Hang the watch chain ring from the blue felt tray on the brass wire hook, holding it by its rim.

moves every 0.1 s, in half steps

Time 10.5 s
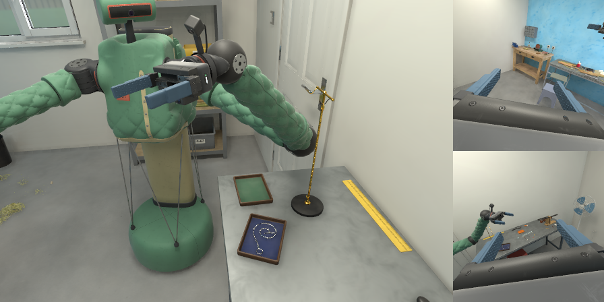C531 R356506363591507459460486409110e261601448 L459540358430507429430510570110e560619467

R499498504 L496496503
R497496505 L498498502
R496492503
R496486503e509494494 Le493500497
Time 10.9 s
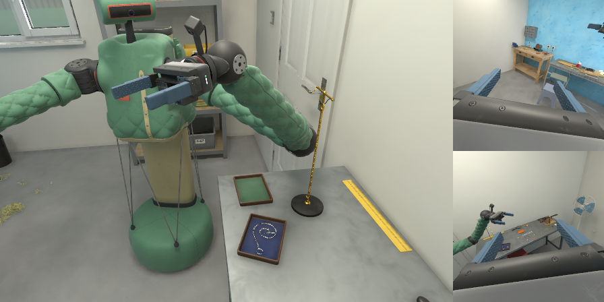C531 R356506363591507459460486409110e261601448 L459540358430507429430509570110e560619467

R499482504e508490497 Le496496501
R499478504e508486497 L497496505e496494503
R497476505e508484497 Le494494503
R496470503e508478497 Le495492505
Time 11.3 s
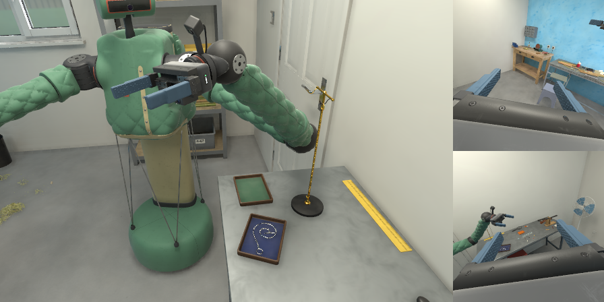C531 R356501363591507459460486409110e261597448 L458540358430507429430509570110e561617469

R498468502e507474495 L498498502e497490507
R498464502e509472494 Le497488507
R497460505e509470494 Le497486509
R497458505e508466497 Le497482509
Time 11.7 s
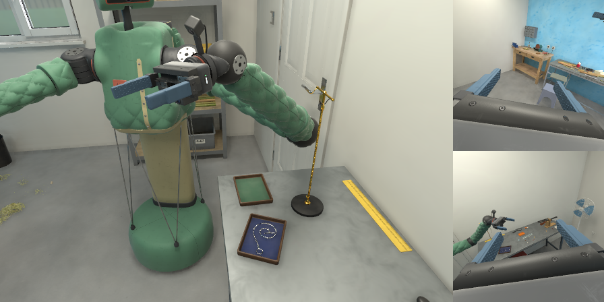C531 R356493363591507459460486409110e261589448 L459540358430507429430509570110e562613473

R497456505e508464497 Le498484511
R496454503e509462494 Le496482511
R498454502e509462494 Le496482511
R498454502e509460494 Le496480511
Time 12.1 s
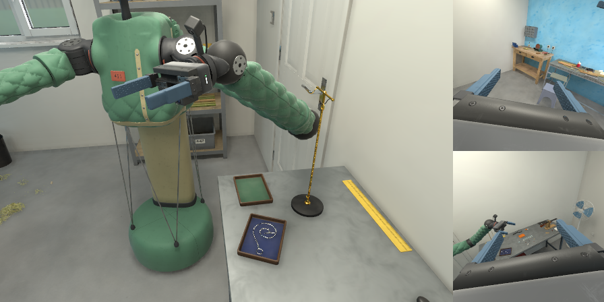C531 R356484363591507459460486409110e261580448 L459540358430507429430509570110e563608477

R499452504e507460495 Le496478511
R497452505e508460497 Le496478511
R496456503e508462497 Le495478509
R496458503e508464497 Le495480507
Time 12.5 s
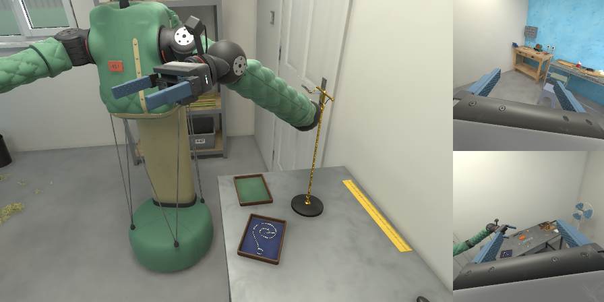C531 R356474363591507459460486409110e261570448 L459540358430507429430510570110e564601482

R496458503e509466494 Le493480505
R497460505e509468494 Le493482505
R497464505e509472494 Le492484503
R496468503e509476494 Le492488499
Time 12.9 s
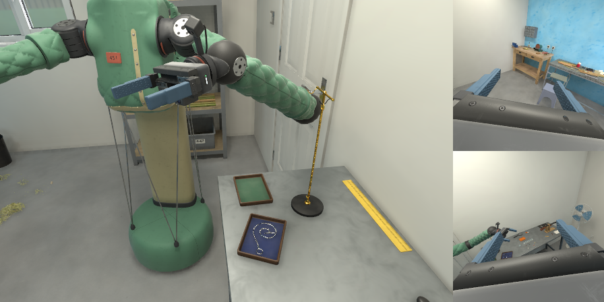C531 R356466363591507459460486409110e261562448 L459540358430507429430510570110e565596485

R498470502e509478494 Le491490497
R498474502e509482494 L498494502e491492497
R497478505e509486494 Le491494495
R497484505e508494497
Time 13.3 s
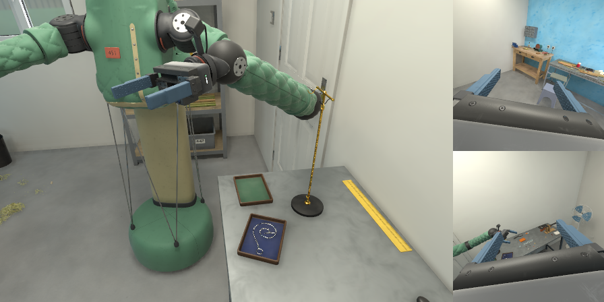C531 R356462363591507459460486409110e261557448 L459540358430507429430509570110e565593487

R497488505
hold
hold
hold
hold
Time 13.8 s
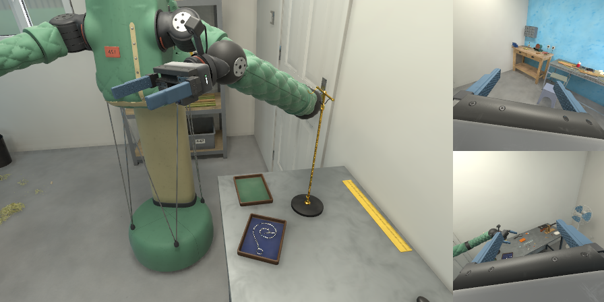C531 R356461363591507459460486409110e261556448 L459540358430507429430509570110e565592487

L486490502498506502495
L478486500495514507491
L471482497492524512500
L471480497490532516496
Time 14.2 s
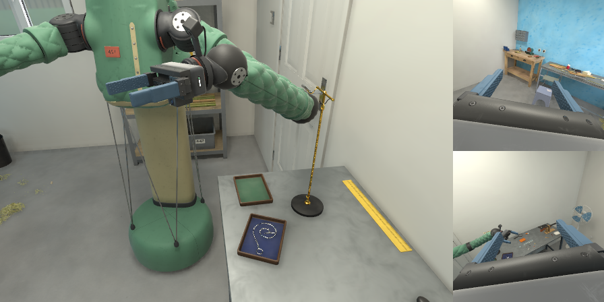C531 R356461363591507459460486409110e261556448 L454538357421500439439508579096e562595484

L473476498489538518500
L478476500487542520495
L482478503486542523500
R497496505 L487478504484544523496
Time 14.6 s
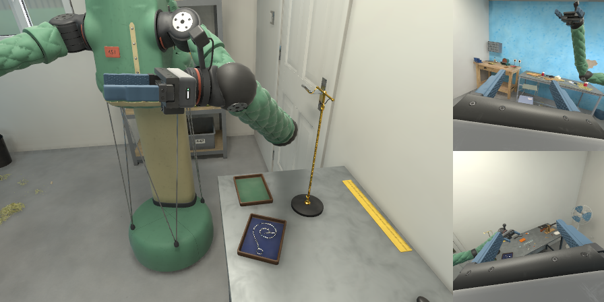C531 R356461363591507459460486409110e261556448 L450534357408482467465508593087e543612474

L491478506482542523500
L493478507484542525495
L497480509484542525500
L499480508484540525496
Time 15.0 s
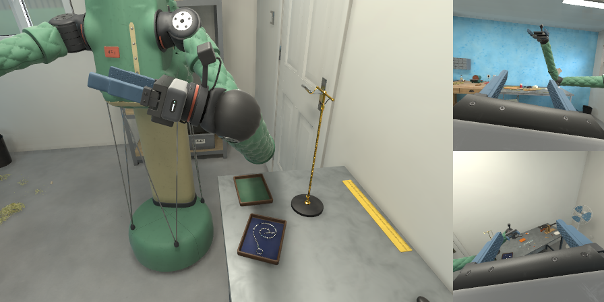C531 R356461363591507459460486409110e261556448 L450530358408462500493516598078e522621463

L503484508484540527500
L506484509484540527495
L508488511484538527500
L512488512487538529496
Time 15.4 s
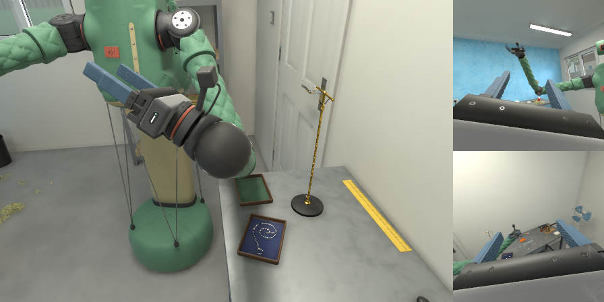C531 R356461363591507459460486409110e261556448 L452528359422445530516528594070e504622453

L516490513489538530500
L523492514489538530495
L527496516489538530500
L531498517489538532495
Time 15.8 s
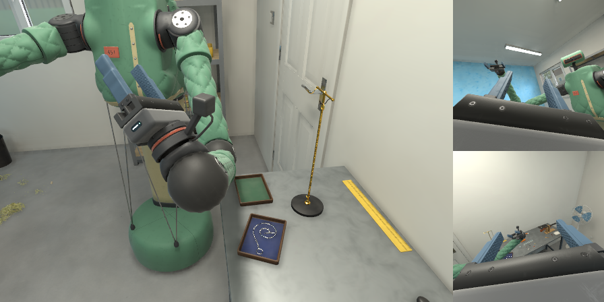C531 R356461363591507459460486409110e261556448 L458528361449433554534542584060e489621446

L535504516493536534500
L541506517493538534496
L546510521495538533500
L553514524495538533495
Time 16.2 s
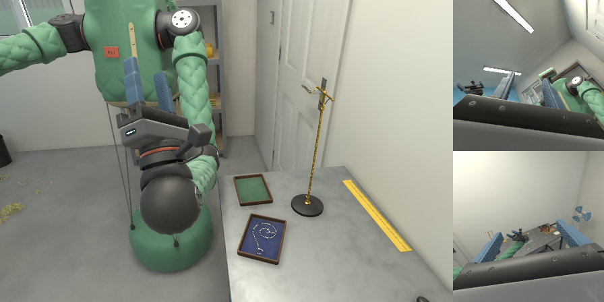C531 R355461363591507459460486409110e261556448 L467530365484426565543555572051e475623444

L557524525497538533500
L561530524497538533496
L567538525495538533500
L571542526493538534495
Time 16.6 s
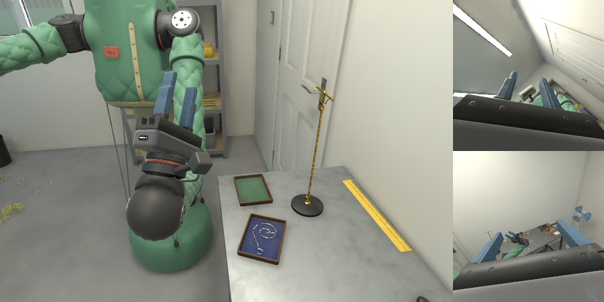C531 R355461363591507459460486409110e260556448 L481538369521428566545568558042e465628448

L576552528490538534500
L580558529486536535496
L578562527483532533500
L573566524482532536495
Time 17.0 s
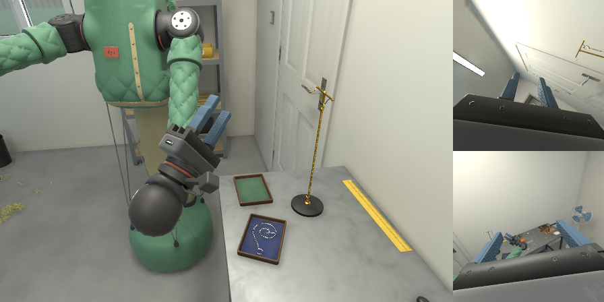C531 R355461363591507459460486409110e261556448 L497552374555445563537584540033e455634453

L568568519480528536500e461506511
L562568516478526536496e463502506
L557566515476526539500e458498503
L551564512474524539495e455496499
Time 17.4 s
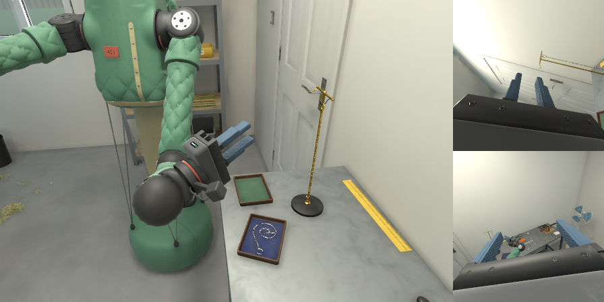C531 R355461363591507459460486409110e260556448 L511569377580478556514597518024e444637457

L546564506474522541500e453492498
L541564505476522540500
L537560502476522539500
L535560500476522539500
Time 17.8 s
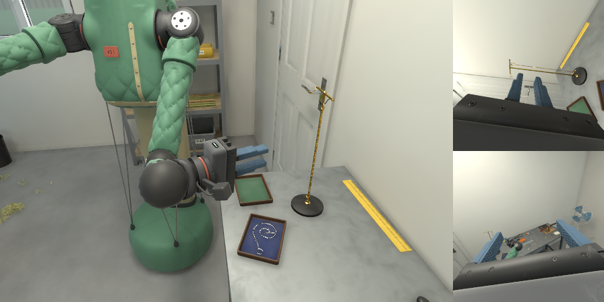C531 R355461363591507459460486409110e261556448 L518582377589508545489599503024e436637458

L530558497476520540500
L524556496478520540500
L519556495479522542500e465486496
L517554493478524540500
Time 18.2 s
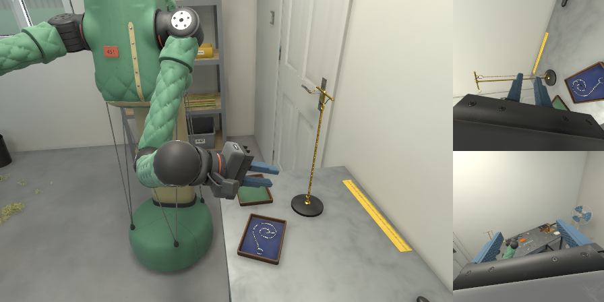C531 R355461363591507459460486409110e261556448 L522595375587541527459591493024e426634459

L515552491478524540500
L513554492481524542500e489494496
L509552490482524539500e514506500
L507552491482524539500e506500499
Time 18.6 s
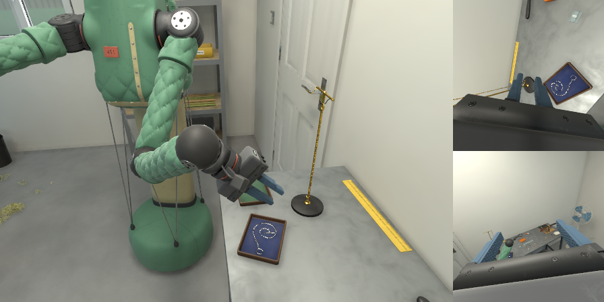C531 R355461363591507459460486409110e261556448 L524608372573568504432573492024e423634459

L502550489483524541500e490488491
L498546490484526539500
L496548490486526539500
L494546491487526541500
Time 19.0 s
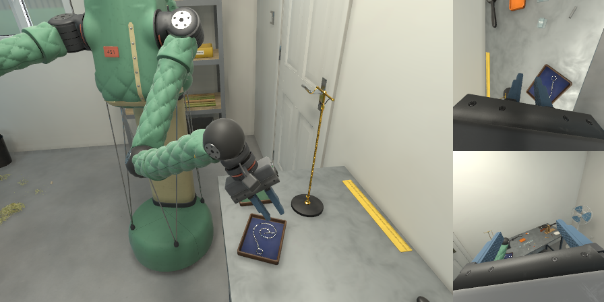C531 R355461363591507459460486409110e261556448 L523619370548587484412548500024e420632458

L492548491487528541500
L491550493487528541500
L487550496487528541500e501480480
L482550499488528538500e498476478
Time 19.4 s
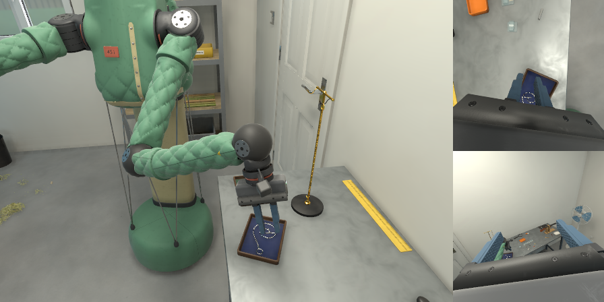C531 R355461363591507459460486409110e261556448 L521630368515594469404521517024e420628454

L477554506492526536500
L477554510493524534500
L482546515496516523500
L487536518498508512500
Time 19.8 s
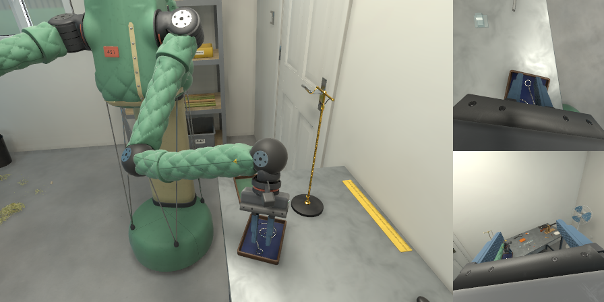C531 R355461363591507459460486409110e261556448 L516641370490593465405502531024e420627453

L490522516
L495510509500502502500
L499502504
hold
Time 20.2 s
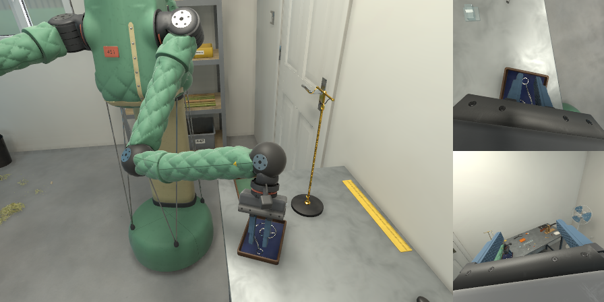C531 R355461363591507459460486409110e261556448 L514644372489593466405500532024e419628455

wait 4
L503496504
hold
hold
hold
L504500501
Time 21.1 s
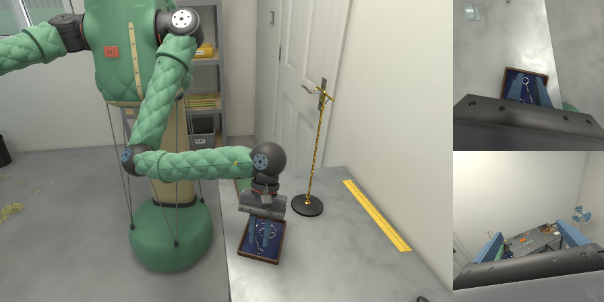C531 R355461363591507459460486409110e261556448 L515644372489593466405500532024e419628455

L505504503498500500500
L505508503496498501500
L503508504496498503500
L502508502496500503500
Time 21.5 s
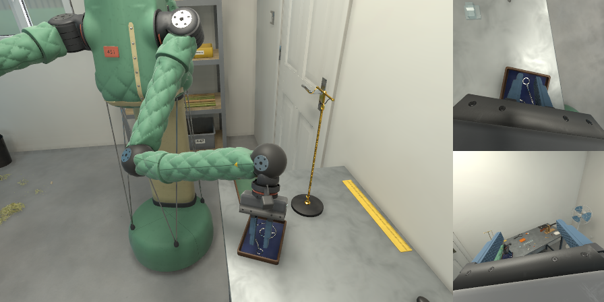C531 R355461363591507459460486409110e261556448 L515645372488592464405500531024e418628455

L504510501496500503500
L505510503496500501500
L505508503e512516510
L505508503498500500500e516518513
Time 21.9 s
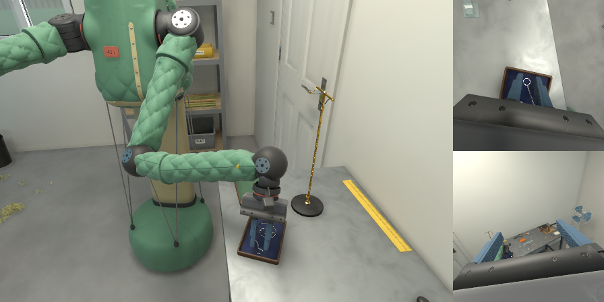C531 R355461363591507459460486409110e261556448 L515647372488592462405500531024e419630457

L505510503e512510508
L502508502e504502501
L500510502e502502500
L500508502e507506503
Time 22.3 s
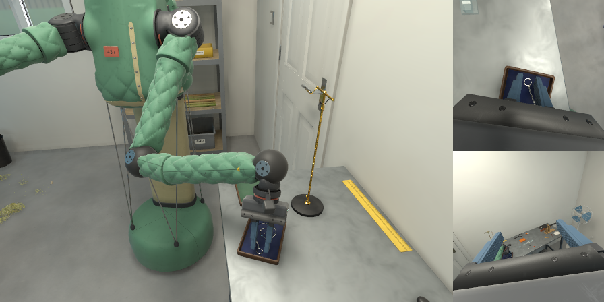C531 R355461363591507459460486409110e261556448 L516650372487591461405500531024e420632458

L500508502e514514510
L502508502e514516510
Le511508504
L502500502
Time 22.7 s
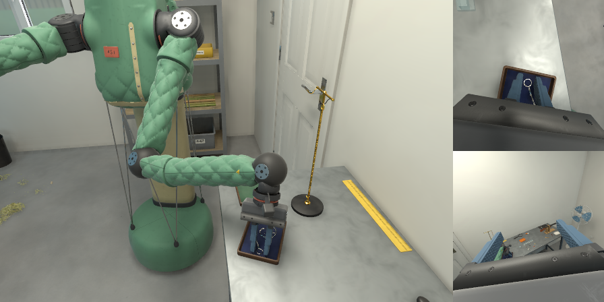C531 R355461363591507459460486409110e261556448 L516652372487591461405500531024e421634461

L502502502
hold
L502502502
L502502502
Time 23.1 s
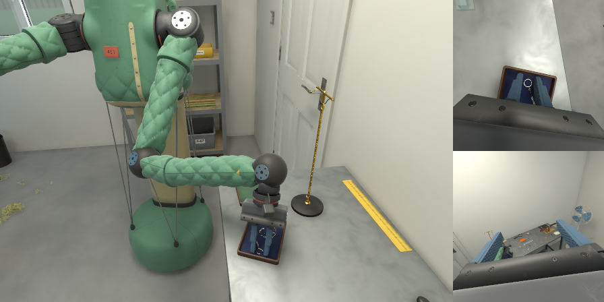C531 R355461363591507459460486409110e261556448 L516653372487591461405500531024e421635461

L502502502
L502502502
hold
L500502502
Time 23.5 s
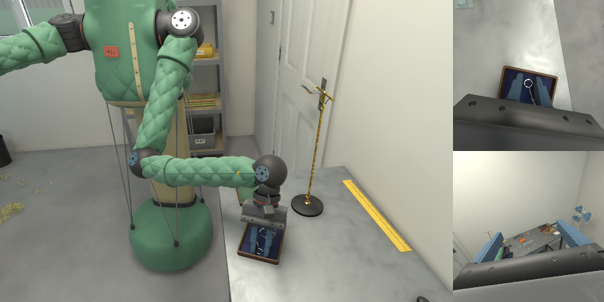C531 R355461363591507459460486409110e261556448 L516653372487591461405500531024e421635461

L500498502
hold
L502498502
hold
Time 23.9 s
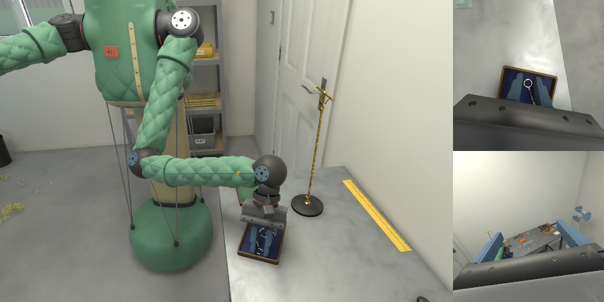C531 R355461363591507459460486409110e261556448 L516653372487591461405500531024e421635461

hold
hold
L502498502500500500497
hold
hold
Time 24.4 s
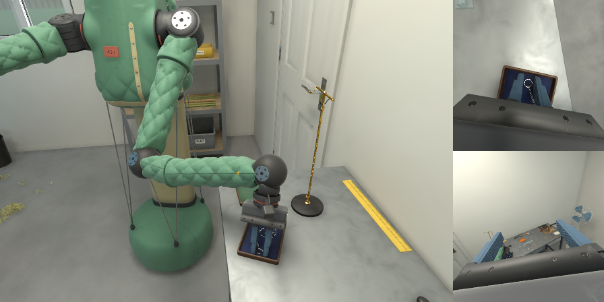C531 R355461363591507459460486409110e261556448 L516653372487591461405500531021e421635461

L502500502500500500497
hold
L500498502500500502497
hold
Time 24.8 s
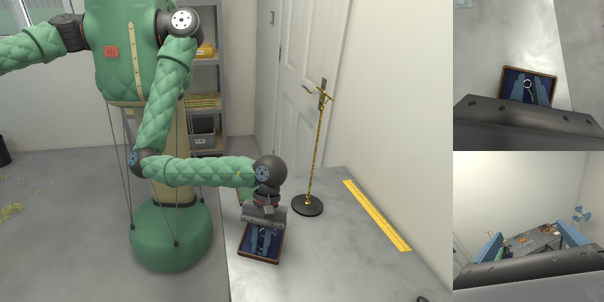C531 R355461363591507459460486409110e261556448 L516653372487591462405500531017e422635461

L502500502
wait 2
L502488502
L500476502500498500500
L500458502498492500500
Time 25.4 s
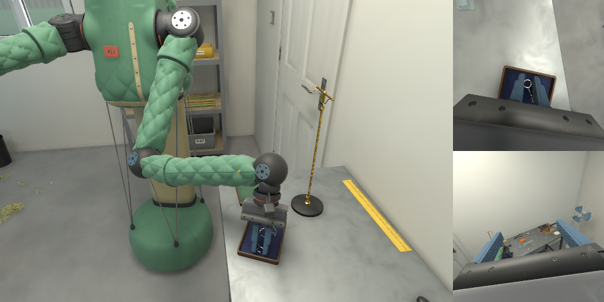C531 R355461363591507459460486409110e261556448 L516651372487591462405500531017e421634460

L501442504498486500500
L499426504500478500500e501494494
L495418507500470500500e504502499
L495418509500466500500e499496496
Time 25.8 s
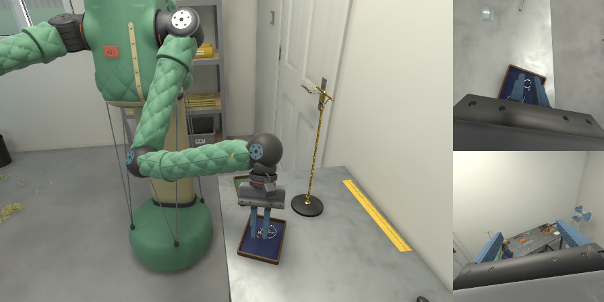C531 R355461363591507459460486409110e261556448 L515636373494591459401500515017e420632459

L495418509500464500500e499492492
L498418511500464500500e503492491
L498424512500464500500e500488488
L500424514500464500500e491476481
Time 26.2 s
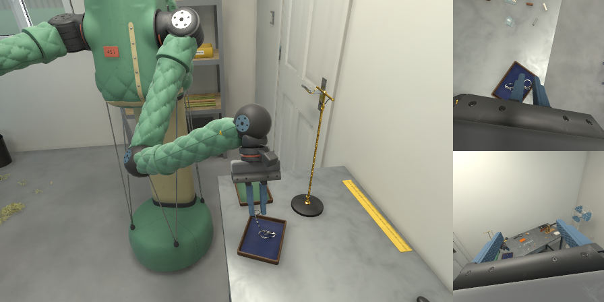C531 R355461363591507459460486409110e261556448 L514619375505591459401500487017e419630457

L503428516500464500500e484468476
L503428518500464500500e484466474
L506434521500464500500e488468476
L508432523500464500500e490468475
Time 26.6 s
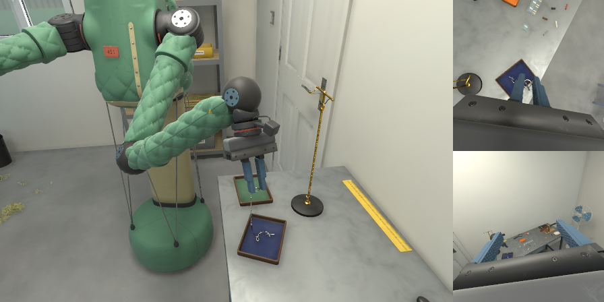C531 R355461363591507459460486409110e261556448 L514604379516591462408500461017e416623452

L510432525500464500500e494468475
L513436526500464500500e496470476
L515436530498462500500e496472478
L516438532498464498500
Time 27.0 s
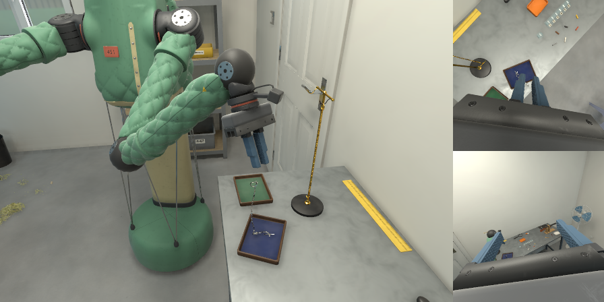C531 R355461363591507459460486409110e261556448 L516590384526591467422500437015e414617447

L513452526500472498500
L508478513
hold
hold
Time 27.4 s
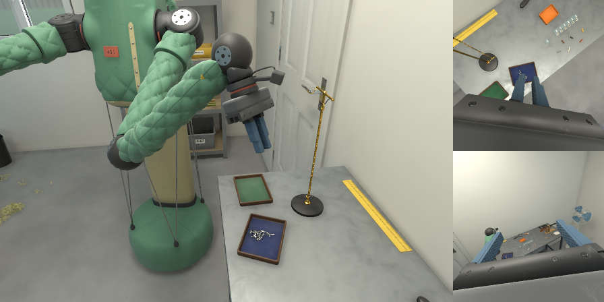C531 R355461363591507459460486409110e261556448 L518584387531590471431500428015e414614445

hold
hold
hold
hold
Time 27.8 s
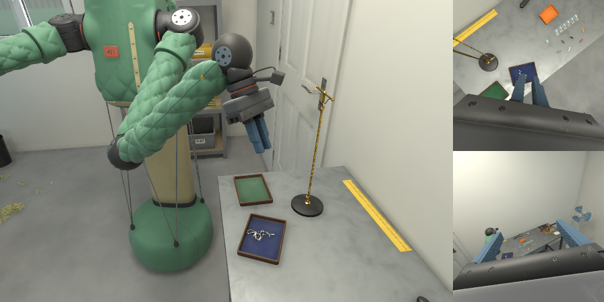C531 R355461363591507459460486409110e261556448 L518584387531590471431500428015e414614445

hold
hold
hold
hold
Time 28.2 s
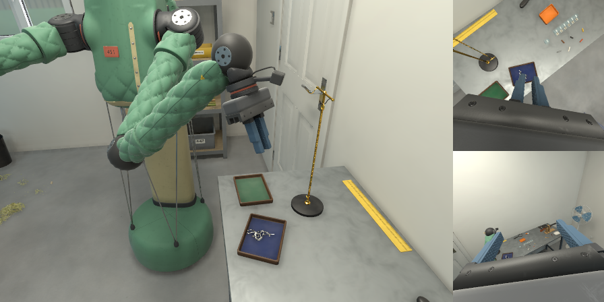C531 R355461363591507459460486409110e261556448 L518584387531590471431500428015e414614445

hold
hold
hold
hold
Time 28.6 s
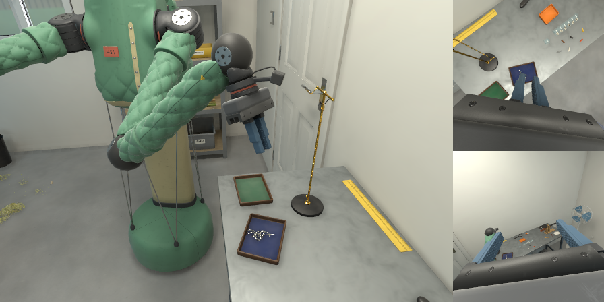C531 R355461363591507459460486409110e261556448 L518584387531590471431500428015e414614445

hold
hold
hold
hold
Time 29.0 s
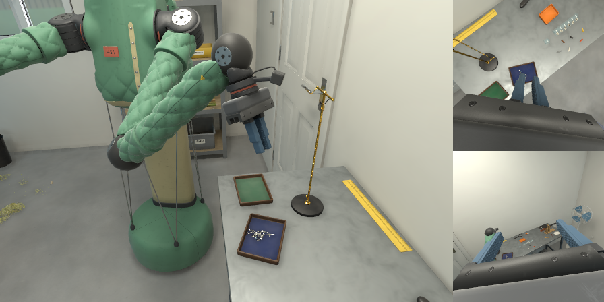C531 R355461363591507459460486409110e261556448 L518584387531590471431500428015e414614445

hold
hold
hold
hold
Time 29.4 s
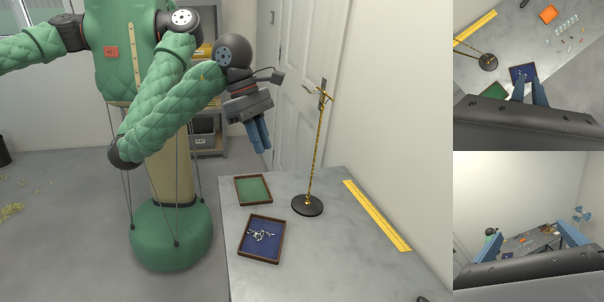C531 R355461363591507459460486409110e261556448 L518584387531590471431500428015e414614445

hold
L502510502500500500519
L502526502
L502548502500502502500e500534526
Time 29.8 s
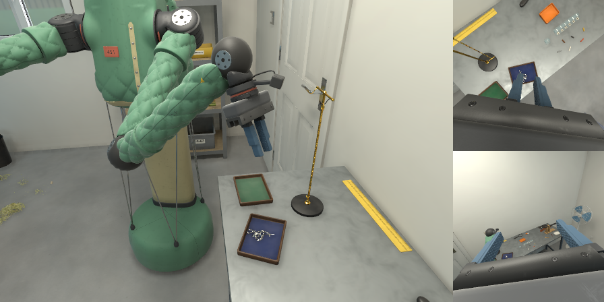C531 R355461363591507459460486409110e261556448 L518587387531590471431500428033e414615446

L502568502500504502500e513554538
L504588499502506502500e521572553
L504598497503506504500e535582565
L504604497503506504500e538582571
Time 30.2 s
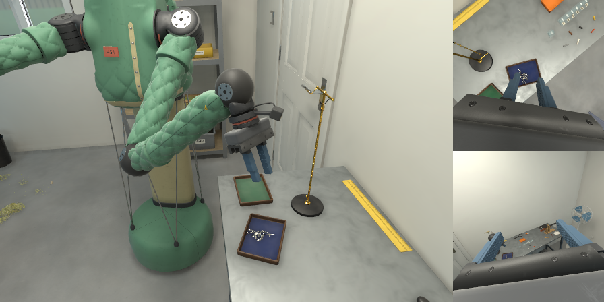C531 R355461363591507459460486409110e261556448 L518605386529591471428501431034e419630457

L502606498501508504500e534574569
L502606500501508504500e525564565
L502600498500506502500e522554561
L502592498500504502500e526548558
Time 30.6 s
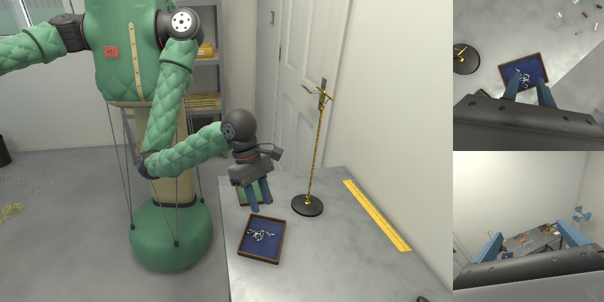C531 R355461363591507459460486409110e261556448 L518628385525592471425500434034e425645472

R503498504 L502582500500504502500e520536547
L502562500e518528537
L500544500e514518524
L502524502
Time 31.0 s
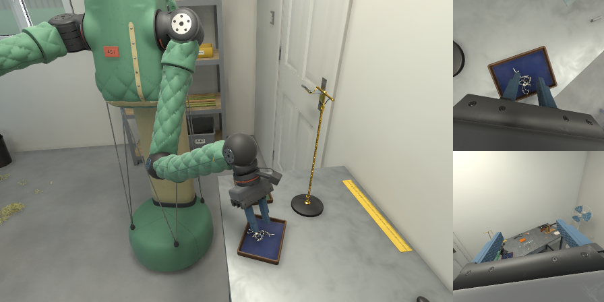C531 R355461363591507459460486409110e261556448 L518643385524593471424500436034e429652481

L502510502
hold
L502500502
hold
R505496503
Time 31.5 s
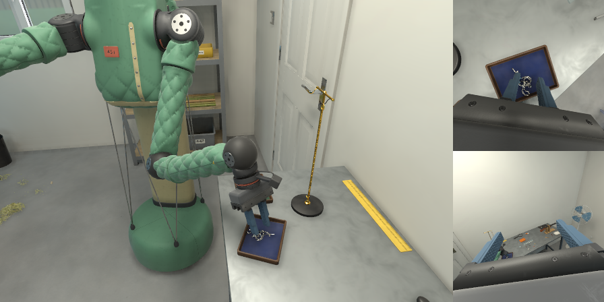C531 R355461363591507459460486409110e261556448 L518645385524593471423500436034e429652482

L502498502500500500497
L507498503500496500496
L511498504500490500500
L515500506500482500497
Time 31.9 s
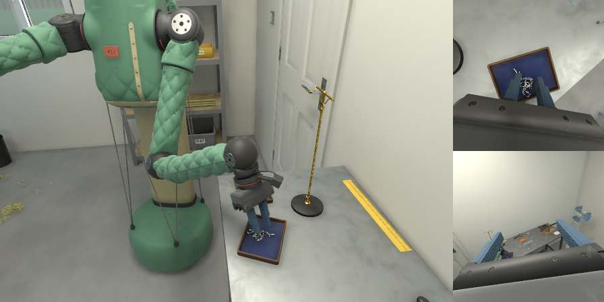C531 R355461363591507459460486409110e261556448 L519645385526593472427500432027e429652482

L519502507500474500500
L521502507500468500497e508494488
L521502507500464500500e515498491
L520502509500462500497e504492485
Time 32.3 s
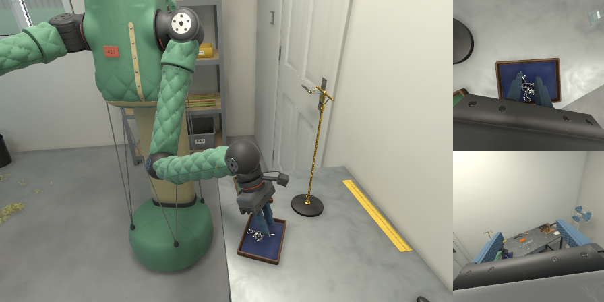C531 R355461363591507459460486409110e261556448 L524646386532593480446500416021e429651480

L515502508500462500500e492486479
L513504506500462498497
L513504508500462498500e497486480
L513504508500462500497e510494486
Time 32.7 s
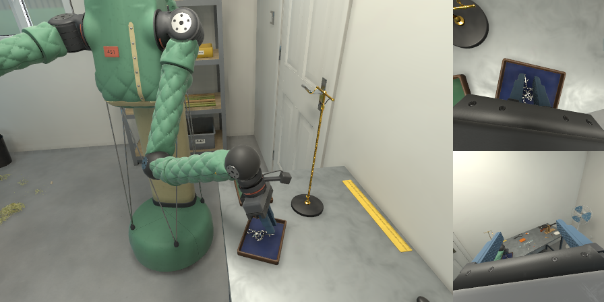C531 R355461363591507459460486409110e261556448 L526647387537592490473500404015e427648477

L513504506500464500500e511492484
L509506507500466500500e501488482
L505506505500470500500
L505504505500478500500
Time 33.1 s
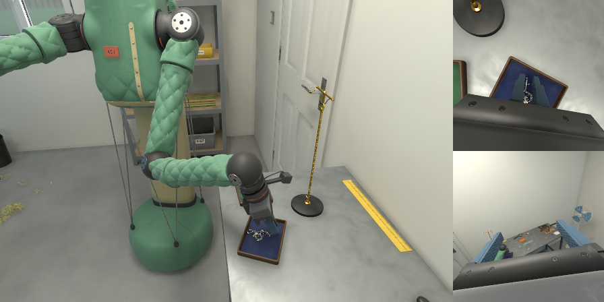C531 R355461363591507459460486409110e261556448 L528649388538592499497500400015e427646474

L505502503500486500500
L503504504
L502504502500498500500
L502502502
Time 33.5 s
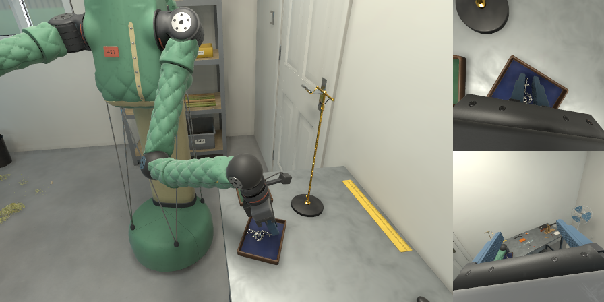C531 R355461363591507459460486409110e261556448 L528650388539592501501500400015e426646473

L502500502
hold
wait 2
L503502504
L505508503500500498500
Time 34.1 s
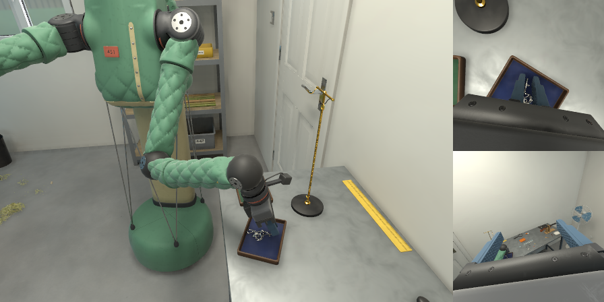C531 R355461363591507459460486409110e261556448 L528650389539592501501500400015e426646473

L505510503
L502508502
L502506502
L502504502
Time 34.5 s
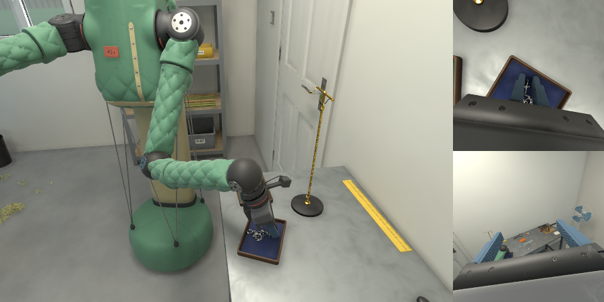C531 R355461363591507459460486409110e261556448 L528652389540592501501500400015e426647474

L502502502
L500502502
L500502502
L502502502
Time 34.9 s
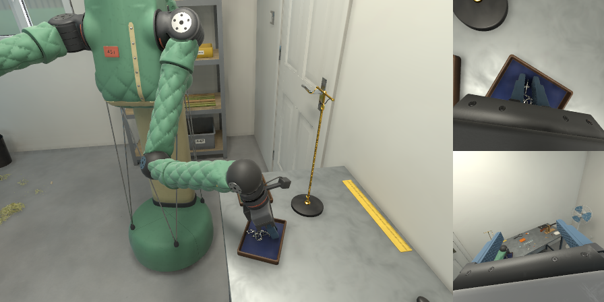C531 R355461363591507459460486409110e261556448 L528653389540592500501500400015e426647475

L502502502
L503502504
L502498502
hold
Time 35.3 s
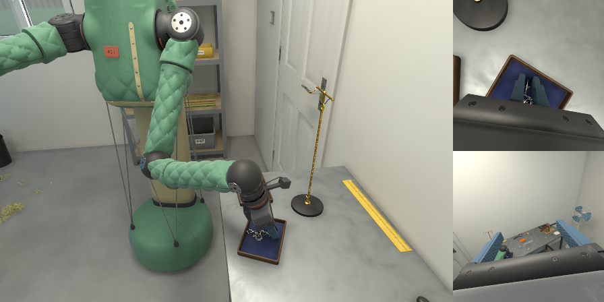C531 R355461363591507459460486409110e261556448 L528653389540592500501500400015e426647475

hold
hold
hold
hold
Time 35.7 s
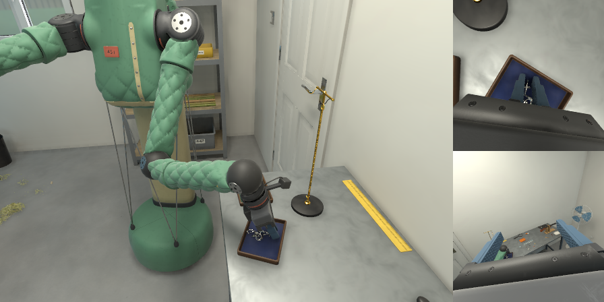C531 R355461363591507459460486409110e261556448 L528653389540592500501500400015e426647474

L501498504500500500497
hold
L502498502
L502498502500498500497
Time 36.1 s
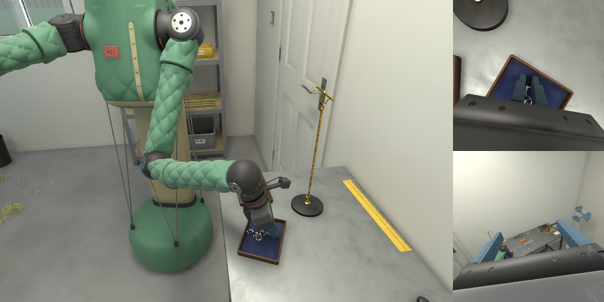C531 R355461363591507459460486409110e261556448 L528653389540592501502500400009e426647474

hold
L502500502500500502497
hold
L502498502500500500497
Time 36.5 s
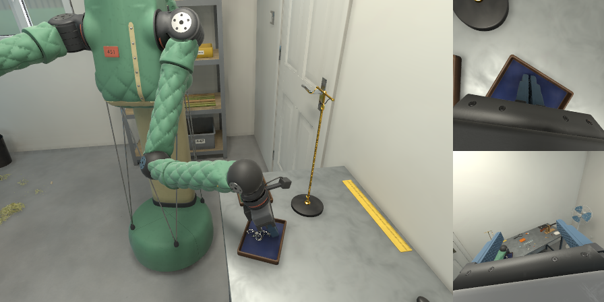C531 R355461363591507459460486409110e261556448 L528653389539592501502500400003e426646474

hold
hold
L502498502500500500508
hold
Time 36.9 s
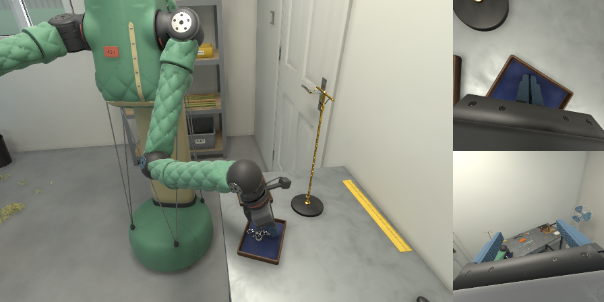C531 R355461363591507459460486409110e261556448 L528653389539592501502501400002e426646474

hold
hold
hold
hold
L501492506
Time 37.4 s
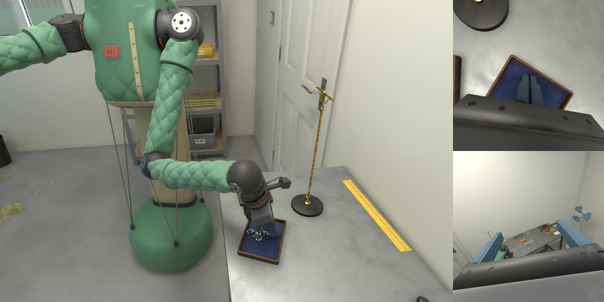C531 R355461363591507459460486409110e261556448 L528653389539592501502501400003e426646474

L500486512
L498476523500504500500e513512514
L495470533500506498500e518522525
L495466543500508498500e520526533
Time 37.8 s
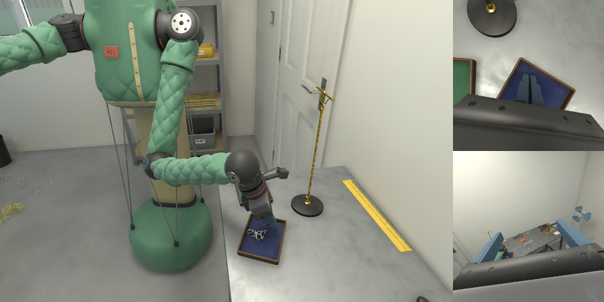C531 R355461363591507459460486409110e261556448 L527648394541591500499500400003e427649478

L492462548500512498500e516524534
L492458548500514498500e522526535
L492456546500516498500e517520530
L493454542500516498500e509512519
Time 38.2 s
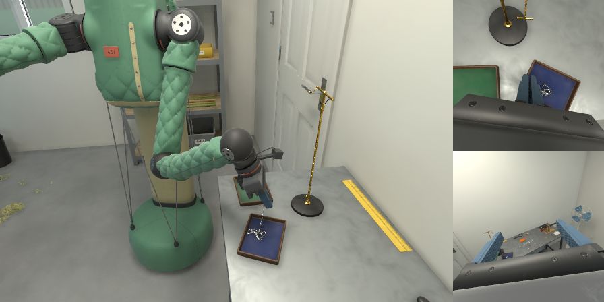C531 R355461363591507459460486409110e261556448 L525639404542591494487500401003e431655486

L492450538500516498500e506508513
L495448533499516496500e511506506
L497444531499518496500e508502501
L496442527500518498500e496492487
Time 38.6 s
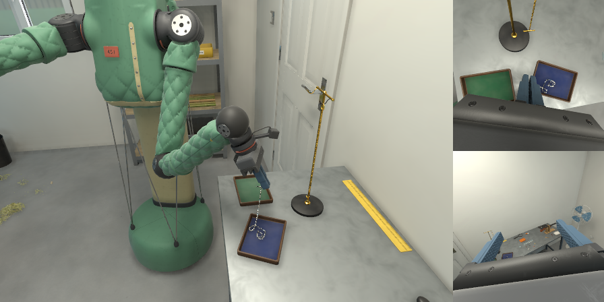C531 R355461363591507459460486409110e261556448 L524627411543589488474500403003e433657489

L496440523500516498500e492486479
L497440519499516496500e489484471
L498436514499516496500e483476460
L500440512500514498500e487476460
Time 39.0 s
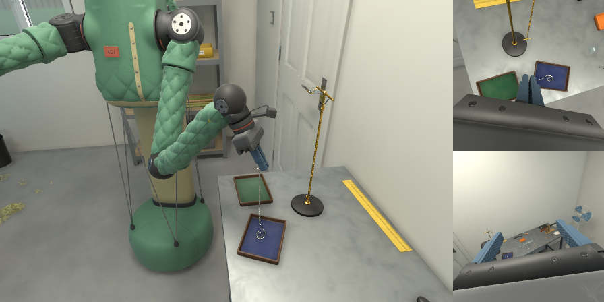C531 R355461363591507459460486409110e261556448 L523614415544588482463500407003e430653483

L501448508500510498500e485472460
L503456506500508498500e475468460
L503466504e483476470
L501478504500502500500e497488484
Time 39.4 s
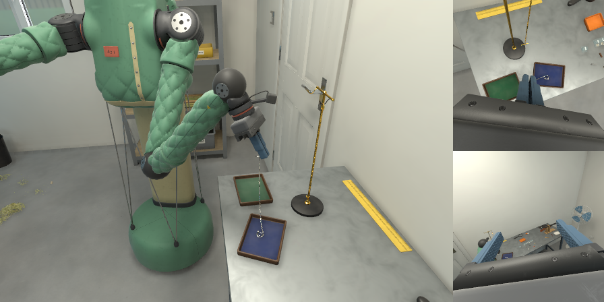C531 R355461363591507459460486409110e261556448 L523605415544588480458500409003e426647475

L503488504500502500500e501496492
L502494502e499500496
L502496502
hold
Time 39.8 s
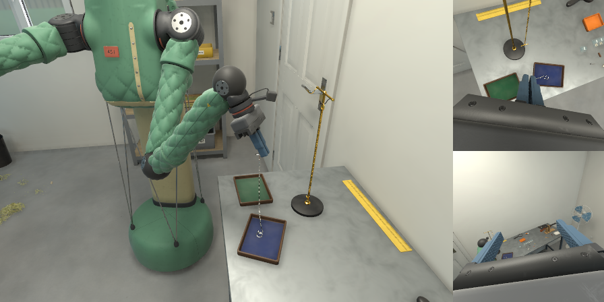C531 R355461363591507459460486409110e261556448 L523604416544588480457500410003e427647474

hold
hold
hold
hold
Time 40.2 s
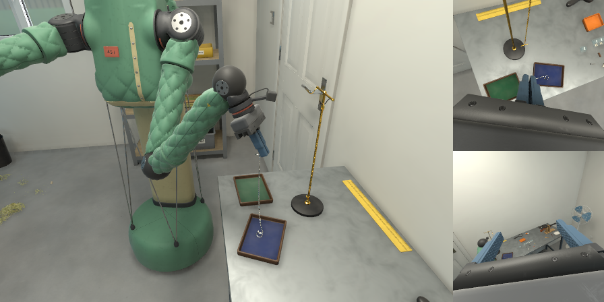C531 R355461363591507459460486409110e261556448 L523604416544588480457500409003e427647474

L503500504
hold
hold
hold
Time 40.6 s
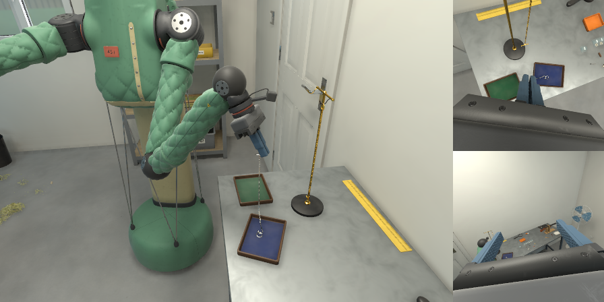C531 R355461363591507459460486409110e261556448 L523605416544588480457500409003e427647474

hold
hold
hold
hold
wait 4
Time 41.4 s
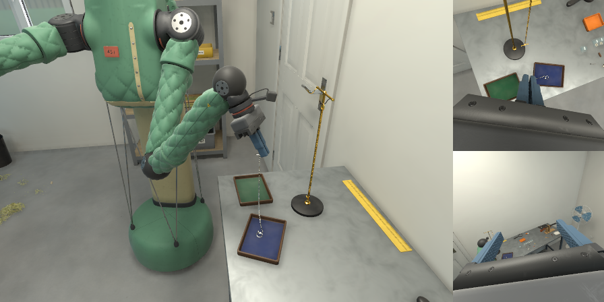C531 R355461363591507459460486409110e261556448 L523605416544588480457500409003e427647474

L503498493500502500500
L504498485500504500500
L502500473500506500500
L502504461500510502500
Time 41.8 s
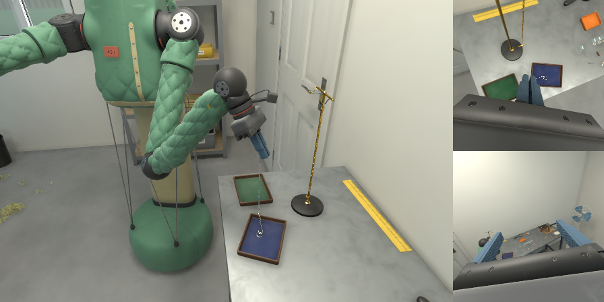C531 R355461363591507459460486409110e261556448 L523605412543588479455500411003e427646473

L502514453500516502500
L502526453500518502500
L502538461503520504500e508508509
L503546471503522504500e511514516
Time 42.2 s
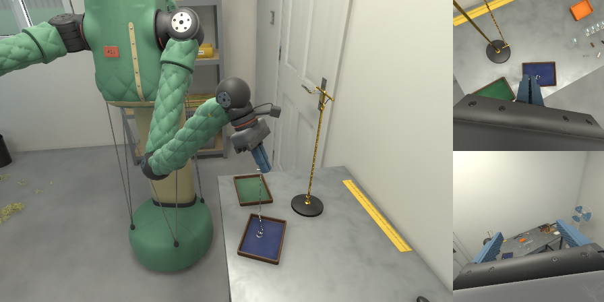C531 R355461363591507459460486409110e261556448 L522610402538589475444501417003e428646472

L507552481503522504500e506516521
L506554487501522504500e504516524
L505556493501524504500e507520527
L505558495502524502500
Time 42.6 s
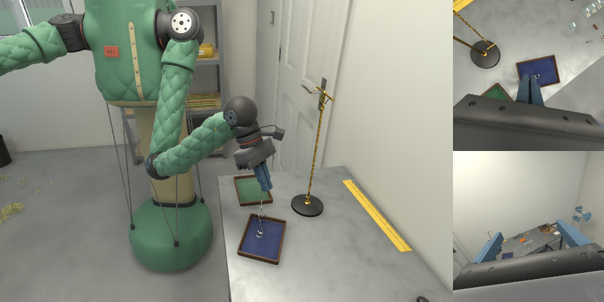C531 R355461363591507459460486409110e261556448 L523623398531590470430501429003e430650478

L507556495502522502500
L508556497503522504500
L508558497503522504500
L510556496503522504500e498506512
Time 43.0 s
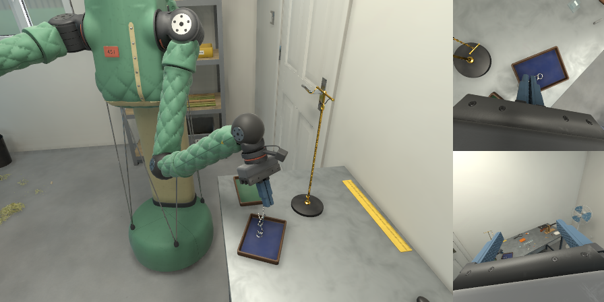C531 R355461363591507459460486409110e261556448 L524636397525591468419501441003e432654484

L509556494503520504500e484494499
L511554490500518502500e491498497
L512546486500514502500e509504503
L513536484500510502500e518504501
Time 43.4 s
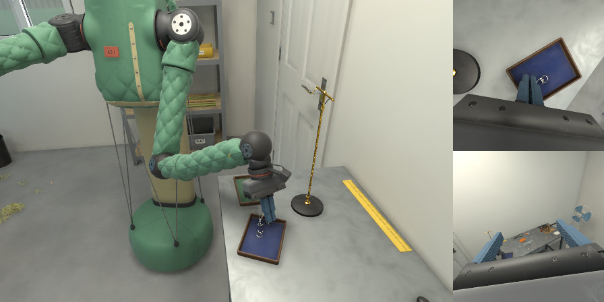C531 R355462363591507459460486409110e261556448 L526648394518592466412500453003e431654485

L511522484
L510514488
L507506491
L503502495500500500511
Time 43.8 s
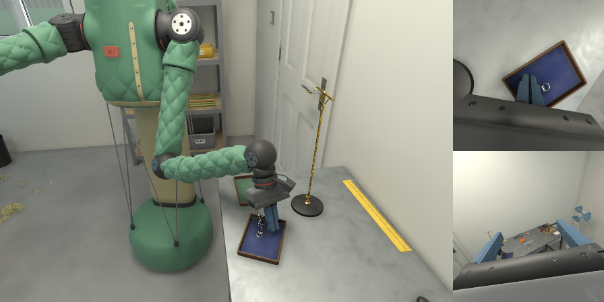C531 R355461363591507459460486409110e261556448 L528652391517593466411500455003e433654484

hold
hold
L502498502
L502496502
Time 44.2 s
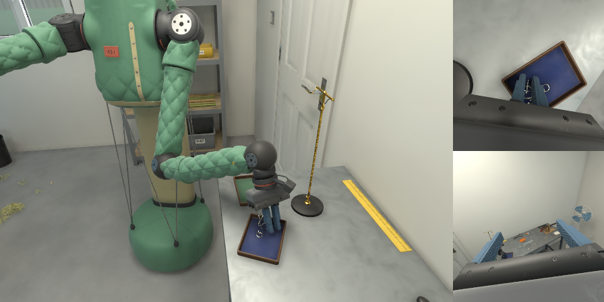C531 R355461363591507459460486409110e261556448 L528652391517593466411500455014e433654484

L498488500
L493482497500502500510
L487482494502510500500e490484475
L483484493504520501500e478474463
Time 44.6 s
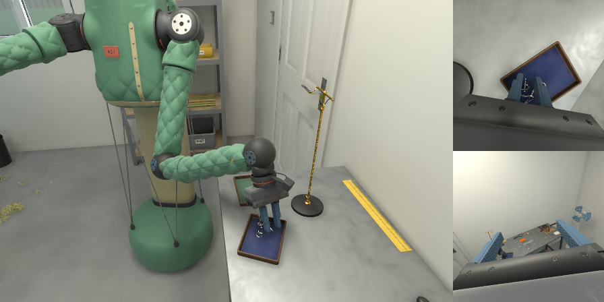C531 R355461363591507459460486409110e261556448 L526649390516593466409500458024e432653482

L478488490507526503500e477472461
L476492488509530503500e482474465
L476498490509528503500e492482475
L478500491507524503500e492484479
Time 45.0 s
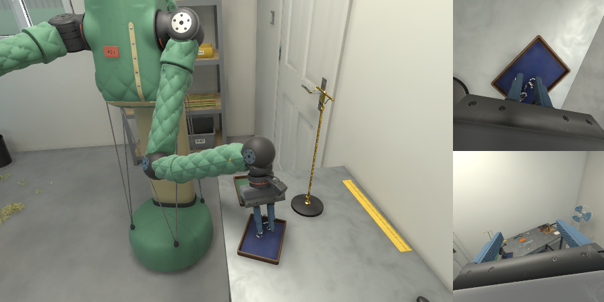C531 R355461363591507459460486409110e261556448 L521648387508595469403501477024e427648476

L485502494504518501500e494490487
L491502497502512502500e501496494
L496502499500508500500e504498497
L500500500500504500500e504498497
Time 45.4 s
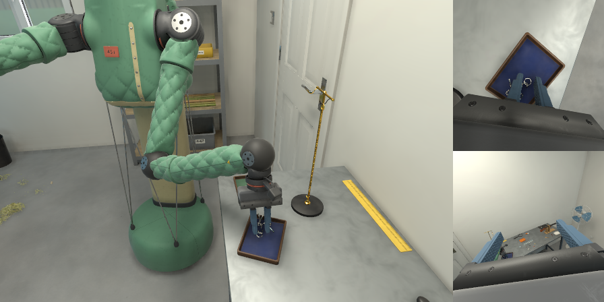C531 R355461363591507459460486409110e261556448 L518649386504595471401501488024e426647475

hold
L502498502
hold
hold
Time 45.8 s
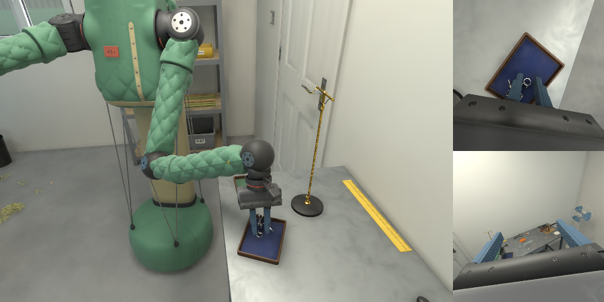C531 R355461363591507459460486409110e261556448 L518649386504596471401501488024e426647475

hold
hold
hold
hold
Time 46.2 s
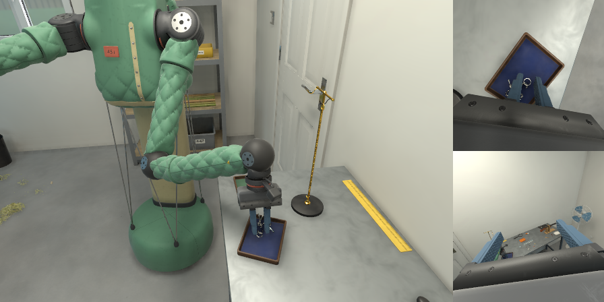C531 R355461363591507459460486409110e261556448 L518649386504596471401501488024e426647475

hold
hold
hold
hold
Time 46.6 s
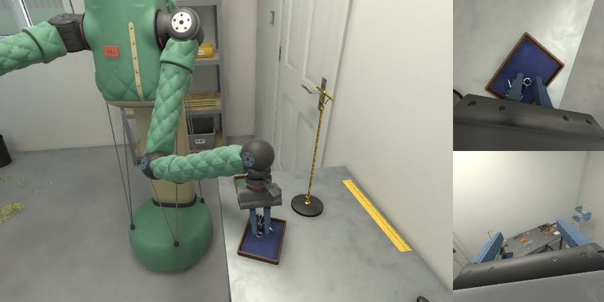C531 R355461363591507459460486409110e261556448 L518649386504596471401501488024e426647475

hold
hold
hold
hold
L502500502
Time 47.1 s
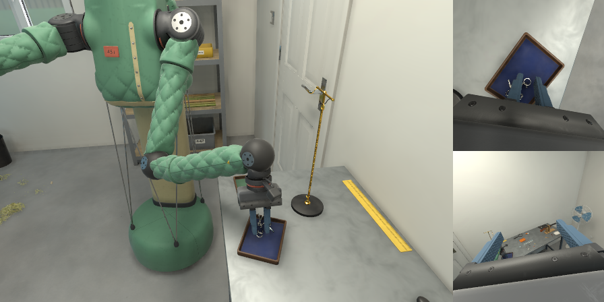C531 R355461363591507459460486409110e261556448 L518649386504596471401501488024e426647475

L500504502
L501506504
L501508504500500502500e511508506
L501508504e518512511
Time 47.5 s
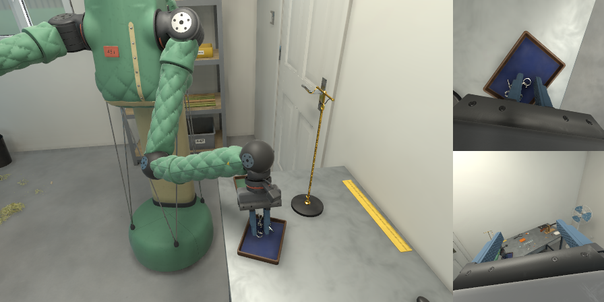C531 R355461363591507459460486409110e261556448 L518650386504596471401500488024e427648476

L503508504e512510508
L503508504
L500508502
L500506502
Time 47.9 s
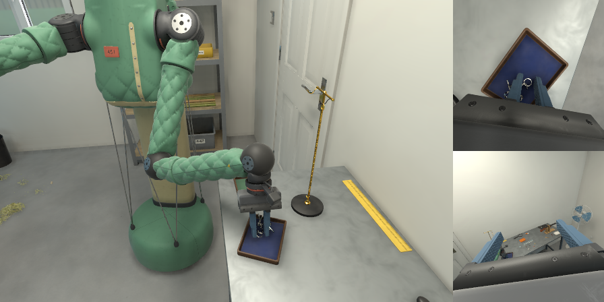C531 R355461363591507459460486409110e261556448 L518652386503596471401500488024e428649477

L502506502
L502504502
L502502502
hold
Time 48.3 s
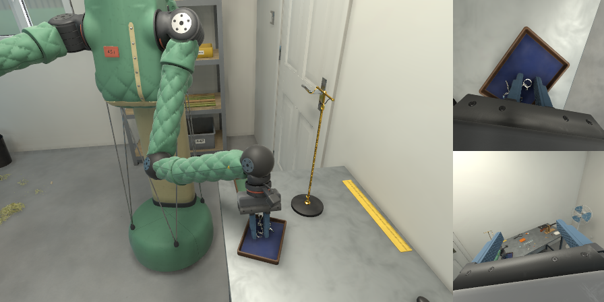C531 R355461363591507459460486409110e261556448 L518654386503596471401500488024e428649478

hold
hold
hold
hold
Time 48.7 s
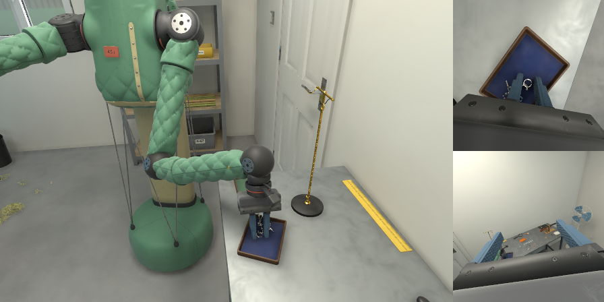C531 R355461363591507459460486409110e261556448 L518654386503596471401500488024e428649478

hold
hold
L502498502500500500497
hold
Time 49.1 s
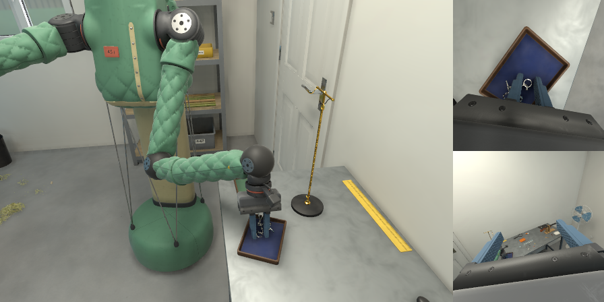C531 R355461363591507459460486409110e261556448 L518654386503596471401500488020e428649478

L500500502500500500497
hold
L500500502498500500497
L502500502
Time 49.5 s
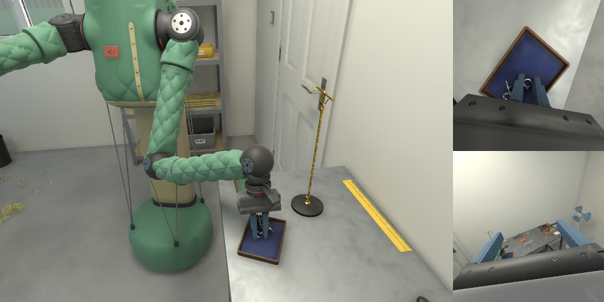C531 R355461363591507459460486409110e261556448 L517654386504595471401500488018e428650478

hold
hold
hold
hold
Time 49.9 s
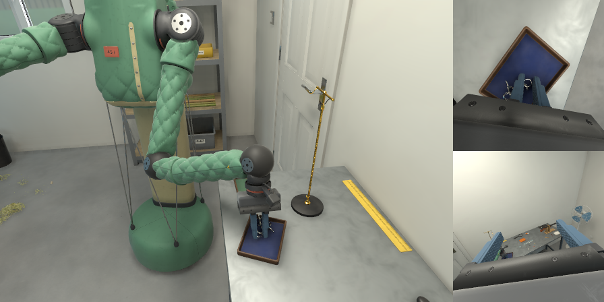C531 R355461363591507459460486409110e261556448 L518654386503595470401500488017e428650478

hold
hold
hold
hold
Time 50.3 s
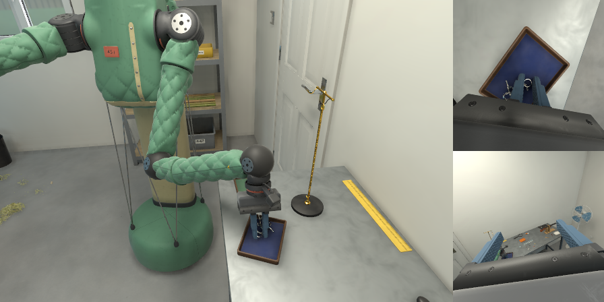C531 R355461363591507459460486409110e261556448 L518654386503595470401500488017e428650478

hold
hold
hold
hold
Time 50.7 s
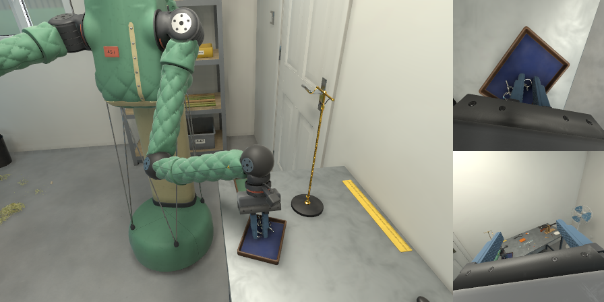C531 R355461363591507459460486409110e261556448 L518654386503595470401500488017e428650478

hold
hold
hold
hold
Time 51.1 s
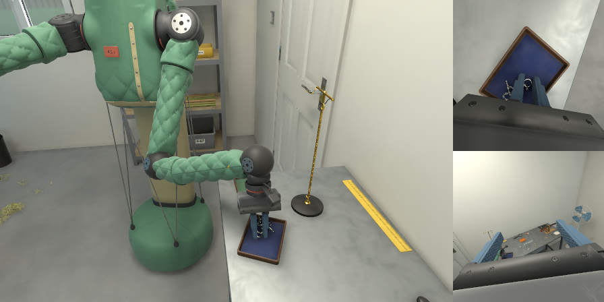C531 R355461363591507459460486409110e261556448 L518654386503595470401500488017e428650478

hold
hold
hold
hold
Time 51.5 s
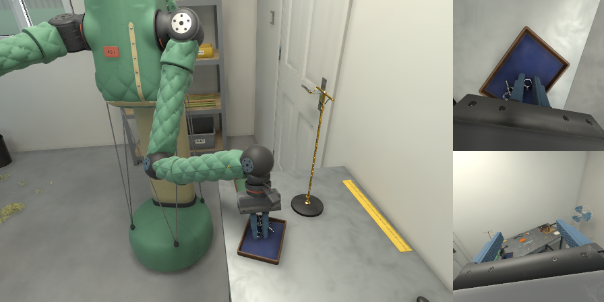C531 R355461363591507459460486409110e261556448 L518654386503595470401500488017e428650478

hold
hold
hold
hold
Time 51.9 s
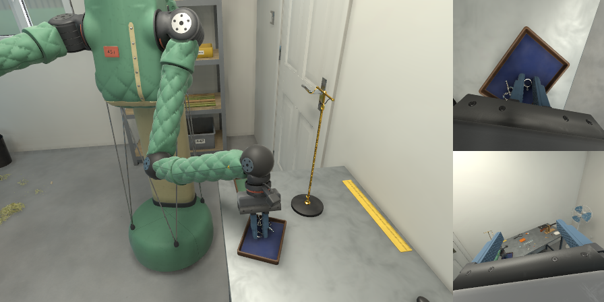C531 R355461363591507459460486409110e261556448 L518654386503595470401500488017e428650478

hold
hold
hold
hold
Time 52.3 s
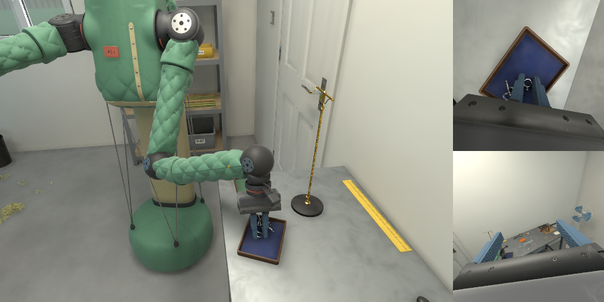C531 R355461363591507459460486409110e261556448 L518654386503595470401500488017e428650478

hold
hold
hold
hold
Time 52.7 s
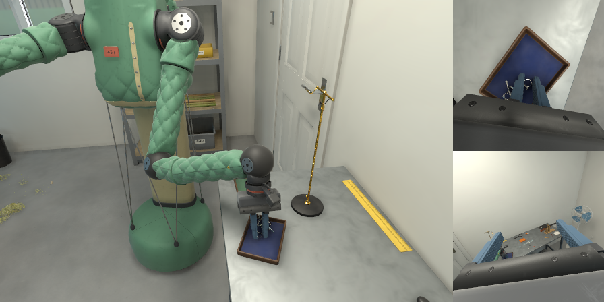C531 R355461363591507459460486409110e261556448 L518654386503595470401500488017e428650478

hold
hold
hold
hold
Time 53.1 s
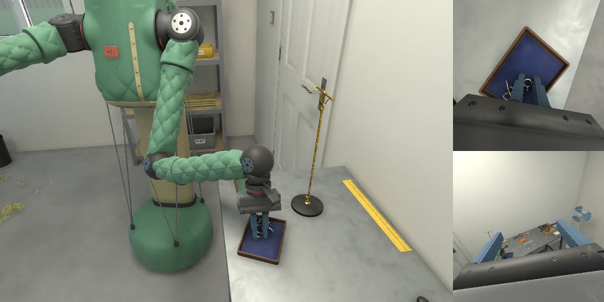C531 R355461363591507459460486409110e261556448 L518654386503595470401500488017e428650478

hold
hold
hold
hold
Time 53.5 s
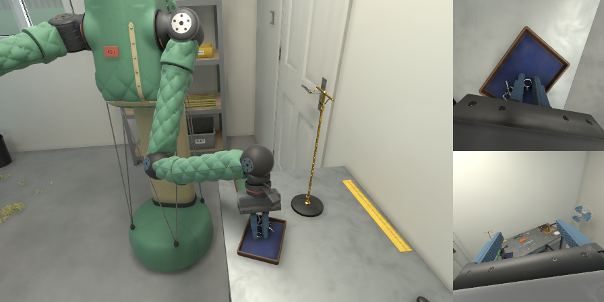C531 R355461363591507459460486409110e261556448 L518654386503595470401500488017e428650478

hold
hold
hold
hold
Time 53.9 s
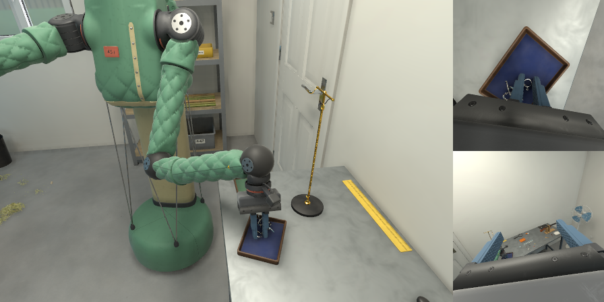C531 R355461363591507459460486409110e261556448 L518654386503595470401500488017e428650478

hold
hold
hold
hold
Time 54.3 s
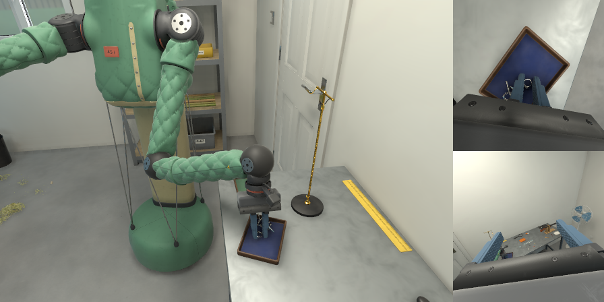C531 R355461363591507459460486409110e261556448 L518654386503595470401500488017e428650478

hold
hold
hold
hold
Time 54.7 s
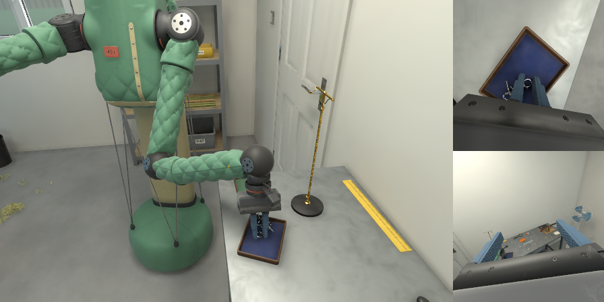C531 R355461363591507459460486409110e261556448 L518654386503595470401500488017e428650478

hold
hold
hold
hold
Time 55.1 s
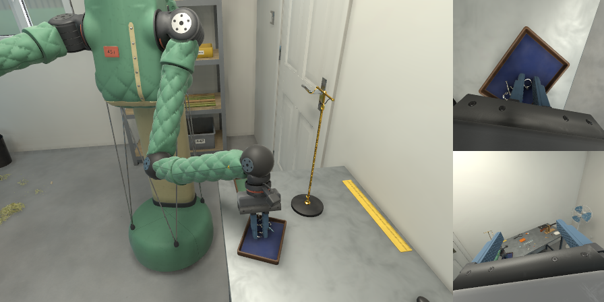C531 R355461363591507459460486409110e261556448 L518654386503595470401500488017e428650478

hold
hold
hold
hold
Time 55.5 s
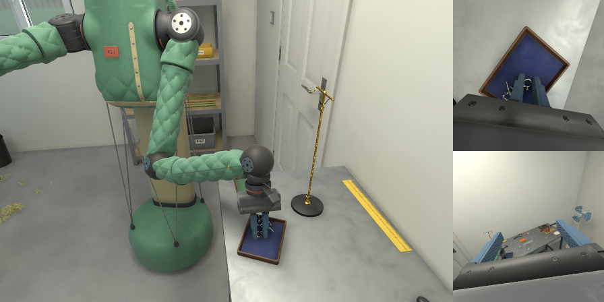C531 R355461363591507459460486409110e261556448 L518654386503595470401500488017e428650478

hold
hold
L502498502
L502490502
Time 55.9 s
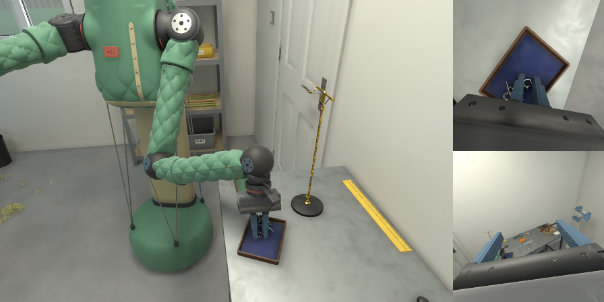C531 R355461363591507459460486409110e261556448 L518653386503595470401500488017e428650478

L502480502500498500500
L502464502500494500500
L502452502498488500500
L502440502498482500500
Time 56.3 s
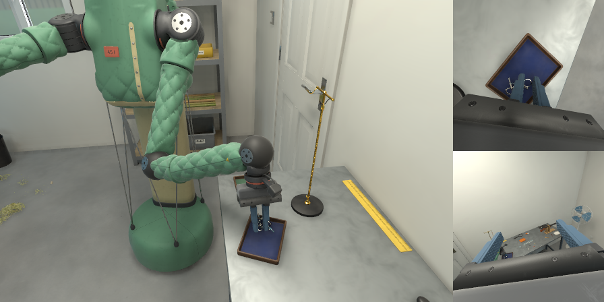C531 R355461363591507459460486409110e261556448 L518645386505595470402500481017e427647475

L505430503496476499500
L505422503493472497500e488474467
L505422505493470497500e489474469
L507424505493470497500e489472469
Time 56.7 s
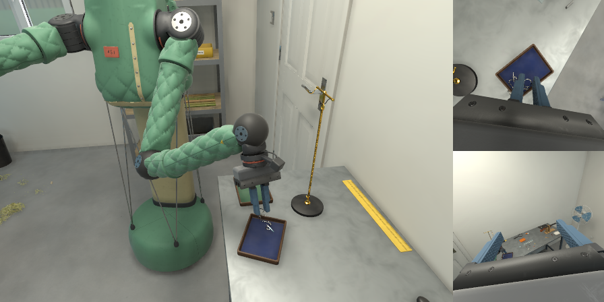C531 R355461363591507459460486409110e261556448 L518629387514594468408500461017e424642469

L507422505491468497500e498480476
L505422507491468495500e501484480
L506424511493466493500e494480477
L506424511493466493500e489474473
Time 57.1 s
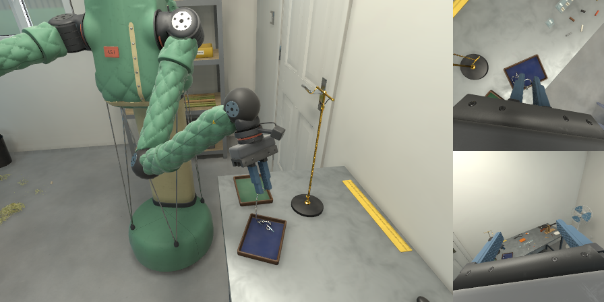C531 R355461363591507459460486409110e261556448 L519612388526591467420500439017e422638464

L508424511493466493500e489472473
L509422515493464493500e493470471
L509422519495464495500e495470470
L512426520497464494500e499470470
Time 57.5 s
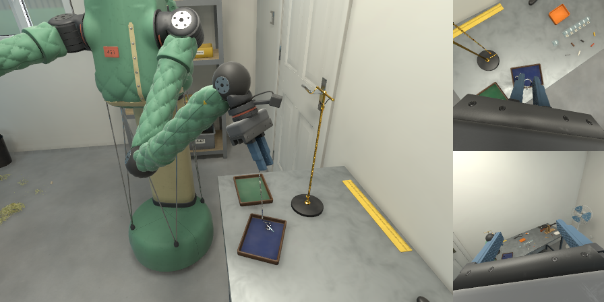C531 R355461363591507459460486409110e261556448 L521596391538588471439500421017e421631458

L514424524497464494500e503468469
L513426528497464494500e507470468
L513426530499464496500e510468466
L516430532500466498500e516466465
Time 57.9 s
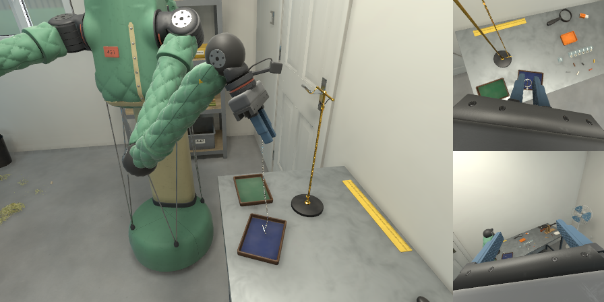C531 R355461363591507459460486409110e261556448 L523580397548586481463500407017e422624450

L518432537500466500500e514462463
L521436543500466500500e504452461
L522438545500468500500e485440460
L525442551500470500500e481436461
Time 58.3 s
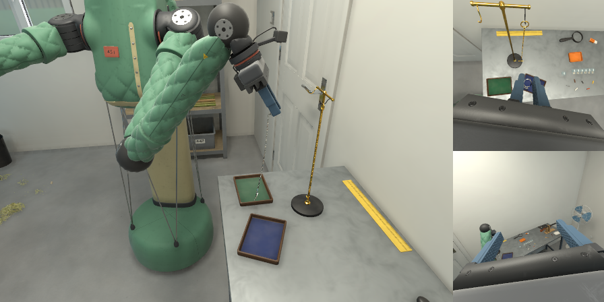C531 R355461363591507459460486409110e260556448 L527566406551586493487500401017e423613441

L527448554502472500500e498448466
L536456555502474500500e499448468
L542460558500474500500e503448469
L546470557500482500500
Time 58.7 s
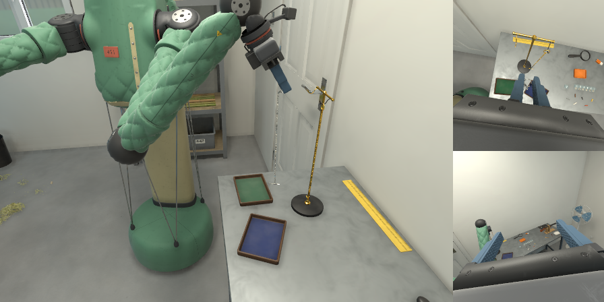C531 R355461363591507459460486409110e261556448 L535557418551586503506500400017e422600433

L552480556502490500500e521474480
L554488546e507464481
L550494534e510474484
L540500522
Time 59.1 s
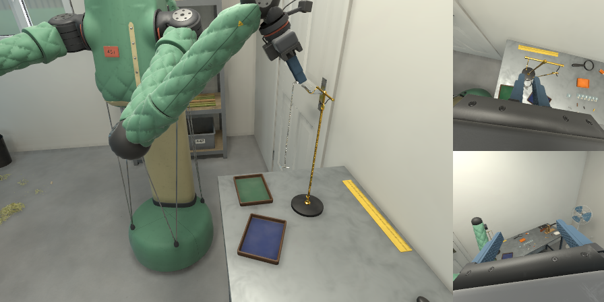C531 R355461363591507459460486409110e260556448 L546555426551586505509501400017e427593428

L533502513
L523500506
L513500504
L507498503
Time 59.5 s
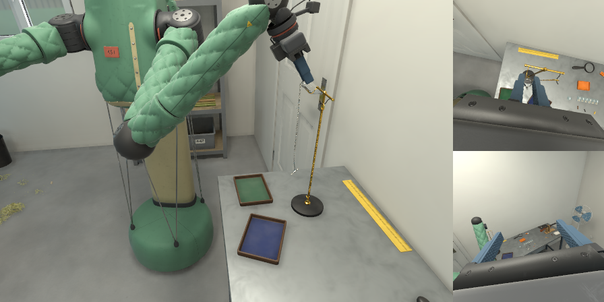C531 R355461363591507459460486409110e261556448 L550556427551586505509501400017e431593427

L503498504
hold
hold
hold
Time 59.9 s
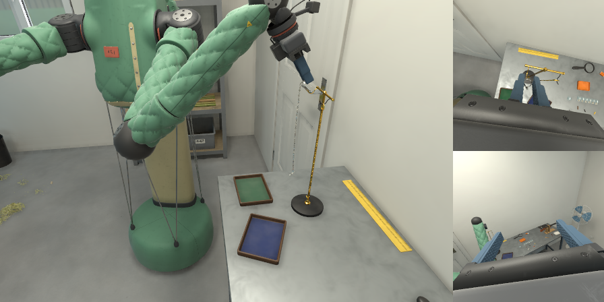C531 R355461363591507459460486409110e261556448 L549556427551586505509501400017e431593427

hold
hold
hold
hold
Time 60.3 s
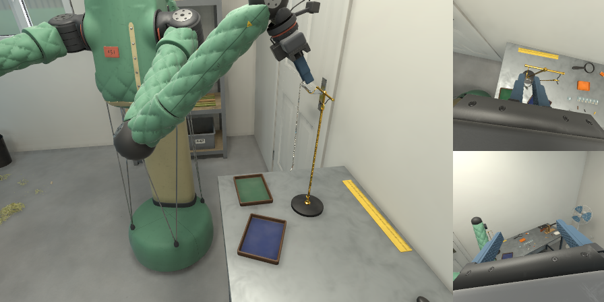C531 R355461363591507459460486409110e261556448 L549556427551586505509501400017e431593427

hold
hold
hold
hold
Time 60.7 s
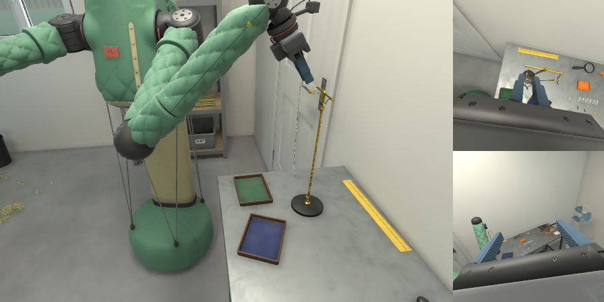C531 R355461363591507459460486409110e261556448 L549556427551586505509501400017e431593427

hold
hold
hold
hold
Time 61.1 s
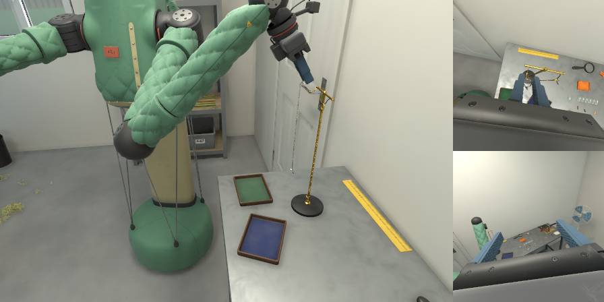C531 R355461363591507459460486409110e261556448 L549556427551586505509501400017e431593427

hold
hold
hold
hold
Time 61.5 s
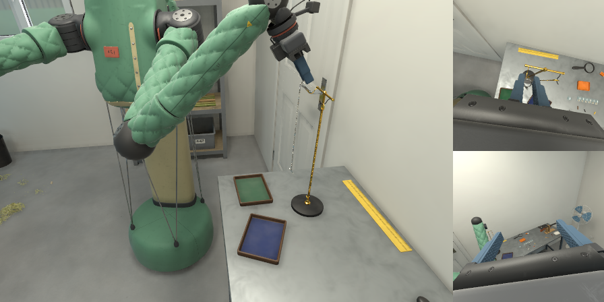C531 R355461363591507459460486409110e261556448 L549556427551586505509501400017e431593427

hold
hold
hold
hold
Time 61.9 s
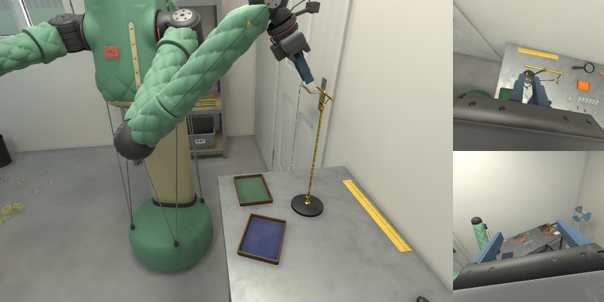C531 R355461363591507459460486409110e261556448 L549556427551586505509501400017e431593427

hold
hold
hold
hold
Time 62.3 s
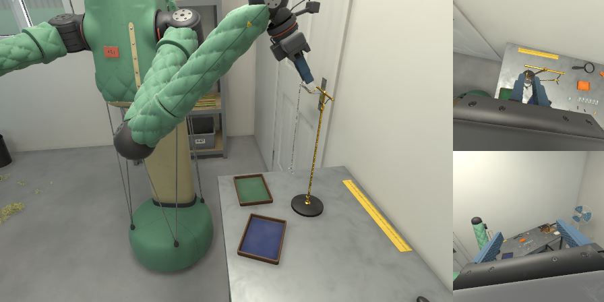C531 R355461363591507459460486409110e261556448 L549556427551586505509501400017e431593427

L507502505
L511506506498500500500
L513512508
L513518508498498500500
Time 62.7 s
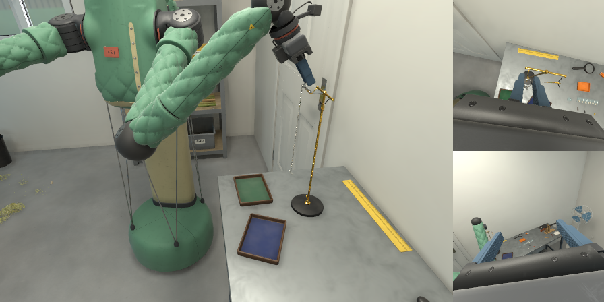C531 R355461363591507459460486409110e260556448 L551558428551586505509500400017e432594427

L511522504
L507522503
L504518501
L505514503
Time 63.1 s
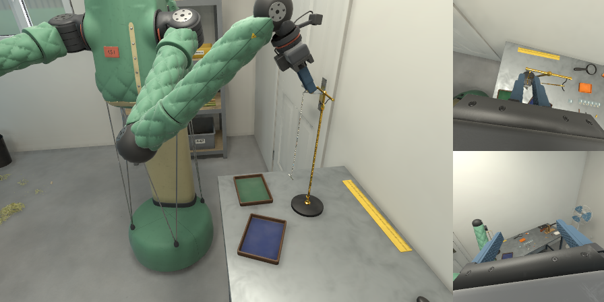C531 R355461363591507459460486409110e260556448 L552563428551586505510500400017e431597429

L505508503
L505504503
hold
hold
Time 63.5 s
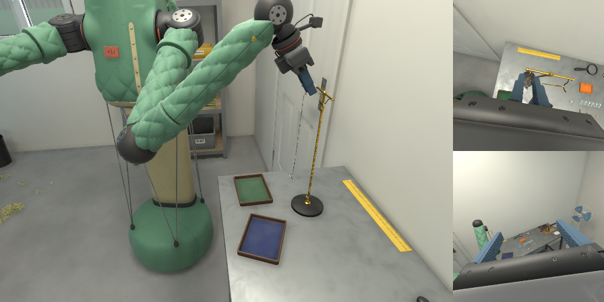C531 R355461363591507459460486409110e260556448 L553564428551586505510500400017e431598429

hold
hold
hold
hold
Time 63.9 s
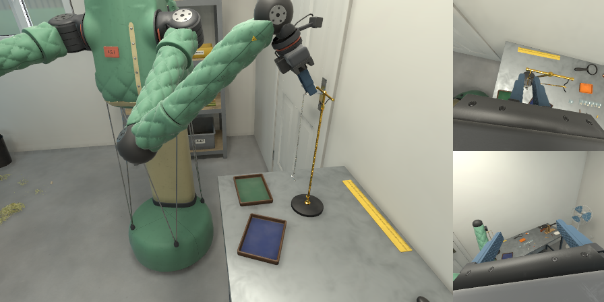C531 R355461363591507459460486409110e260556448 L553564428551586505510500400017e431598429

hold
hold
hold
hold
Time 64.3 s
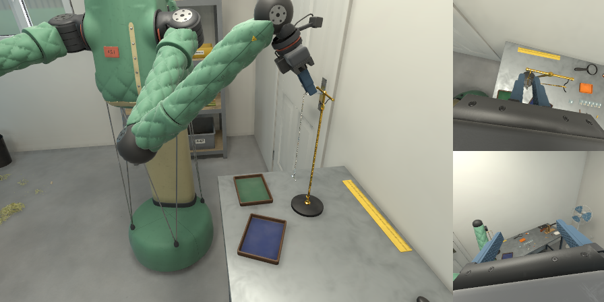C531 R355461363591507459460486409110e260556448 L553564428551586505510500400017e431598429

hold
hold
hold
hold
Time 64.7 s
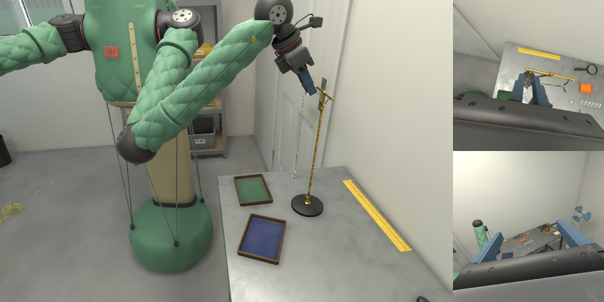C531 R355461363591507459460486409110e260556448 L553564428551586505510500400017e431598429

hold
hold
L502498502500500500517
hold
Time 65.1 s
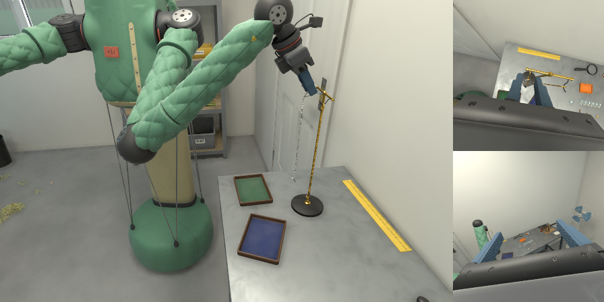C531 R355461363591507459460486409110e260556448 L553564428551586505510500400034e431598429

hold
hold
L501498504
L494496503
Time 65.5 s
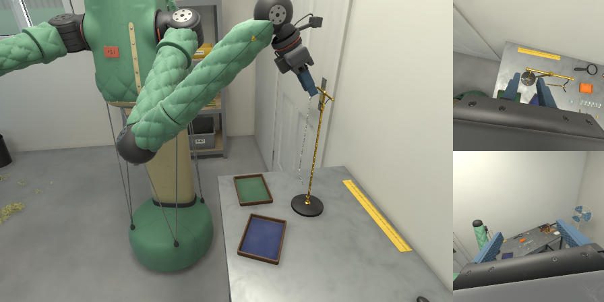C531 R355461363591507459460486409110e260556448 L552564428551586505510500400034e431598429

L486494500
L473488498500500498500
L459484497
L442480496500500498500e450510519
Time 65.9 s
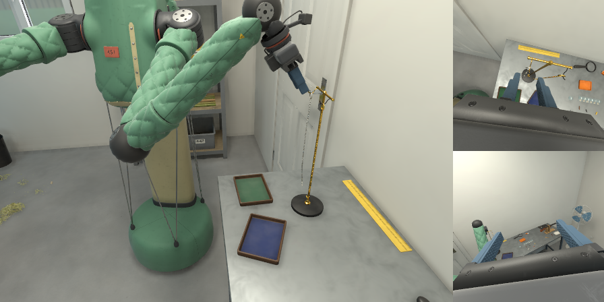C531 R355461363591507459460486409110e260556448 L545561427552585505510499400034e426597431

L430478496502500498500
L430478494501500496500
L439482496
L455486497
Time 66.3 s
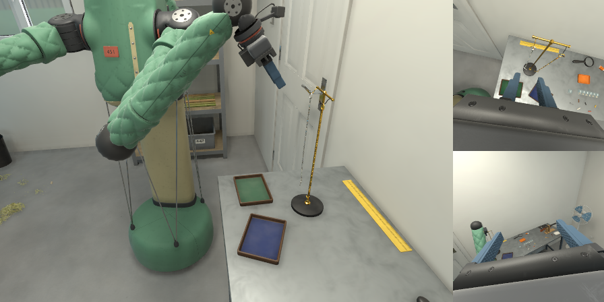C531 R355461363591507459460486409110e260556448 L530557426554584505510500400034e414598435

L473492498502500500500
L486496500
L494498501
hold
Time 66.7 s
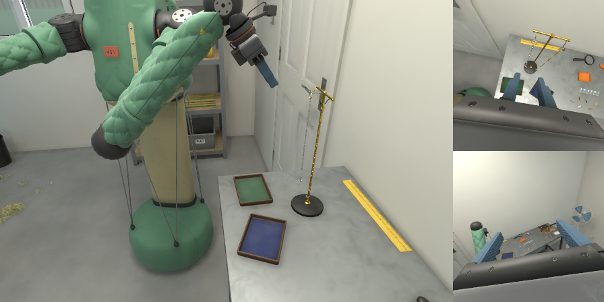C531 R355461363591507459460486409110e261556448 L526556425555584506510500400034e410598436

hold
hold
hold
hold
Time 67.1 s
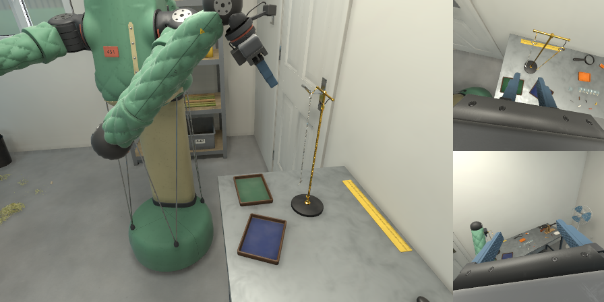C531 R355461363591507459460486409110e260556448 L526556425555584506510500400034e410598436

hold
hold
L502498502
hold
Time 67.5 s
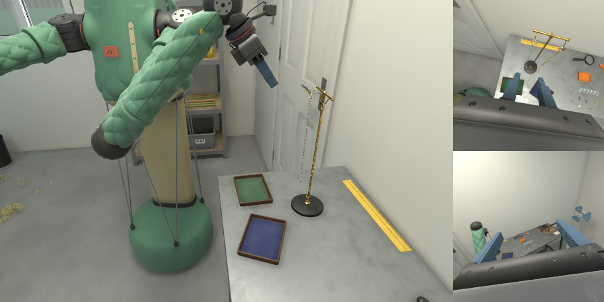C531 R355461363591507459460486409110e261556448 L526556425555584506510500400034e410598436

hold
hold
hold
hold
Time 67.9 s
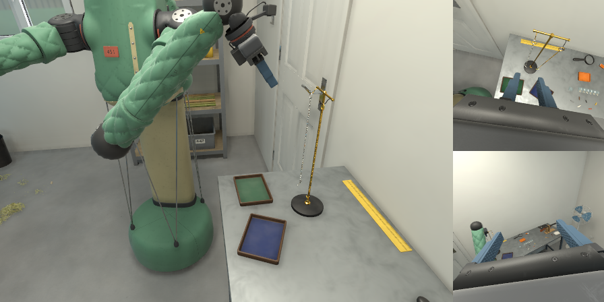C531 R355461363591507459460486409110e261556448 L526556425555584506510500400034e410598436

hold
hold
hold
hold
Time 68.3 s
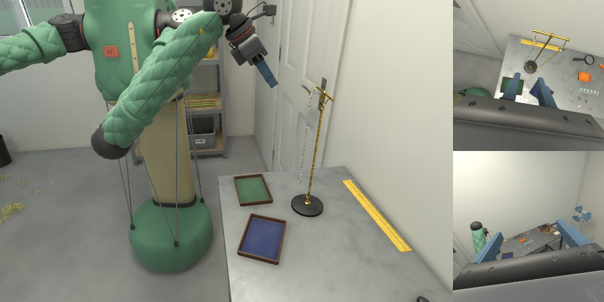C531 R355461363591507459460486409110e261556448 L526556425555584506510500400034e410598436

hold
hold
hold
hold
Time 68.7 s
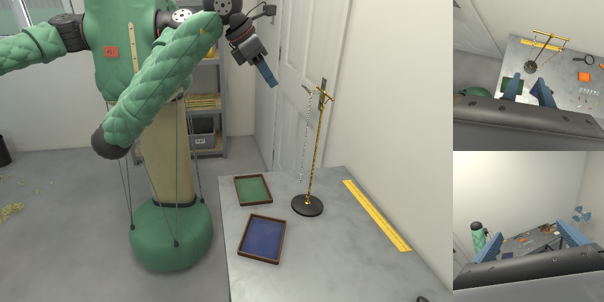C531 R355461363591507459460486409110e261556448 L526556425555584506510500400034e410598436

done
